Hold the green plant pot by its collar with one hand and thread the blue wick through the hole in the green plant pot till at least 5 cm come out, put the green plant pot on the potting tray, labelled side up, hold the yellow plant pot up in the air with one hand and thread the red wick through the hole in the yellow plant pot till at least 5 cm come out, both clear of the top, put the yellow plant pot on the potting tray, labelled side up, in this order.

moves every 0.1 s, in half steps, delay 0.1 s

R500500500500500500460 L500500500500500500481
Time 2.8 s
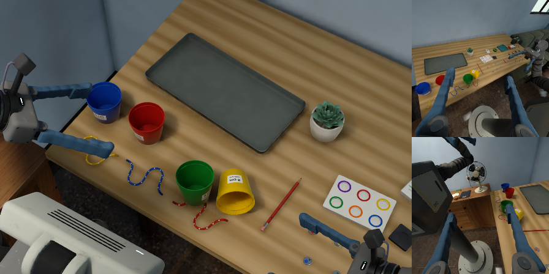C557 R539780375416529545549507587124e578827297 L458737417580554527535496406124e371758452

R493502507499500498460 L497508502502504506500
R479508518498500497460 L491518508502510515500
R456516542496502490500 L480540520506520532500
R430526566492502484500 L468562535509532551500
R410536586492502479464e514490581 L455582545514544570500
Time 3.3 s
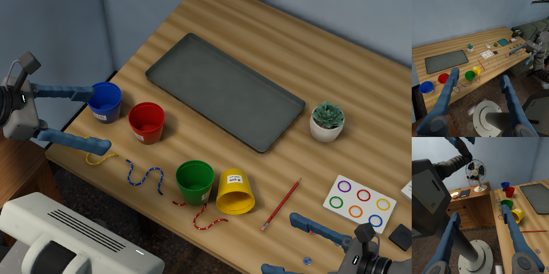C557 R535782379416532545549507587092e578827299 L456741419576561523529501404105e370759451

R397544599489504476500e512488601 L448592552516552580500
R390552603489504476500e504490614 L445596554516554585500
R390556606489504476500e498486623 L441598557515556587500
R389562604489504476500e489486623 L441598559515556587500
R390568603491504475500e479488623 L441598559518556588500
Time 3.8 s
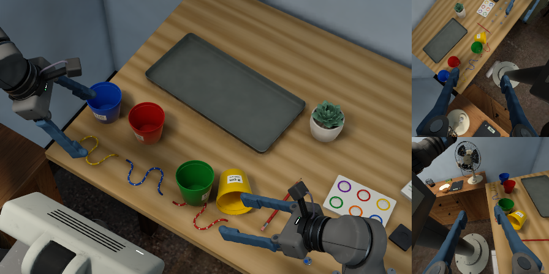C557 R513792401424550542551506586069e580823323 L445761431533594511483517403105e361751446

R394574601491506475500e468490620 L441596559518556588500
R397580599491504475500e460492616 L441594559518556588500
R398588596489504476500e451496609 L441590559517554586500
R399594595490504478500e442498603 L443586560518554584500e545404488
R403598593490504478500e435500596 L451572553517546572500e545408485
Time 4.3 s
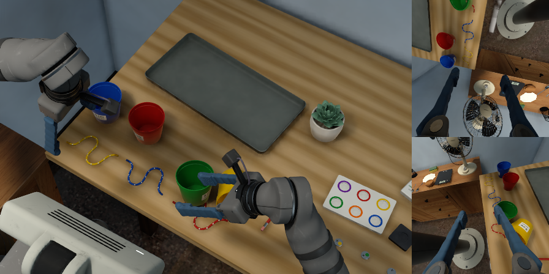C557 R494806419433563539554504584069e575822342 L435779441485597518445506417105e365740445

R404600592490504478500 L462554541514536555500e542418485
R407604588490504478500 L475534528511524536500e531446490
R407606588492504477500e434486582
R409608584493504478500e445472580 L494506506503506508500
R414606581493504478500e448462578
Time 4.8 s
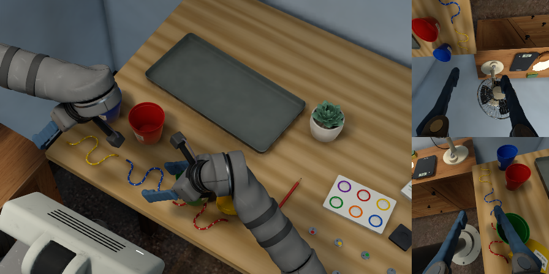C557 R476827437444575535555503583069e562821360 L429788448460586530429492430105e373726443

R428592570494504483500e456460568
R446572553494504487500e461468554
R466546536497502492500
R481524519
hold
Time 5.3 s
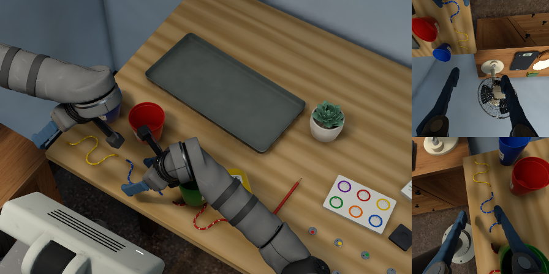C557 R464842449453582532557501582069e553814373 L429788448459586531429491430105e373725443

hold
hold
R498502501500500500460
R495508503500500500460
R488518508500500500460
R478530514
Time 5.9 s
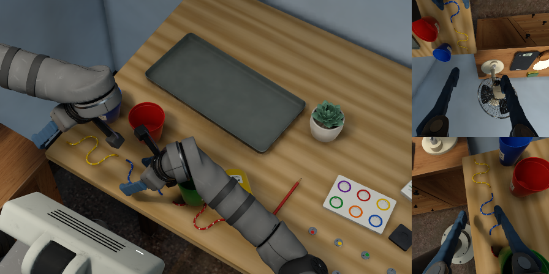C557 R463843450453582533557500582069e552814374 L429788448460586531429492430105e373725443

R470538519500502500460e475506509
R469542522500502500480e477500512
R474542519e480500510
R481538512e486506504
R490532506
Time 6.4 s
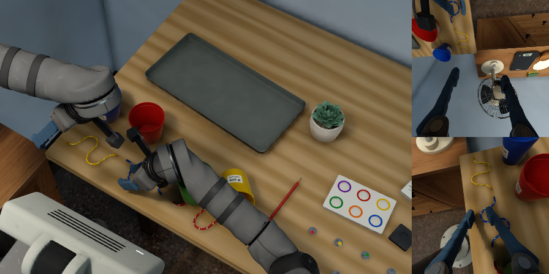C557 R458851453453582533557500582023e548815376 L429788448460586531429492430105e373725443

R497526502
R498518501
R500512500
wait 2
R500508500500500500490
R500508500500500500490
R500506500500500500490
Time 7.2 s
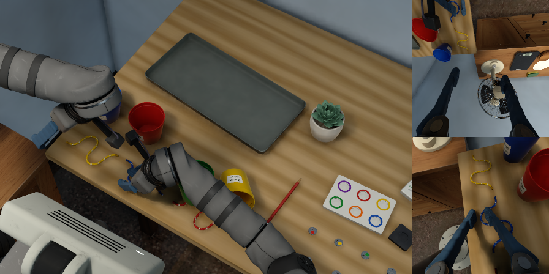C557 R457854454453582533558500582020e547817376 L429788448460586531429492430105e373725443

hold
R500506500500500500488
hold
hold
hold
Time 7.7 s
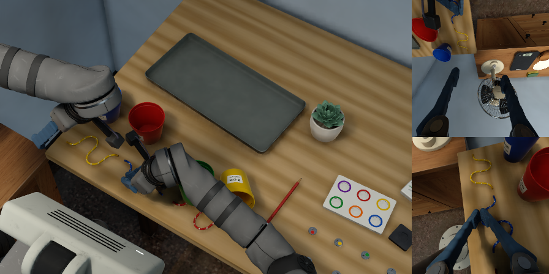C557 R457854454453582533558500582000e547817376 L429788448460586531429492430105e373725443

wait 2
R500500500
R500496500
R503482501
R507464500
R512444500
R518428498
R523412499
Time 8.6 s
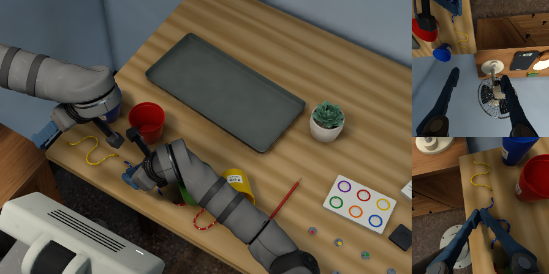C557 R458849454453582533558500582000e548815376 L429788448460586531429492430105e373725443

R527400497
R529392501e526442522
R528388503e521438522 L503502501
R529392515500498500500e515438524 L513508499e514496503
R530400528501496502500 L529516498e534492509
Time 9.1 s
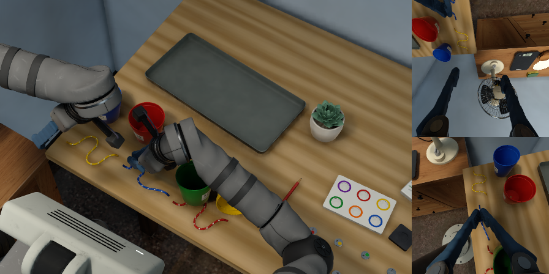C557 R463829454453582533558500582000e553804380 L429788448460586531429492430105e373725443

R535410547 L559530496e566498522
R538418563500494504500 L585544496
R543426579502494506500 L607556493
R550434594503492508500 L616562492
R559440600505490508500 L622564491
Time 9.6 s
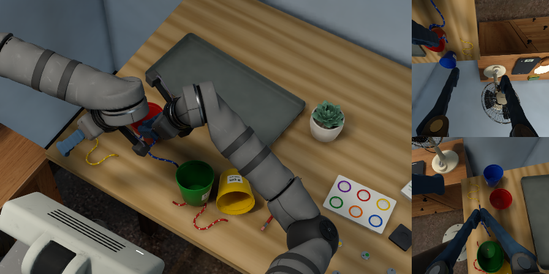C557 R471811465450581532555501584000e554792385 L442795447459586531429491430105e387726447

R566444600506490510500 L625566491
R577446591506490510500 L625566491
R587448577508490512500 L625566491e626554512
R598450556508488512500 L625566491
R608454535508488512500 L625566491
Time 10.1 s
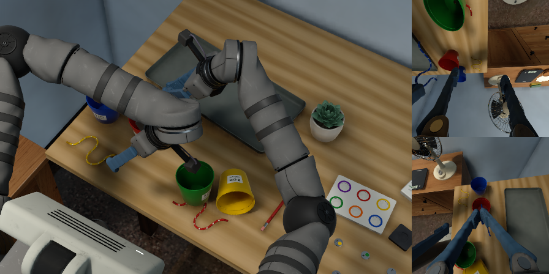C557 R485800483442576530548501588000e552780390 L467808445459586530429491430105e414733452

R615462509506488510500e535476485 L625566491501502497500
R619468486506488510500e549490473 L623564492
R618474462506488510500 L621564492
R616480445506488510500 L614560493
R613488428504490510500 L593550493
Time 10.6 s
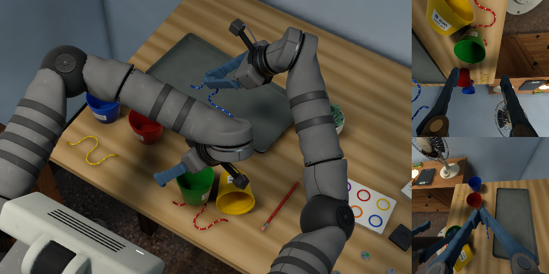C557 R508793482434570528540501592000e559776386 L491821443459586530429491430105e439743449

R608492419503490508500 L569536496
R598494416503490508500 L539520499
R589496420503490508500
R574498429502492506500
R561500442500494504500
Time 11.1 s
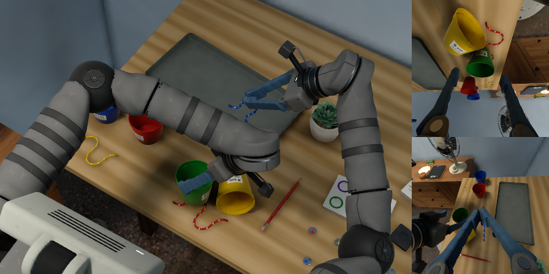C557 R530792465429565526534500594000e578780370 L502827442460586531429491430105e451749444

R543500456
R532500468501496502500
R517500482
hold
hold
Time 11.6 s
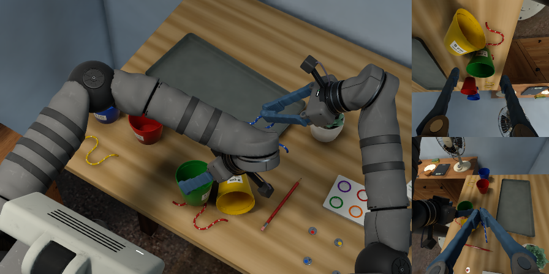C557 R536792459427564525532499595000e582780365 L502827442460586531429492430105e451749444

R500500500498500501500
hold
hold
R500500500
hold
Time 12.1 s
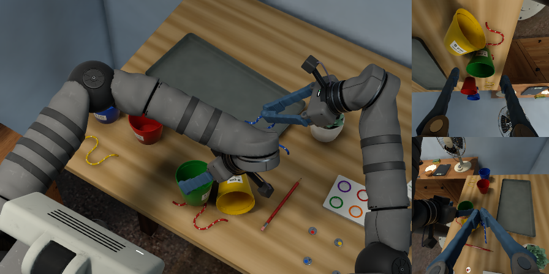C557 R536792459427564525532500595000e582780365 L502827442460586531429492430105e451749444

hold
hold
hold
hold
hold
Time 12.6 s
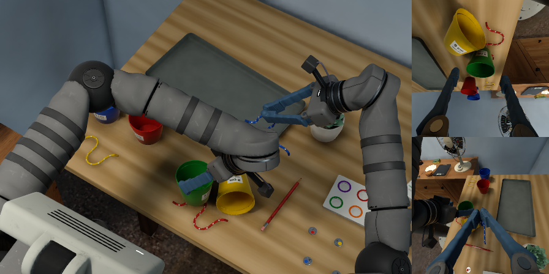C557 R536792458427564525532500595000e582780365 L502826443460586531429492430105e451749444

hold
hold
hold
hold
hold
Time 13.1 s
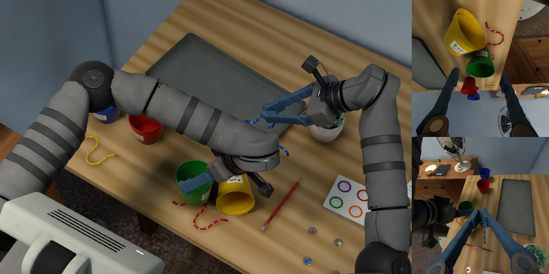C557 R536792458427564525532500595000e582780365 L502826443460586531429492430105e451749444

hold
hold
hold
hold
hold
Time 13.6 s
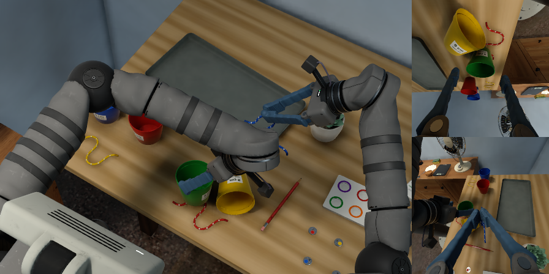C557 R536792458427564525532500595000e582780365 L502826443460586531429492430105e451749444

hold
hold
hold
hold
hold
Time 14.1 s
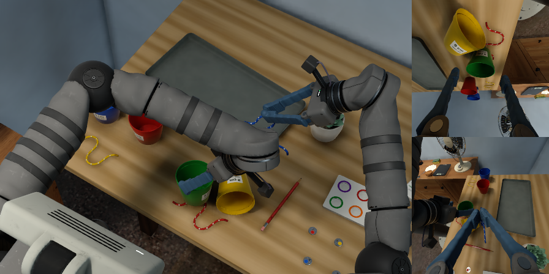C557 R536792458427564525532500595000e582780365 L502826443460586531429492430105e451749444

hold
hold
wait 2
L498512504498492501500
L492524510497484502500e500528504
L484544515495482503500e495542510
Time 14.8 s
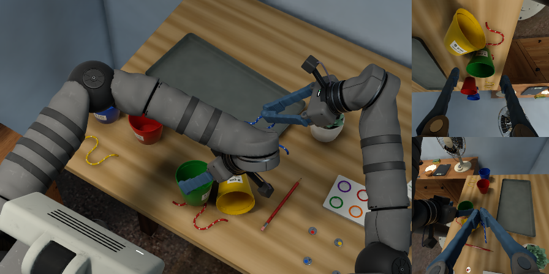C557 R536792458427564525532500595000e582780365 L502827443459586530430491429105e451750444

L475558521497484502500e487550513
L470562519
L470558517
L477544512500498500500
L484530508
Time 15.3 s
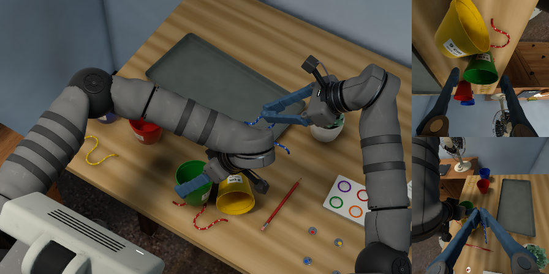C557 R536792459427564525532500595000e582780365 L498837446456586525436489424105e448758447

L492516505
hold
hold
L500502500500500500476
hold
hold
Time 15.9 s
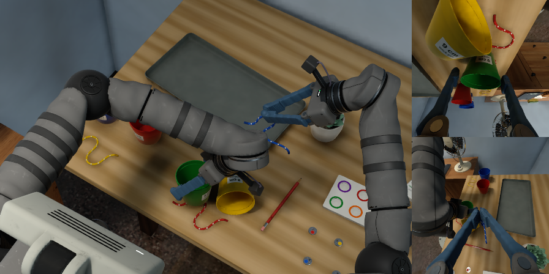C557 R536792458427564525532500595000e582780365 L496841447455586524437489423105e447760448

hold
hold
hold
hold
hold
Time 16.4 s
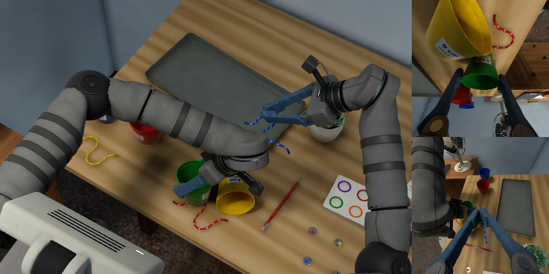C557 R536792458427564525532500595000e582780365 L496841447455586524437489423086e447760448

R500498500 L500490500
R500496500 L500478500500500500494
R500494500501500502500e497506502 L500456504497498495500
R500494500 L501440509492494488500
R498494501 L506428520484484475500
R498494501499500503500 L508424531475476461500
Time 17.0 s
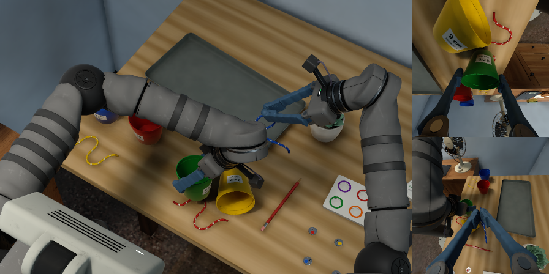C557 R536791458426563525532500595000e582781365 L496834448458588522437490423086e445757449

L510424541468468449500e382518542
L511424547462462441500
L512424552462460437500
L513424554461458435500
L511422555460458433500
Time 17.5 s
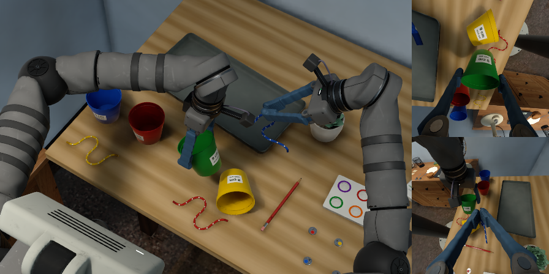C557 R536790459426562525532500595000e582781365 L499819456491599494453490412086e424759456

L511422555460460433500
L511422555461460435500
L512426552463462438500
L509440544470468450500
L508456531478478462500
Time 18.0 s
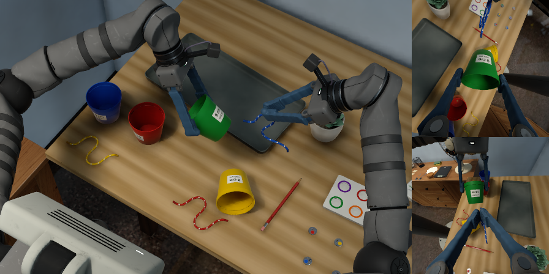C557 R536790459426562525532500595000e582781365 L501803467541586471474480406086e401774458

L505474518486488478500
L503488508494494490500
hold
hold
hold
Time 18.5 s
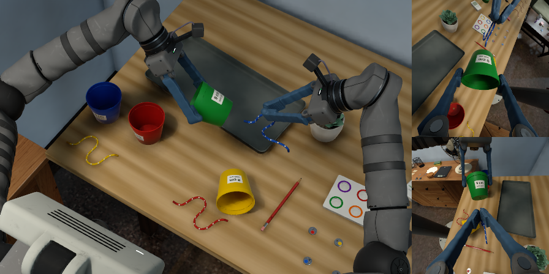C557 R536790459426562525532501595000e582781365 L502799469551580469477477405086e398777457

hold
R483502506501500502500
R465502513502500503500
R451504517503500505500
R452504518
R462500515
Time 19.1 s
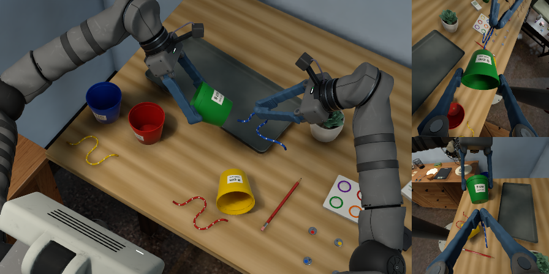C557 R531790460425561525532500595000e580782366 L502799469551580469477477405086e398777457

R471494511
R483488506
R490484504
R498484501
R503484501
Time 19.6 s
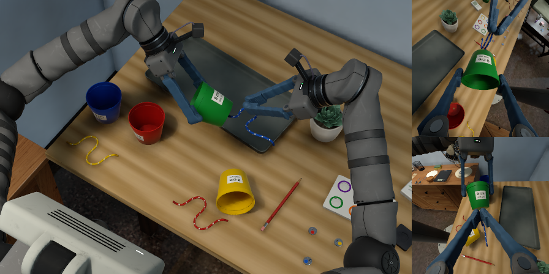C557 R526789462424560526532500595000e578782369 L502799469551580469477477405086e398777457

hold
R500494500
R496500500
R494502502 L500500500499500498500
R494504502 L500502500500500496500
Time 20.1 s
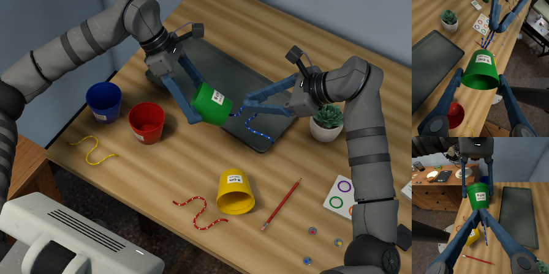C557 R526787462424560526532500595000e578781369 L502799469551580469477477405086e398777457

R492504503 L500504500496500490500
R492504503 L500512500493500478500
L498518501488500467500e464574480
R494502502 L498524501486500456500
L500524500484500453500
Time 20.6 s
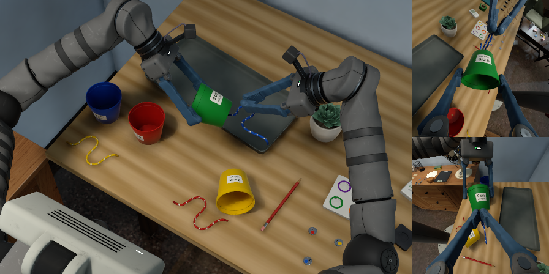C557 R525788463424560526532500595000e578782370 L502801469560572465474476406086e395782456

R496502500 L500526500485500450500
R497502502 L502526499485500450500
R495502503 L503526498485500450500
R494502502 L506524498485498450500
R494504502 L509524499483498451500
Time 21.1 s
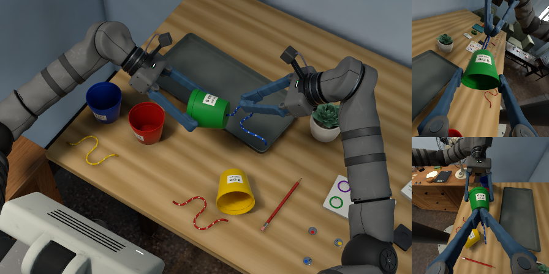C557 R524788463424560526532500595000e577782370 L502806469579545459466477409086e388801449

R494506502 L511524498484500453500
R496508500 L511522498485500455500
R496510500 L511520498488500458500
R498512501 L508516497490498466500
R500518504 L506512498491498475500
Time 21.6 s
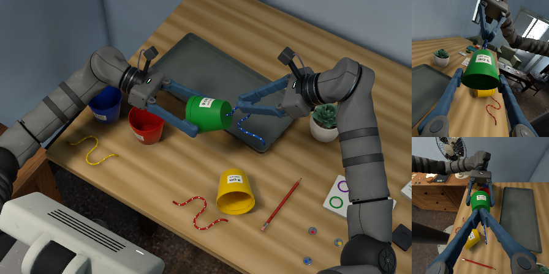C557 R523790463424560526532500595000e577783370 L504811469588514456459479411086e388816440

R502522506
R500522507 L502504499497500492500
R499516506
hold
hold
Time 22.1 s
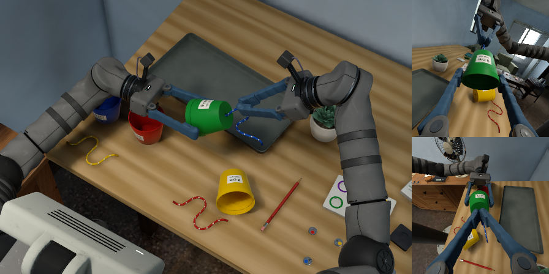C557 R523793464424560526532500595000e576785370 L505812469590505456458480412086e390821437

R500500500
hold
hold
hold
hold
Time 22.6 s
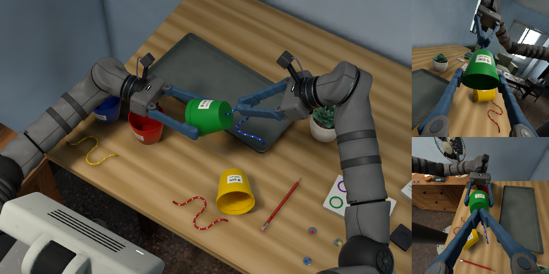C557 R523794464424560526532500595000e576785370 L505812469590505456458480412086e390821437

hold
hold
hold
hold
R497506499
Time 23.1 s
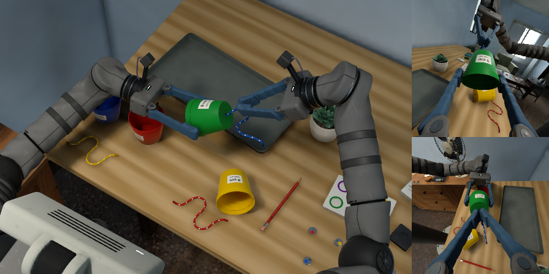C557 R523793464424560526532500595000e576785370 L505812469590505456458480412086e390821437

R493514497
R487518499
R485520498499500503500
R481518500500500504500
R481518503502500506500
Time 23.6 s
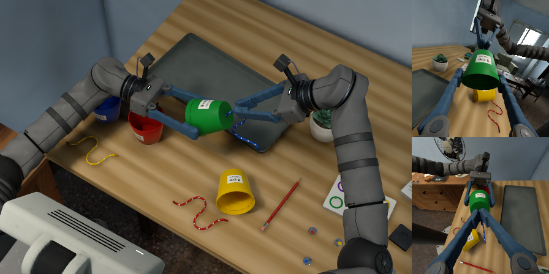C557 R521796464424560526532500595000e576787370 L505812469590505456458480412086e390821437

R482516505504500514500
R483516506507500522500
R484516505508500528500e482562487
R484512505510500531500
R482508505508500528500
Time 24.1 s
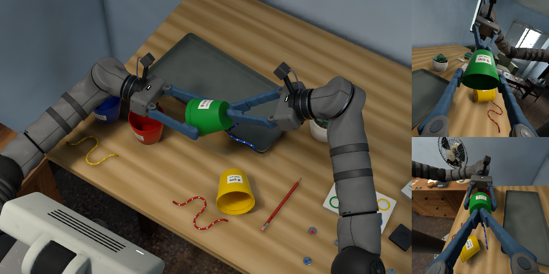C557 R517799465417548528532500595000e573796368 L505812469590505456458480412086e390821437

R483506506508500523500
R488502503505500516500
hold
R498500501
hold
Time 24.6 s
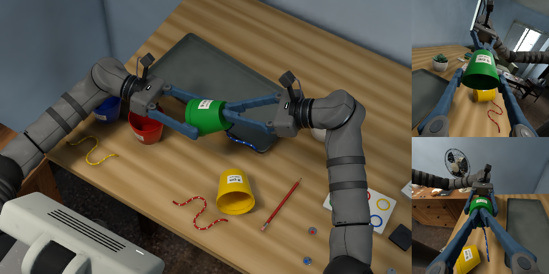C557 R515800466412537529532500595000e571802368 L505812469590505456458480412086e390821437

hold
hold
hold
hold
hold
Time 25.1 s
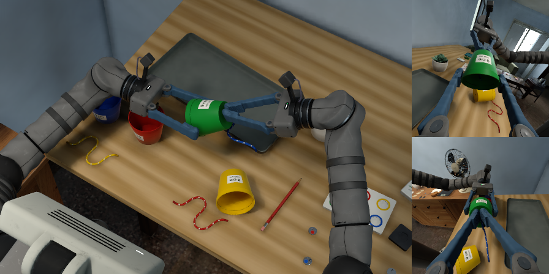C557 R515800466412537529532500595000e571802368 L505812469590505456458480412086e390821437

hold
hold
hold
hold
hold
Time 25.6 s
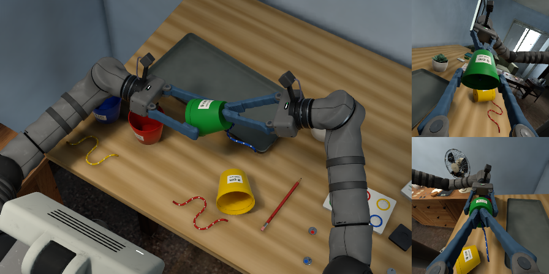C557 R515800466412537529532500595000e571802368 L505812469590505456458480412086e390821437

hold
hold
hold
hold
hold
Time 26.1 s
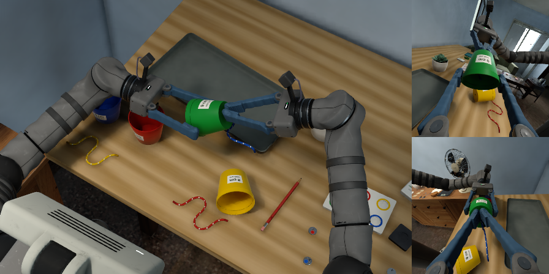C557 R515800466412537529532500595000e571802368 L505812469590505456458480412086e390821437

hold
hold
hold
hold
hold
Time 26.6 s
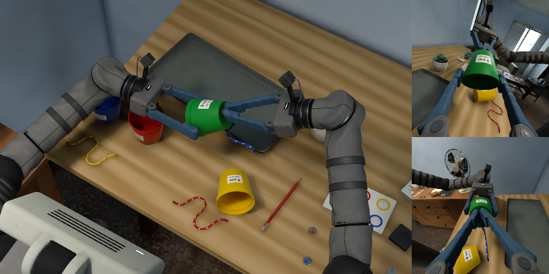C557 R515800466412537529532500595000e571802368 L505812469590505456458480412086e390821437

hold
hold
hold
hold
hold
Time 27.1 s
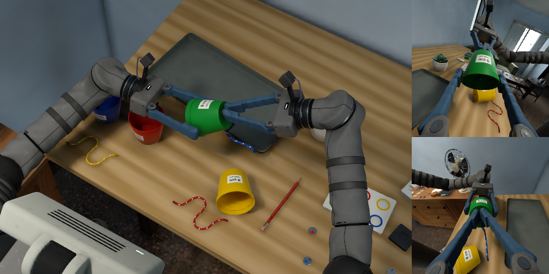C557 R515800466412537529532500595000e571802368 L505812469590505456458480412086e390821437

hold
hold
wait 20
R500500500500500500516
hold
hold
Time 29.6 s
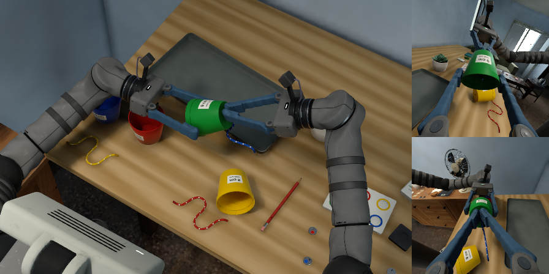C557 R515800466412537529532500595000e571802368 L505812469590505456458480412086e390821437

hold
hold
hold
R500500500500500500540
R508496497501500502540
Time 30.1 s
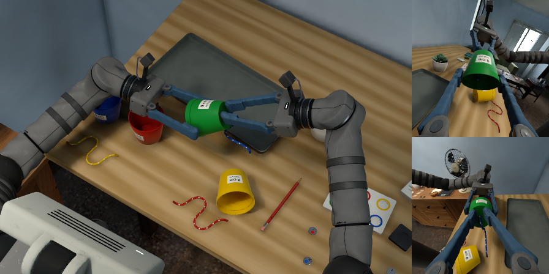C557 R515800466412537530532500595020e571802368 L504812468589505456457480412086e390821437

R515490493500500504540 L503498501
R533480488502502506500 L504498507499496503500
R550472485503506508500 L502498515500492504500
R551474487500514504500 L503500534503484508500
R541482490497524499500 L502498551503474512500
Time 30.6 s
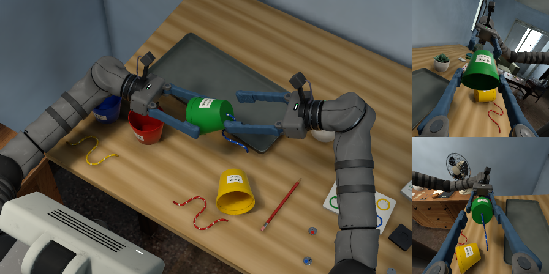C557 R520797464411534531533500594070e573802366 L505812470590506458460479411086e390821437

R524492497494534494500 L503498576505462518500
R514500500492542488500 L504496595507452522500
R507506503491546487500e514532455 L506496610507444526500e479482508
R507508503490548485500 L504496618507440526500
R505508504491548487500 L503496624508438528500
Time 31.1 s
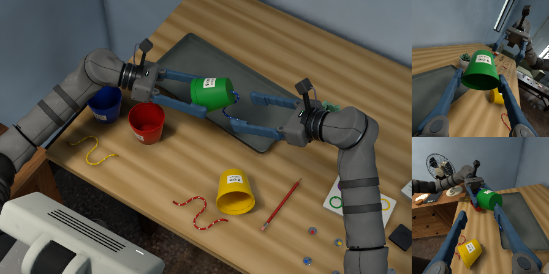C557 R525796464424541550556502583070e578806357 L506811486597520484489479403086e386818438

R505508504491546487500 L501494625508436528500
R504506502492538488500 L500494626508436528500
R504506502495530492500 L501492625508436528500
R503504501497518495500 L499498621508438528500
R501502502 L499504614507442526500
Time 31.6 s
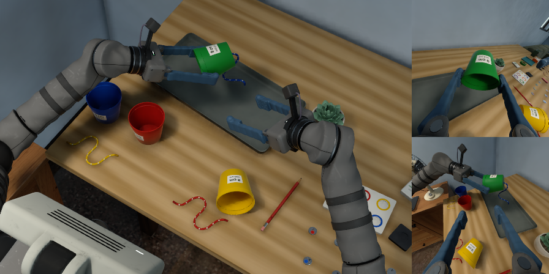C557 R526798464444549566576500565070e580808352 L507811511589538526533487406086e386811443

L496520598506450525500
L494538580504458521500
L489560557502470518500
L484580539498480515500
L476594522494490516500
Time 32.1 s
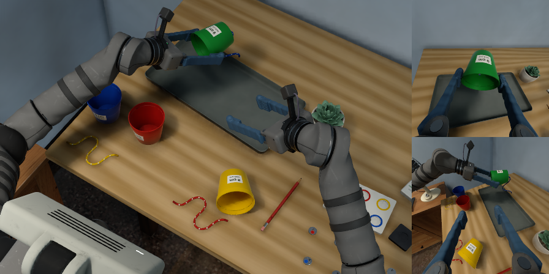C557 R526798464446550567578500563070e580808351 L506816528571549551560496420086e394806447

L468598513491496515500
L460594509487498518500
L453586509486500519500
L452574507484500520500
L453564509486500519500
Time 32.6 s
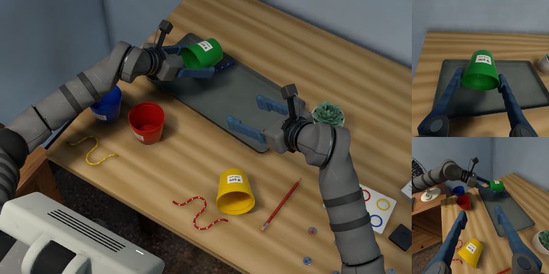C557 R526798464446550567578500563070e580808351 L499835531563560549563498422086e394808446

L461554506488500515500
L468546506489500512500
L479534504
L487526501494500506500
L491516501
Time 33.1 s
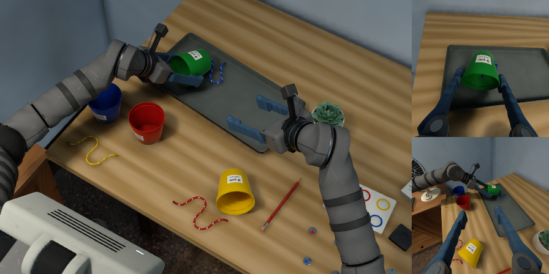C557 R526798464446550567578500563070e580808351 L492845532557569544563498422086e393807447

L496510500e505506497
L498506501
hold
hold
hold
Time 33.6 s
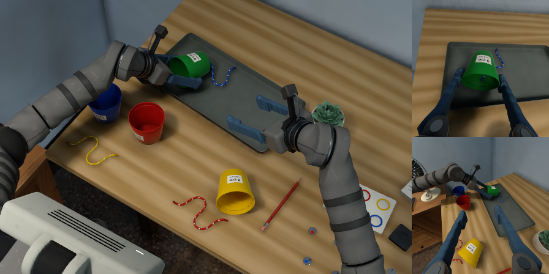C557 R526798464445550567578500563070e580808351 L492847532557570544563498422086e394807447

hold
L500500500500500500519
hold
hold
hold
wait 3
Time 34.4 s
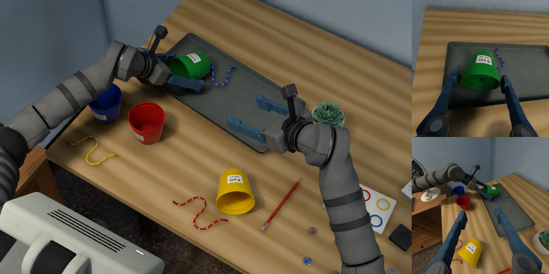C557 R526798464445550567578500563070e580808351 L492847532557570544563498422105e394808447

hold
hold
hold
R503508486493510500535 L492490495
R506518472482522502500 L485476488
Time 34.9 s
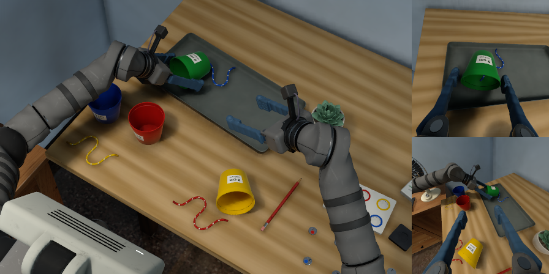C557 R526798464446550567578500562070e580808351 L492846532557570544563498422105e394807447

R514536444466544503500 L471452476
R518550420452562502500 L460434464498502501465
R523560402442574502500e530472476 L461428447499508503500
R524562397440578503500 L474434429499518503500
R522554412449568502500e526452500 L500458403499536506500
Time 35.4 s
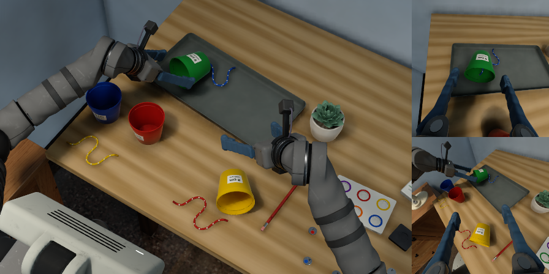C557 R528806451468567566594515531105e584806346 L486836526557570543562498421105e385804447

R517540434461552501500e524446504 L526484377498552508500
R513524461476530499500 L543504356499564510500
L549516343499568510500
L545520336499568510500
R501502497 L538520333499566510500
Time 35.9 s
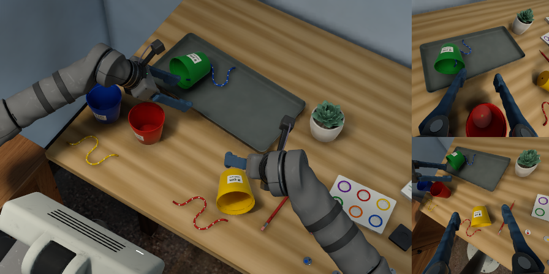C557 R531813441485580557598519500105e588799346 L491834497564574519526502403070e377801446

L530520331499564510500
L522518330499560510500
L514518329498558508500
L509516328498554508500
L506516328498552508500
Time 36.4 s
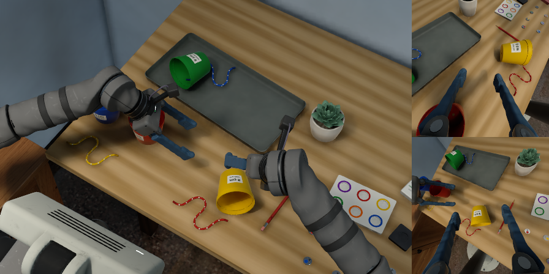C557 R531813441485581557598519500105e588798346 L495837468563578496490503401070e376801445

L503514330498550508500e512510500
L501514334498548508500
L497514343498544508500
L498512371497536507500
L498508404498528504500
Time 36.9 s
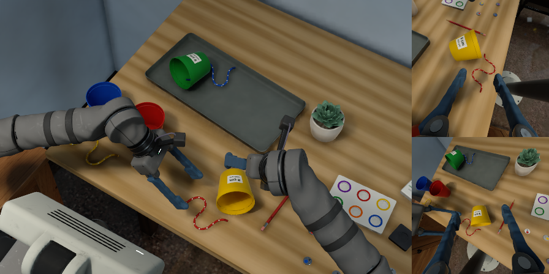C557 R531813441485581557598519500105e588798346 L495840435554581477459502409070e378803445

L498504444
hold
hold
hold
hold
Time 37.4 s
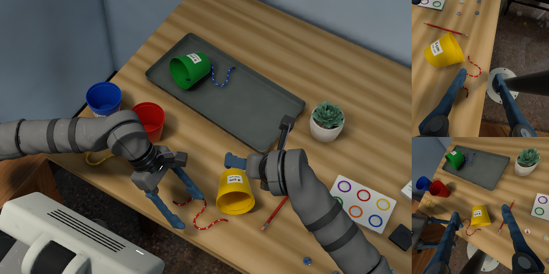C557 R531813441485581557598519500105e588798346 L495841426550582472450500413070e380803446

L507508496500500500460
L515518490500500500460
L525532484500500500460
L532542480
L534548478501500502460
L532548480501500502480
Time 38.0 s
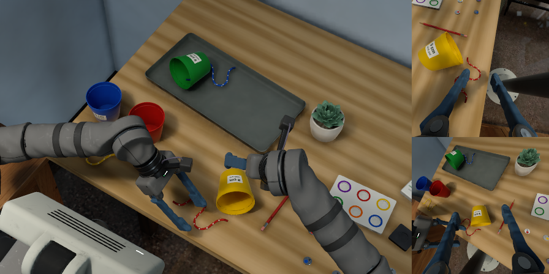C557 R531813441485581557598519500105e588798346 L498845424550582471450500413041e383806445

L525542487
L513536491500500500500
L505528497
L502522499
hold
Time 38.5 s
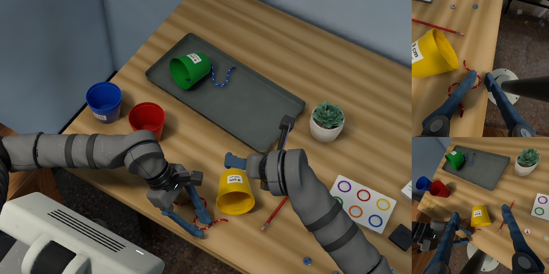C557 R531813441485581557598519500105e588798346 L502854421550582471450500413021e387811444

R500500500 L500510500500500500490
L500508500500500500490
L500508500500500500490
hold
L502508499500500500488
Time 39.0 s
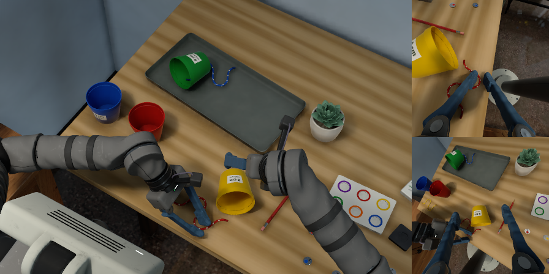C557 R531813440485581557598519500105e588798346 L502854421550582472450500413012e387811443

hold
L502506499500500500500
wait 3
L502500499
L501494502
L500482504
L498466508
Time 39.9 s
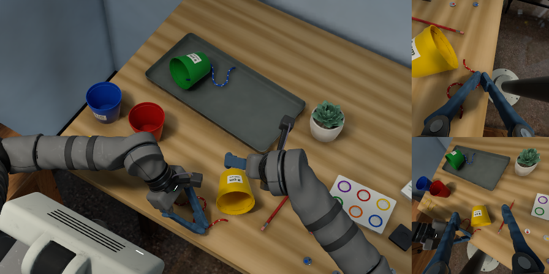C557 R531813441485581557598519500105e588798346 L502854421550582472450500413000e387811444

L495446515
L492432521
L489416528
L488406534
L488396536
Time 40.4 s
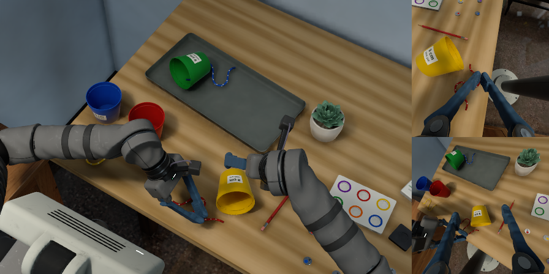C557 R531813441485581557598519500105e588798346 L501844424550582472451500413000e386806446

L489392538e503448524
L493394540499500498500
L497396547498500497500
L502402556497500495500
R499502498 L507406567496500493500
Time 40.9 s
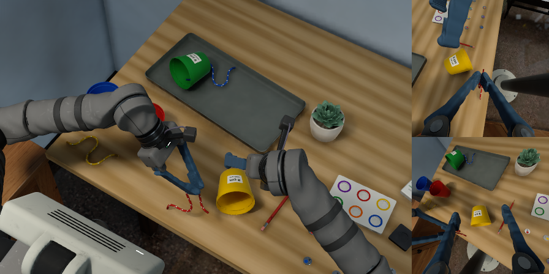C557 R531813441485581557598519500105e588798346 L499823432551581472451500413000e387795451

R496512493 L513410580494500490500
R492528484 L518416591492498488500
R483554470 L521420600491498487500
R476576456e507526455 L522424605492498484500
R470592446e508532445 L523428604492498484500
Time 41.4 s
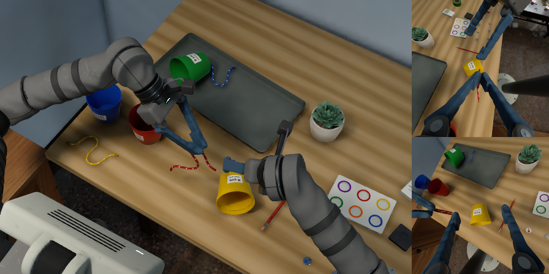C557 R530816439485581557598519500105e588800344 L502806447556577468451500413000e389787454

R468596442 L520434599493498485500
R472582449498500501500 L518444584495498489500
R481562462 L515454569496498490500
R489536479 L511468550497498492500
L508478535
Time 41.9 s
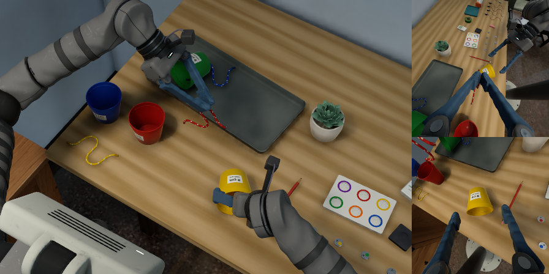C557 R524833429485581557598519499105e588807334 L506793466563570465452500412000e396781456

R498506497
L502494511
hold
hold
hold
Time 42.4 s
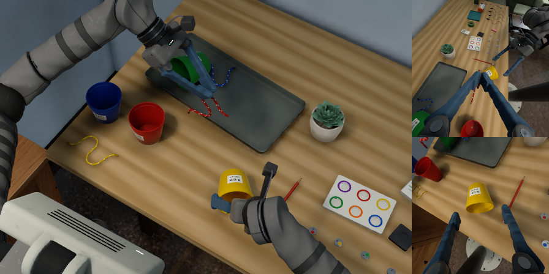C557 R524835427485581557598519499105e588808333 L507790470564568465452500412000e398779457

hold
hold
hold
hold
hold
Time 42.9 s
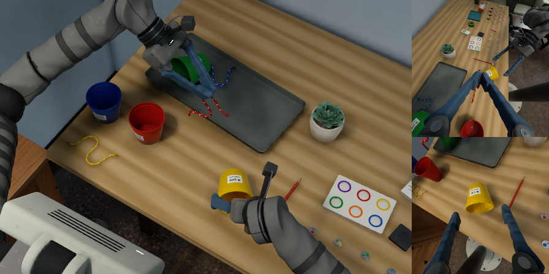C557 R524835427485581557598519499105e588808333 L507790470564568465452500412000e398779457

hold
hold
hold
hold
hold
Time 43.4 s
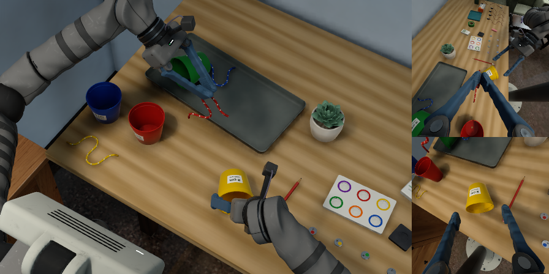C557 R524835428485581557598519499105e588808333 L507790470564568465452500412000e398779457

hold
hold
hold
hold
hold
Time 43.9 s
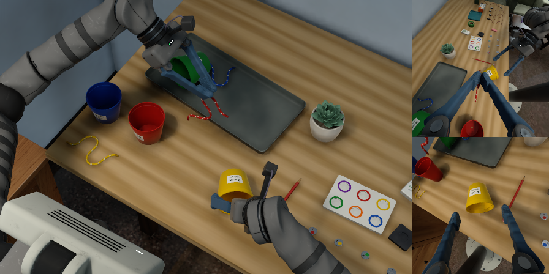C557 R524835428485581557598519499105e588808333 L507790470564568465452500412000e398779457

hold
hold
hold
hold
hold
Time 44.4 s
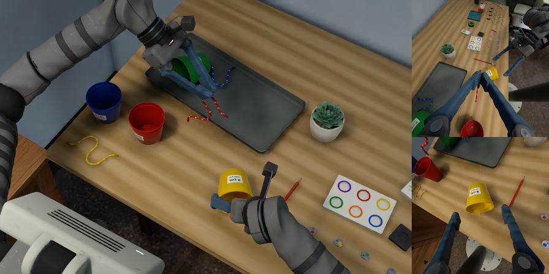C557 R524835427485581557598519499105e588808333 L507790470564568465452500412000e398779457

hold
hold
hold
hold
hold
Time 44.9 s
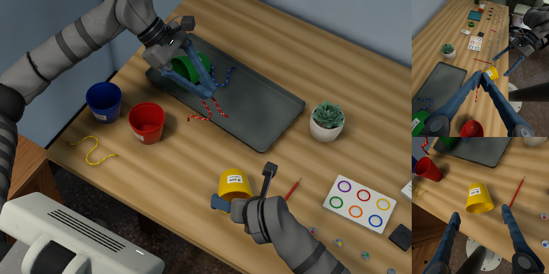C557 R524835427485581557598519499105e588808333 L507790470564568465452500412000e398779457

hold
hold
hold
hold
R497510507499500503500
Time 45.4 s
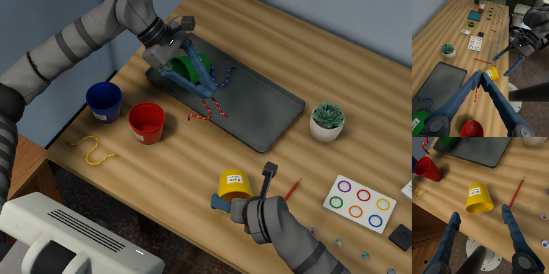C557 R524835427485581557598519499105e588808333 L507790470564568465452500412000e398779457

R495522515500500504500
R491540527502500506500
R488554536
R485558540500500504500
R486554537
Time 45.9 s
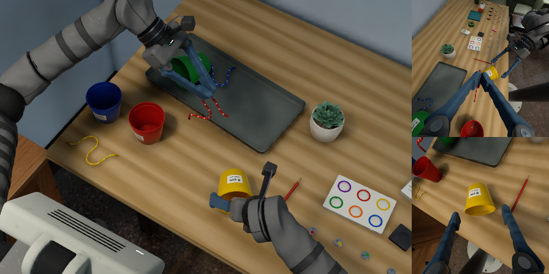C557 R523840431483580557598521499105e586812333 L507790470564568465452500412000e398779457

R489542528
R495528518
hold
R499506506
hold
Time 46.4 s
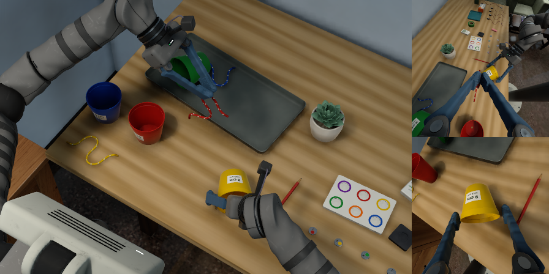C557 R521848436482580557597523499105e582816335 L507790470564568465452500412000e398779457

R501500502500500500475
R500500500
hold
hold
hold
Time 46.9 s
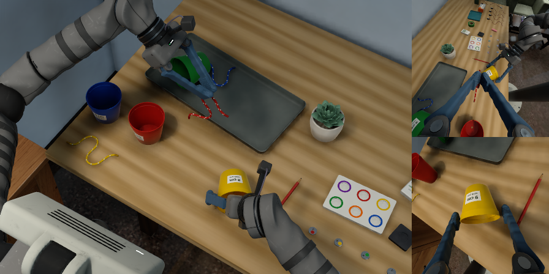C557 R521848437482580557597523499103e582817336 L507790470564568465452500412000e398779457

hold
hold
hold
R500490500
R500478500
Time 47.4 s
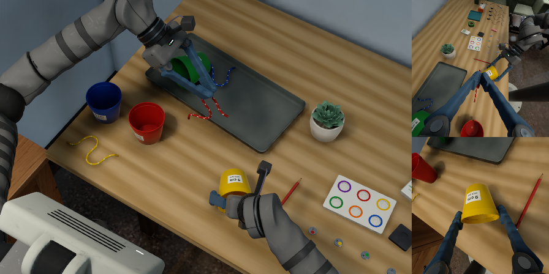C557 R521848437482580557597523499086e582817336 L507790470564568465452500412000e398779457

R505454504499494498500
R510432508499486498500
R520410520495466496500 L500498500499500498500
R528398529491448496500
R537390540488430496500
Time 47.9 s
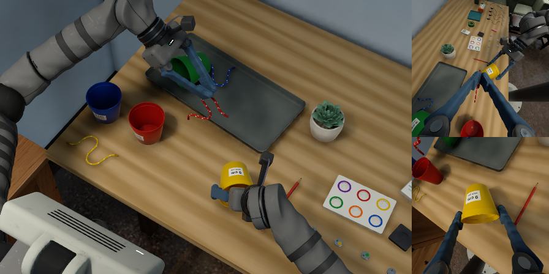C557 R522839438479581555598521506086e585811339 L507790470564568465452500412000e398779457

R542384544487420494500 L498500501
R546382546487416494500
R546380546487414494500e489370595
R547384544488416496500
R543390541490420495500
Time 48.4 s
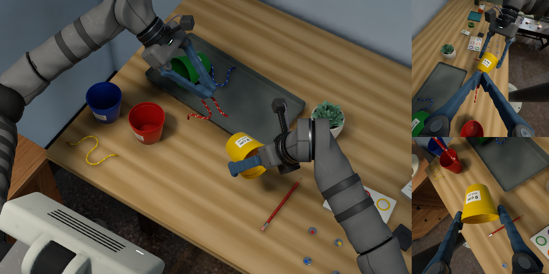C557 R530818446460586531583520552086e588788354 L507790470565568465452500412000e397779457

R538408533492436495500
R528432525495452496500
R517460515
R509480506499486498500
hold
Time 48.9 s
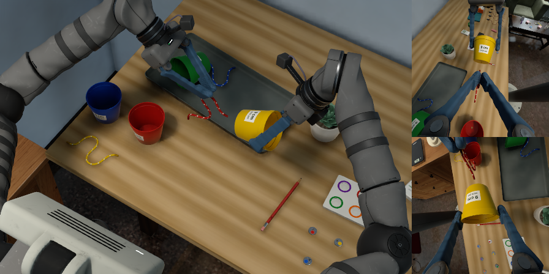C557 R538800453454588506554523581086e580765369 L507790470565568465452500412000e397779457

hold
hold
hold
R501506502504500507500 L512500492497500495500
R501508502508500512500 L523502488495500489500
R503510501507500515500 L535504480493500485500
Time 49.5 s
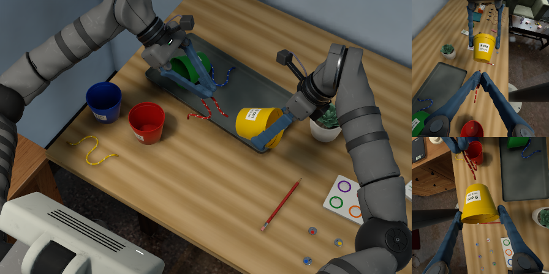C557 R538800453454588506553523582086e580765369 L507790470565567465452500412000e397779457

R502504499 L538504478494500487500
L533502481495500492500
L526496486
R500500500 L518490491
L508486495
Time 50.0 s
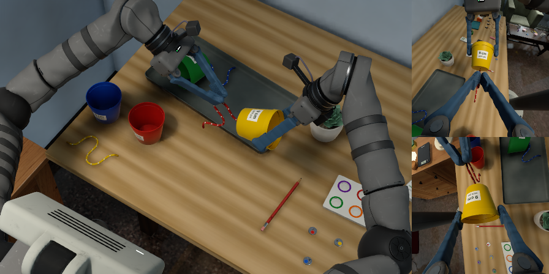C557 R538801453448585508552524582086e582768367 L513790467570561462452500412000e400784456

L503482498
L498484501
L498488501
L500494500
L503500498
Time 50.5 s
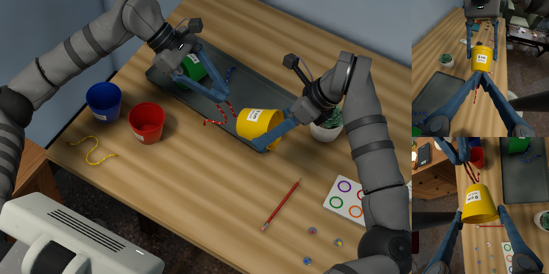C557 R538801453448585508552524582086e582768367 L514787466570561462452500412000e401783456

hold
R500502500502500503500 L507504496
R500504500505500508500 L507504496
R500512500510500520500 L507504496
R500520500517500530500 L506504498
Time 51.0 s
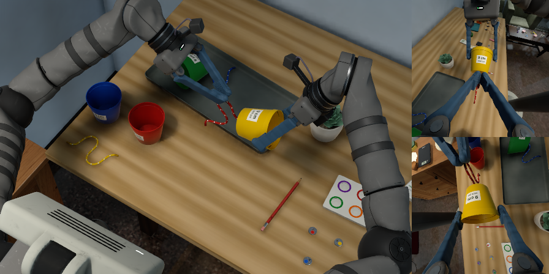C557 R538801453446584510551523583086e583770366 L515788465570561462452500412000e402783456

R500524500519500538500 L504502500
R500526500521500541500 L504502500
R498524501522500543500 L505502497
R497524502522502543500
R495524503522502543500 L505502497
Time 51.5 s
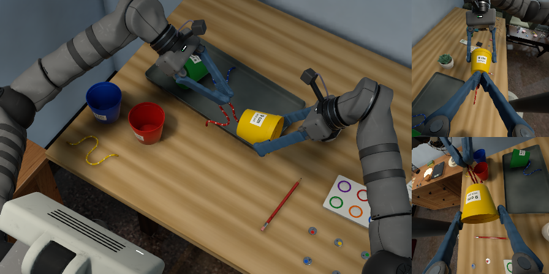C557 R538805453429568518546524586086e585783360 L516788465570561462452500412000e403783456

R493524504521500541500 L505504497
R492524505521500541500 L505506497
R492522505521500541500 L505508497
R490520506520502539500 L503508498
R490518504520502535500 L503510498e505512497
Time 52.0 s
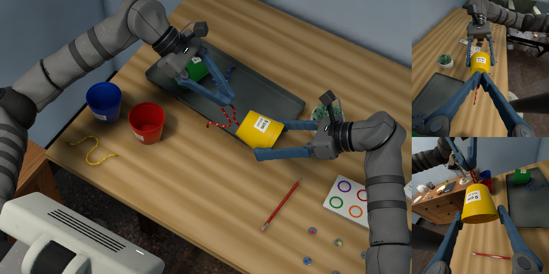C557 R536810454414542527539523589086e584798354 L517789465570561462452500412000e403784456

R492514505514502526500 L503514501
R492510503510500520500 L501520502
L501522502
L500522500
L500516500
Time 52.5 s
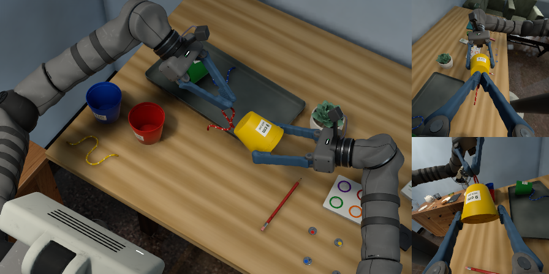C557 R535812454408523531536521591086e580807353 L518792465570561462452500412000e404786456

hold
hold
hold
hold
L500492500
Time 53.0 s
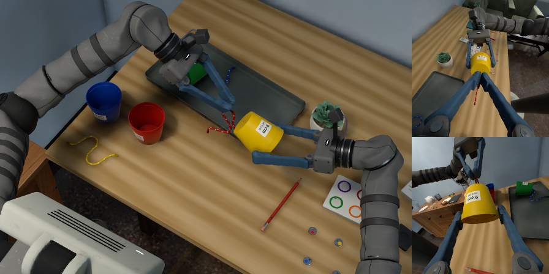C557 R535813454408523531536521591086e580807353 L518794465570561462452500412000e403787455

L499484498
R502498499498500497500 L497480499
R503496498497500492500 L496480500
R506492498492500484500e509480504 L495486503
R508490497489500479500 L493488504
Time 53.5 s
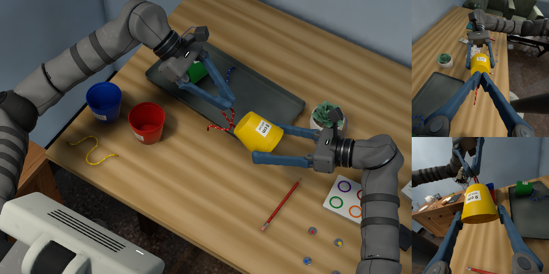C557 R535812454408524531536521591086e580806353 L517792464570561462452500412000e403786456

R508490497490500480500 L489494505
L484496508
L479496511
R500500500 L474496514
L469496518
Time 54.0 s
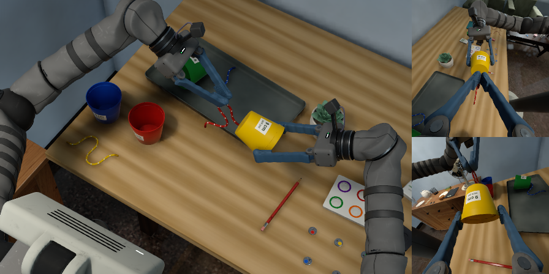C557 R536811454411535529538522590086e582802353 L515790466570561462452500412000e402785456

L466498517
R500496500497500495500 L470500517503500505500
R500492500492500488500 L475500513505500508500
R502486499488500477500 L479502511508500512500
R502482499482500469500 L482502509507500515500
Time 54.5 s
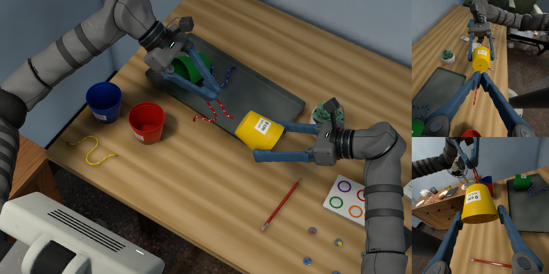C557 R536810454412539528539522589086e583800354 L509790469568563463452500412000e397782456

R502478499480500461500 L487502509
R503478498479500459500
R505478497479500459500
R505476497479500459500
R505476497479500459500
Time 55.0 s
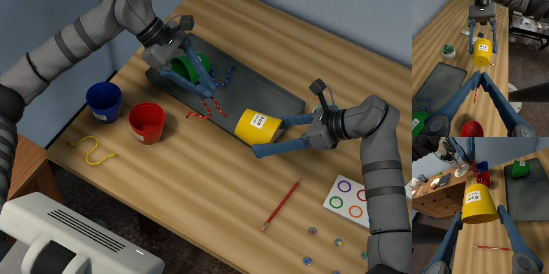C557 R536807453424561522544524587086e585788358 L507790470565567465452500412000e397779457

R503474498479500459500
R505476497479500459500
R506476498479500459500
R506478498482500464500
R506482498484500472500
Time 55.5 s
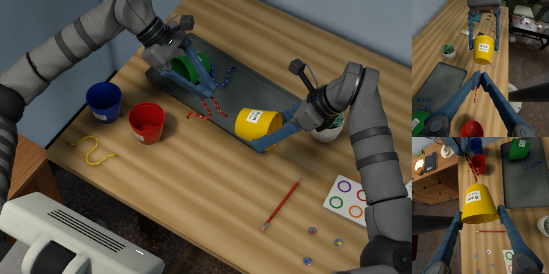C557 R537802453443581511551524583086e583772366 L507790470565567465452500412000e397779457

R503488498491500482500
R502494499
hold
hold
hold
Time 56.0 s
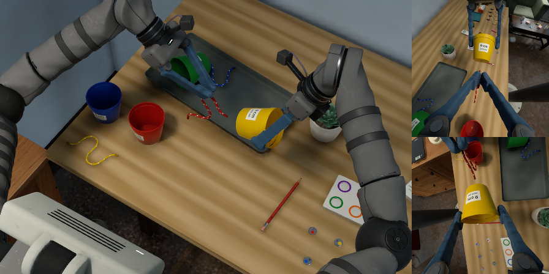C557 R538800453454589506554523581086e580764369 L507790470565567465452500412000e397779457

R500504500504500507500 L505500497497500495500
R502508499507500515500 L510500494495500489500
R502508499507500515500 L515502490493500485500
L519502488492500484500
L521502489491500487500
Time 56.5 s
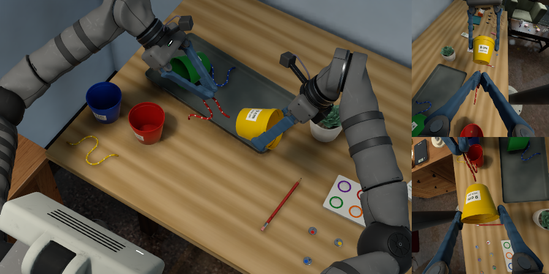C557 R538801453450586508553523582086e581767368 L508790470568564463452500412000e397782456

L523500488492500488500
L523498488
L520498490
hold
hold
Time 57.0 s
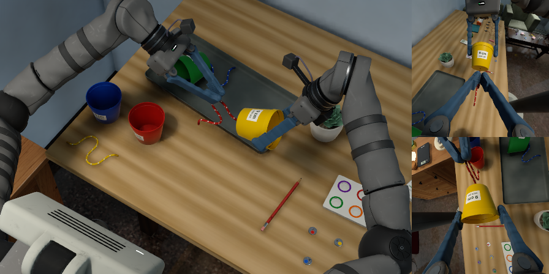C557 R538801453448585508552523582086e582768367 L513790467572557461452499412000e399786455

hold
hold
hold
hold
hold
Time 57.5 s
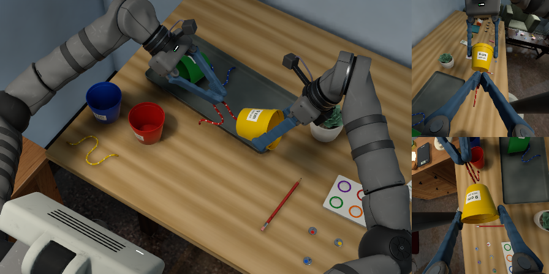C557 R538801453448585508552523582086e582768367 L513790467572557461452500412000e399786455

hold
hold
hold
L502500499
hold
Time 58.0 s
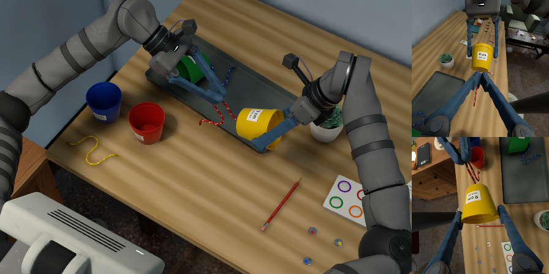C557 R538801453448585508552523582086e582768367 L513790467572557461452500412000e399786455

L505500497
L507498496
L508496495
L508494495
L507492496
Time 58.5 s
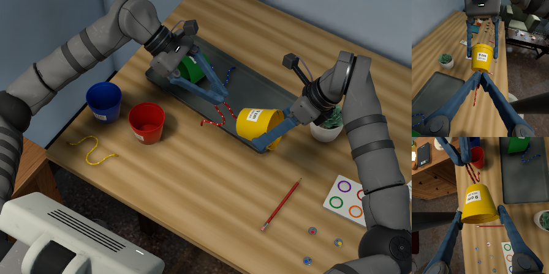C557 R538801453448585508552523582086e582768367 L514790466572557461452499412000e400786455

L505492497
L503492498
L503494498
R500502500502500503500 L503496498
R500506500505500508500 L505500497
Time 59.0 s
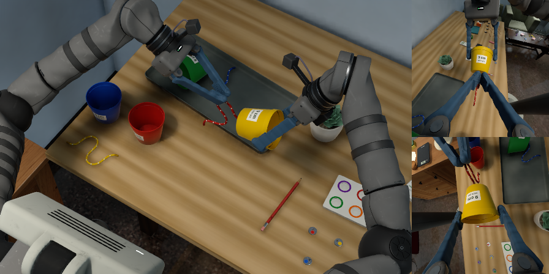C557 R538801453448585508552523582086e582768367 L515788466572557461452499412000e401785456

R500514500510500520500 L505502497
R502518499516500528500 L505502497
R502516499514500526500 L503502498
hold
hold
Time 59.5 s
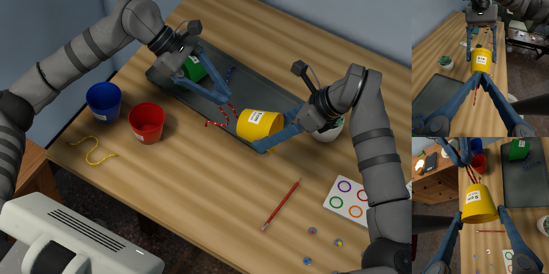C557 R538803453439578514549524584086e584775363 L516788465572557461452500412000e401785456

hold
hold
hold
R498508501506500513500 L503500501
R498516501513500525500e503558479
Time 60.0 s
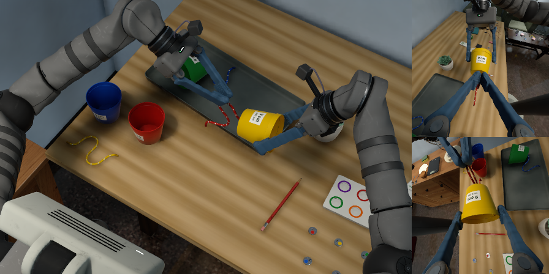C557 R538803453436576516549524584086e585777362 L516788465572557461452500412000e401785456

R498524501518500536500 L504502500
R497524502521500541500 L505502497
R494524502521500541500 L505502497
R493524504521500541500 L505504497
R493524504521500541500 L505504497
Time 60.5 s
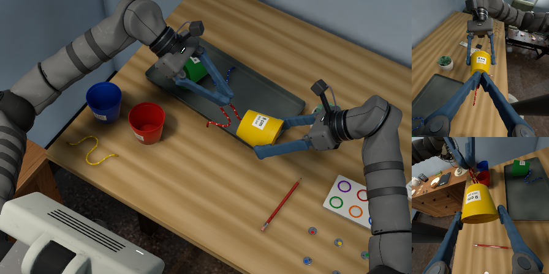C557 R537808453419554524542523588086e585793356 L517789465572557461452500412000e402786456

R492522505521500541500 L505506497
R490520506520502539500 L505508497
R490518506520502535500 L504512500
R492514505516502528500 L501516502
R495510503510500520500 L499520503
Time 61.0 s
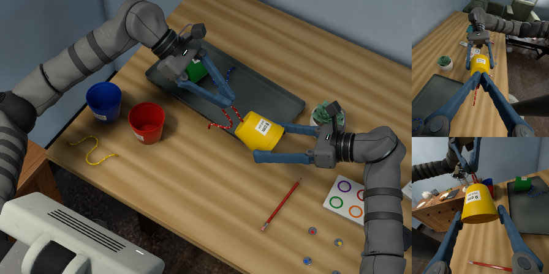C557 R535812454409530530537521590086e582803353 L518790464572557461452500412000e402786455

R497506502506500513500 L498524501
L498524501
R497502499501500502500 L498518501
R499500498
hold
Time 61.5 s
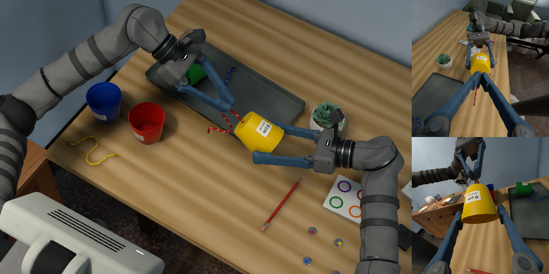C557 R535813454408522531536520591086e579808353 L517794465572557461452499412000e402788455

hold
hold
hold
L505506497
L510510496
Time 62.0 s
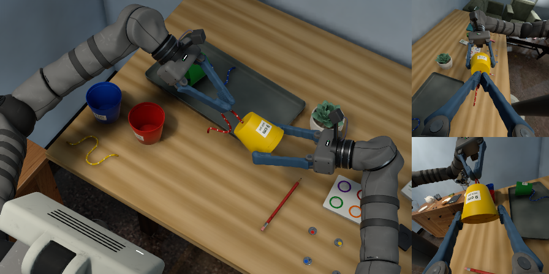C557 R535813454408522531536520591086e580808352 L517795465572557461452499412000e402789455

L515514493
L518514491
L519514488501500497500
L519514488498500494500
L517516489493500485500e506544487
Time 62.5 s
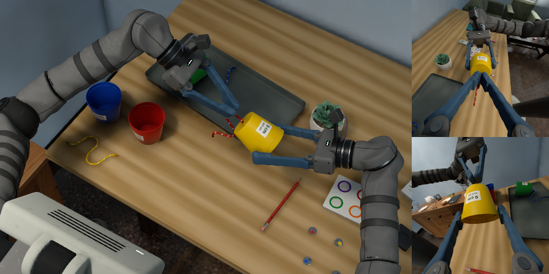C557 R535813454408522531536520591086e580808352 L520797463572557461452500412000e403790455

L516514492489500479500
L516516492484500472500
L516512492483500470500
L518510491486500474500
L516504492490500480500
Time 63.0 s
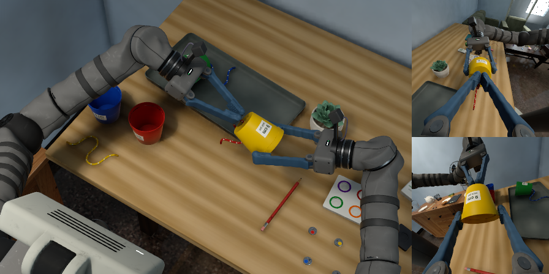C557 R535813454408522531536520591086e580808352 L524800461580542456452500412000e404800451

L513502494494500487500
hold
hold
hold
hold
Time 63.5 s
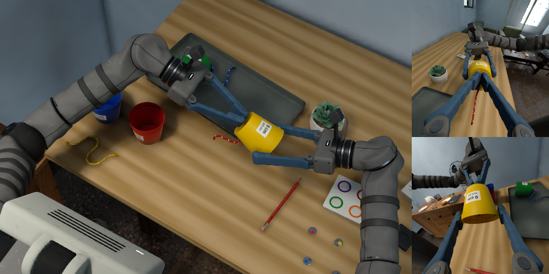C557 R535813454408522531536520591086e580808352 L525800460582534455452500412000e405805449

hold
hold
hold
hold
hold
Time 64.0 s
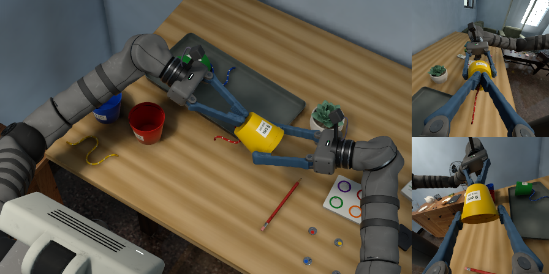C557 R535813454408522531536520591086e580808352 L525800460582534455452500412000e405805449

hold
hold
hold
hold
hold
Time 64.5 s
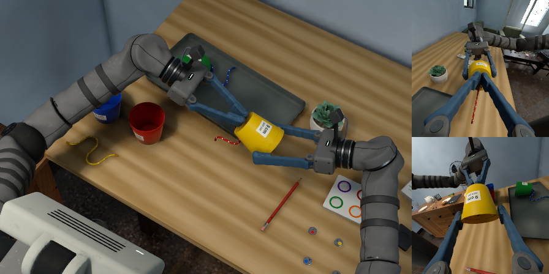C557 R535813454408522531536520591086e580808352 L525800460582534455452500412000e404805449

hold
hold
hold
hold
hold
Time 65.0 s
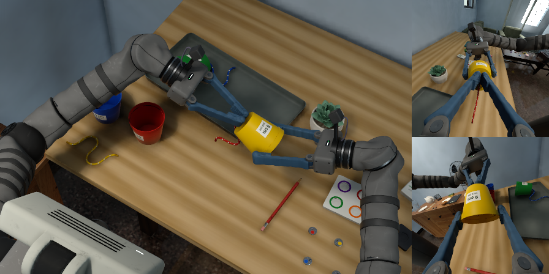C557 R535813454408522531536520591086e580808352 L525800460582534455452500412000e404805449

hold
hold
hold
hold
hold
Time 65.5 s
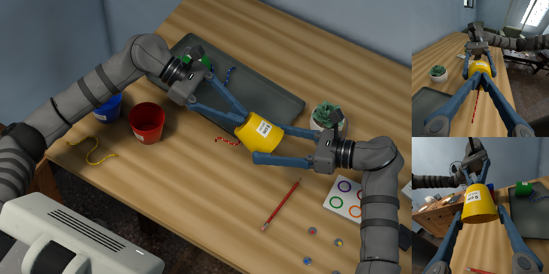C557 R535813454408522531536520591086e580808352 L525800460582534455452500412000e404805449

hold
L500500500500500500516
hold
hold
hold
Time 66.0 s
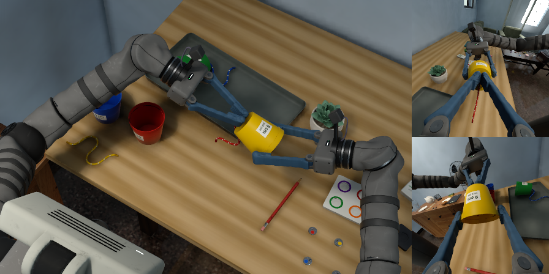C557 R535813454408522531536520591086e580808352 L525800460582534455452500412001e404805449

hold
hold
L501500497500500500540
L494496502499500498540
L484488508499500498540
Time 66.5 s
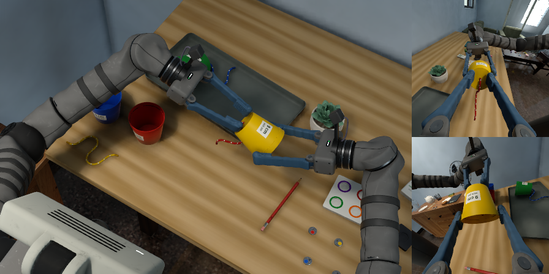C557 R535813454408522531536520591086e580808352 L525800461582534455452500412042e404805449

R496498509499504498500 L466480514498496497500
R498498515496508498500 L450470522498490497500
R494498532493518497500 L448476514498478501500
R489498550490526495500 L457484504500466507500
R486498571486538493500 L470496491500454512500
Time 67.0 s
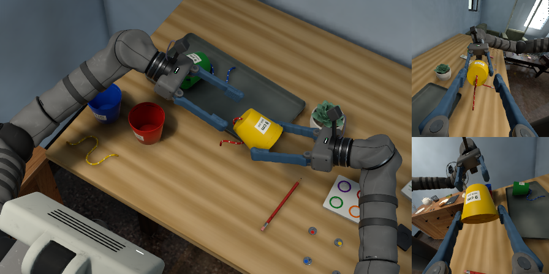C557 R534812457410524535541522589086e579808352 L518796463586533460458499409070e398805448

R482496587482548490500 L477502482502448515500e428514480
R482496602481558489500 L480506477502444515500
R480494610478562488500 L482506476502444515500
R479490613478564488500e477492538 L482508476501444516500
R479490616478566488500 L483506477501446516500
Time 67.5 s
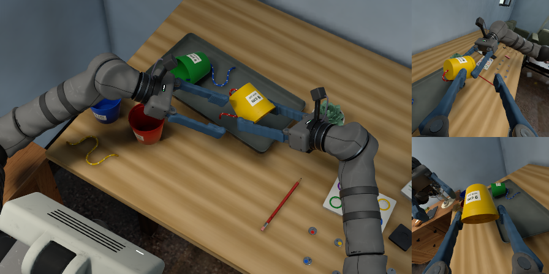C557 R530812478430538561572529563086e576808357 L513797459590544497497499400070e382807445

R481490614480566487500 L485504481500454512500
R481490614480566487500 L489502486501466509500
R481494607480562487500 L493502493500478504500
R484502601480560487500
R489518583481552489500 L499500498
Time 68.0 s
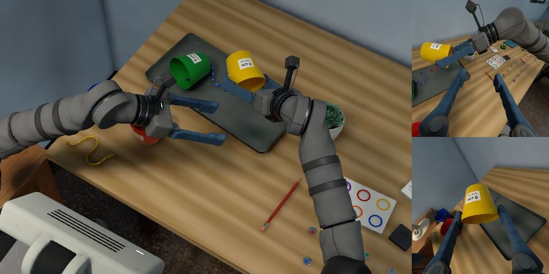C557 R527811497460552576591530528086e570803368 L511798456585549517519500402070e382805445

R494536565482544490500
R501560542484532494500
R508580521485520495500
R517592501483510496500
R525596487482504497500
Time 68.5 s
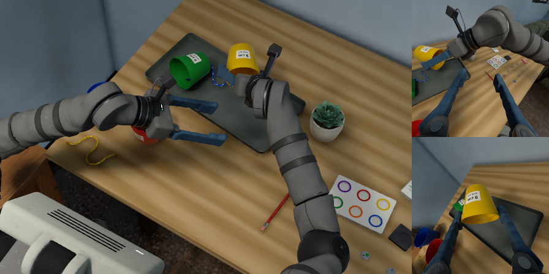C557 R527822508482563575596527500086e559798380 L511798456585550518520500402070e382805445

R530590476478502500500
R534584469477500501500
R536574467477500501500
R536564467477500501500
R530554473481500500500
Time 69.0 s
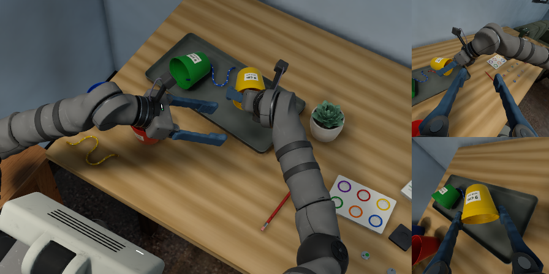C557 R533839502483574566596526496086e560800378 L511798456585550517520500402070e382805445

R524544478483500499500
R516534485
R511526491493500500500
R506518494496500500500
R503512498
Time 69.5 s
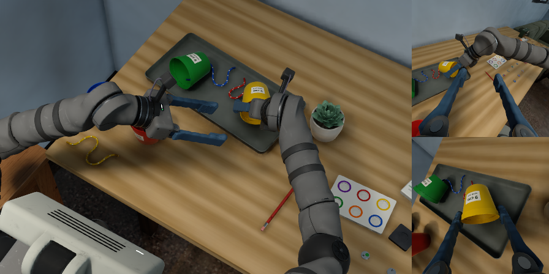C557 R536845499483578560596526494086e560800378 L511798456585550517520500402070e382805445

R502506499497500499500
hold
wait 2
R500500500500500500519
hold
hold
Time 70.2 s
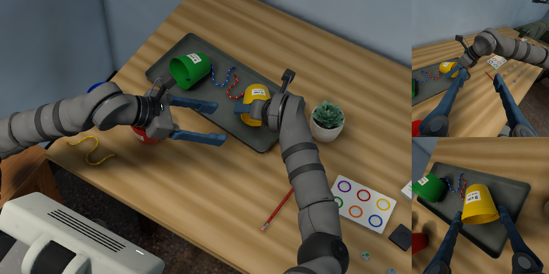C557 R537847499483579558596526493086e560799378 L511798456585550517520500402070e382805445

hold
hold
hold
R501496497
R502488492
R505472482
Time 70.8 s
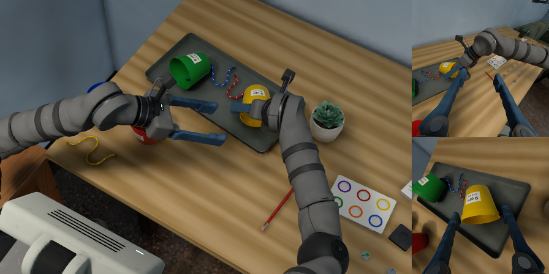C557 R537846499483579558596526493105e560799378 L511798456585550517520500402070e382805445

R509450470e534494478
R512432459
R514418451
R512412445
R507410441
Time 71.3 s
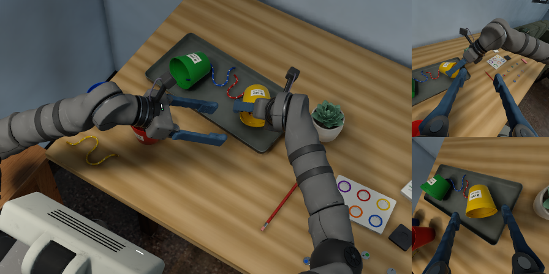C557 R538837493483579559596526493105e566798374 L511798456585550517520500402070e382805445

R502416440
R498434449
R497452462
hold
hold
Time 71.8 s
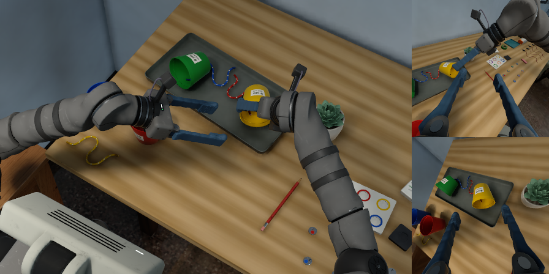C557 R539822483483579559596525493105e576792368 L511798456585550517520500402070e382805445

R501496497
hold
hold
hold
hold
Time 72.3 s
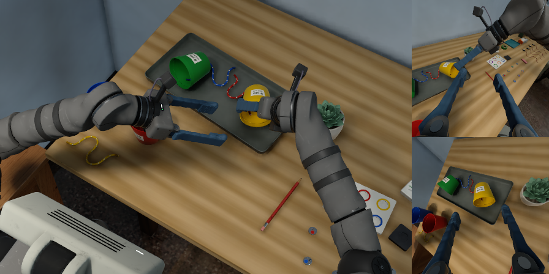C557 R539820481483579559596526493105e577791367 L511798456585550517520500402070e382805445

hold
hold
hold
hold
hold
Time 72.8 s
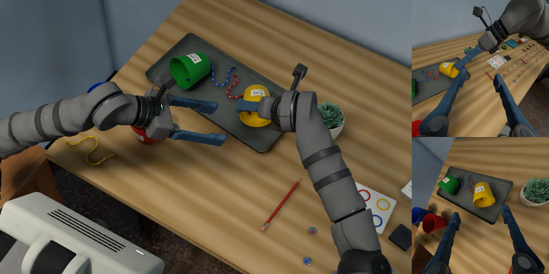C557 R539820481483579558596526493105e577791367 L511798456585550517520500402070e382805445

done
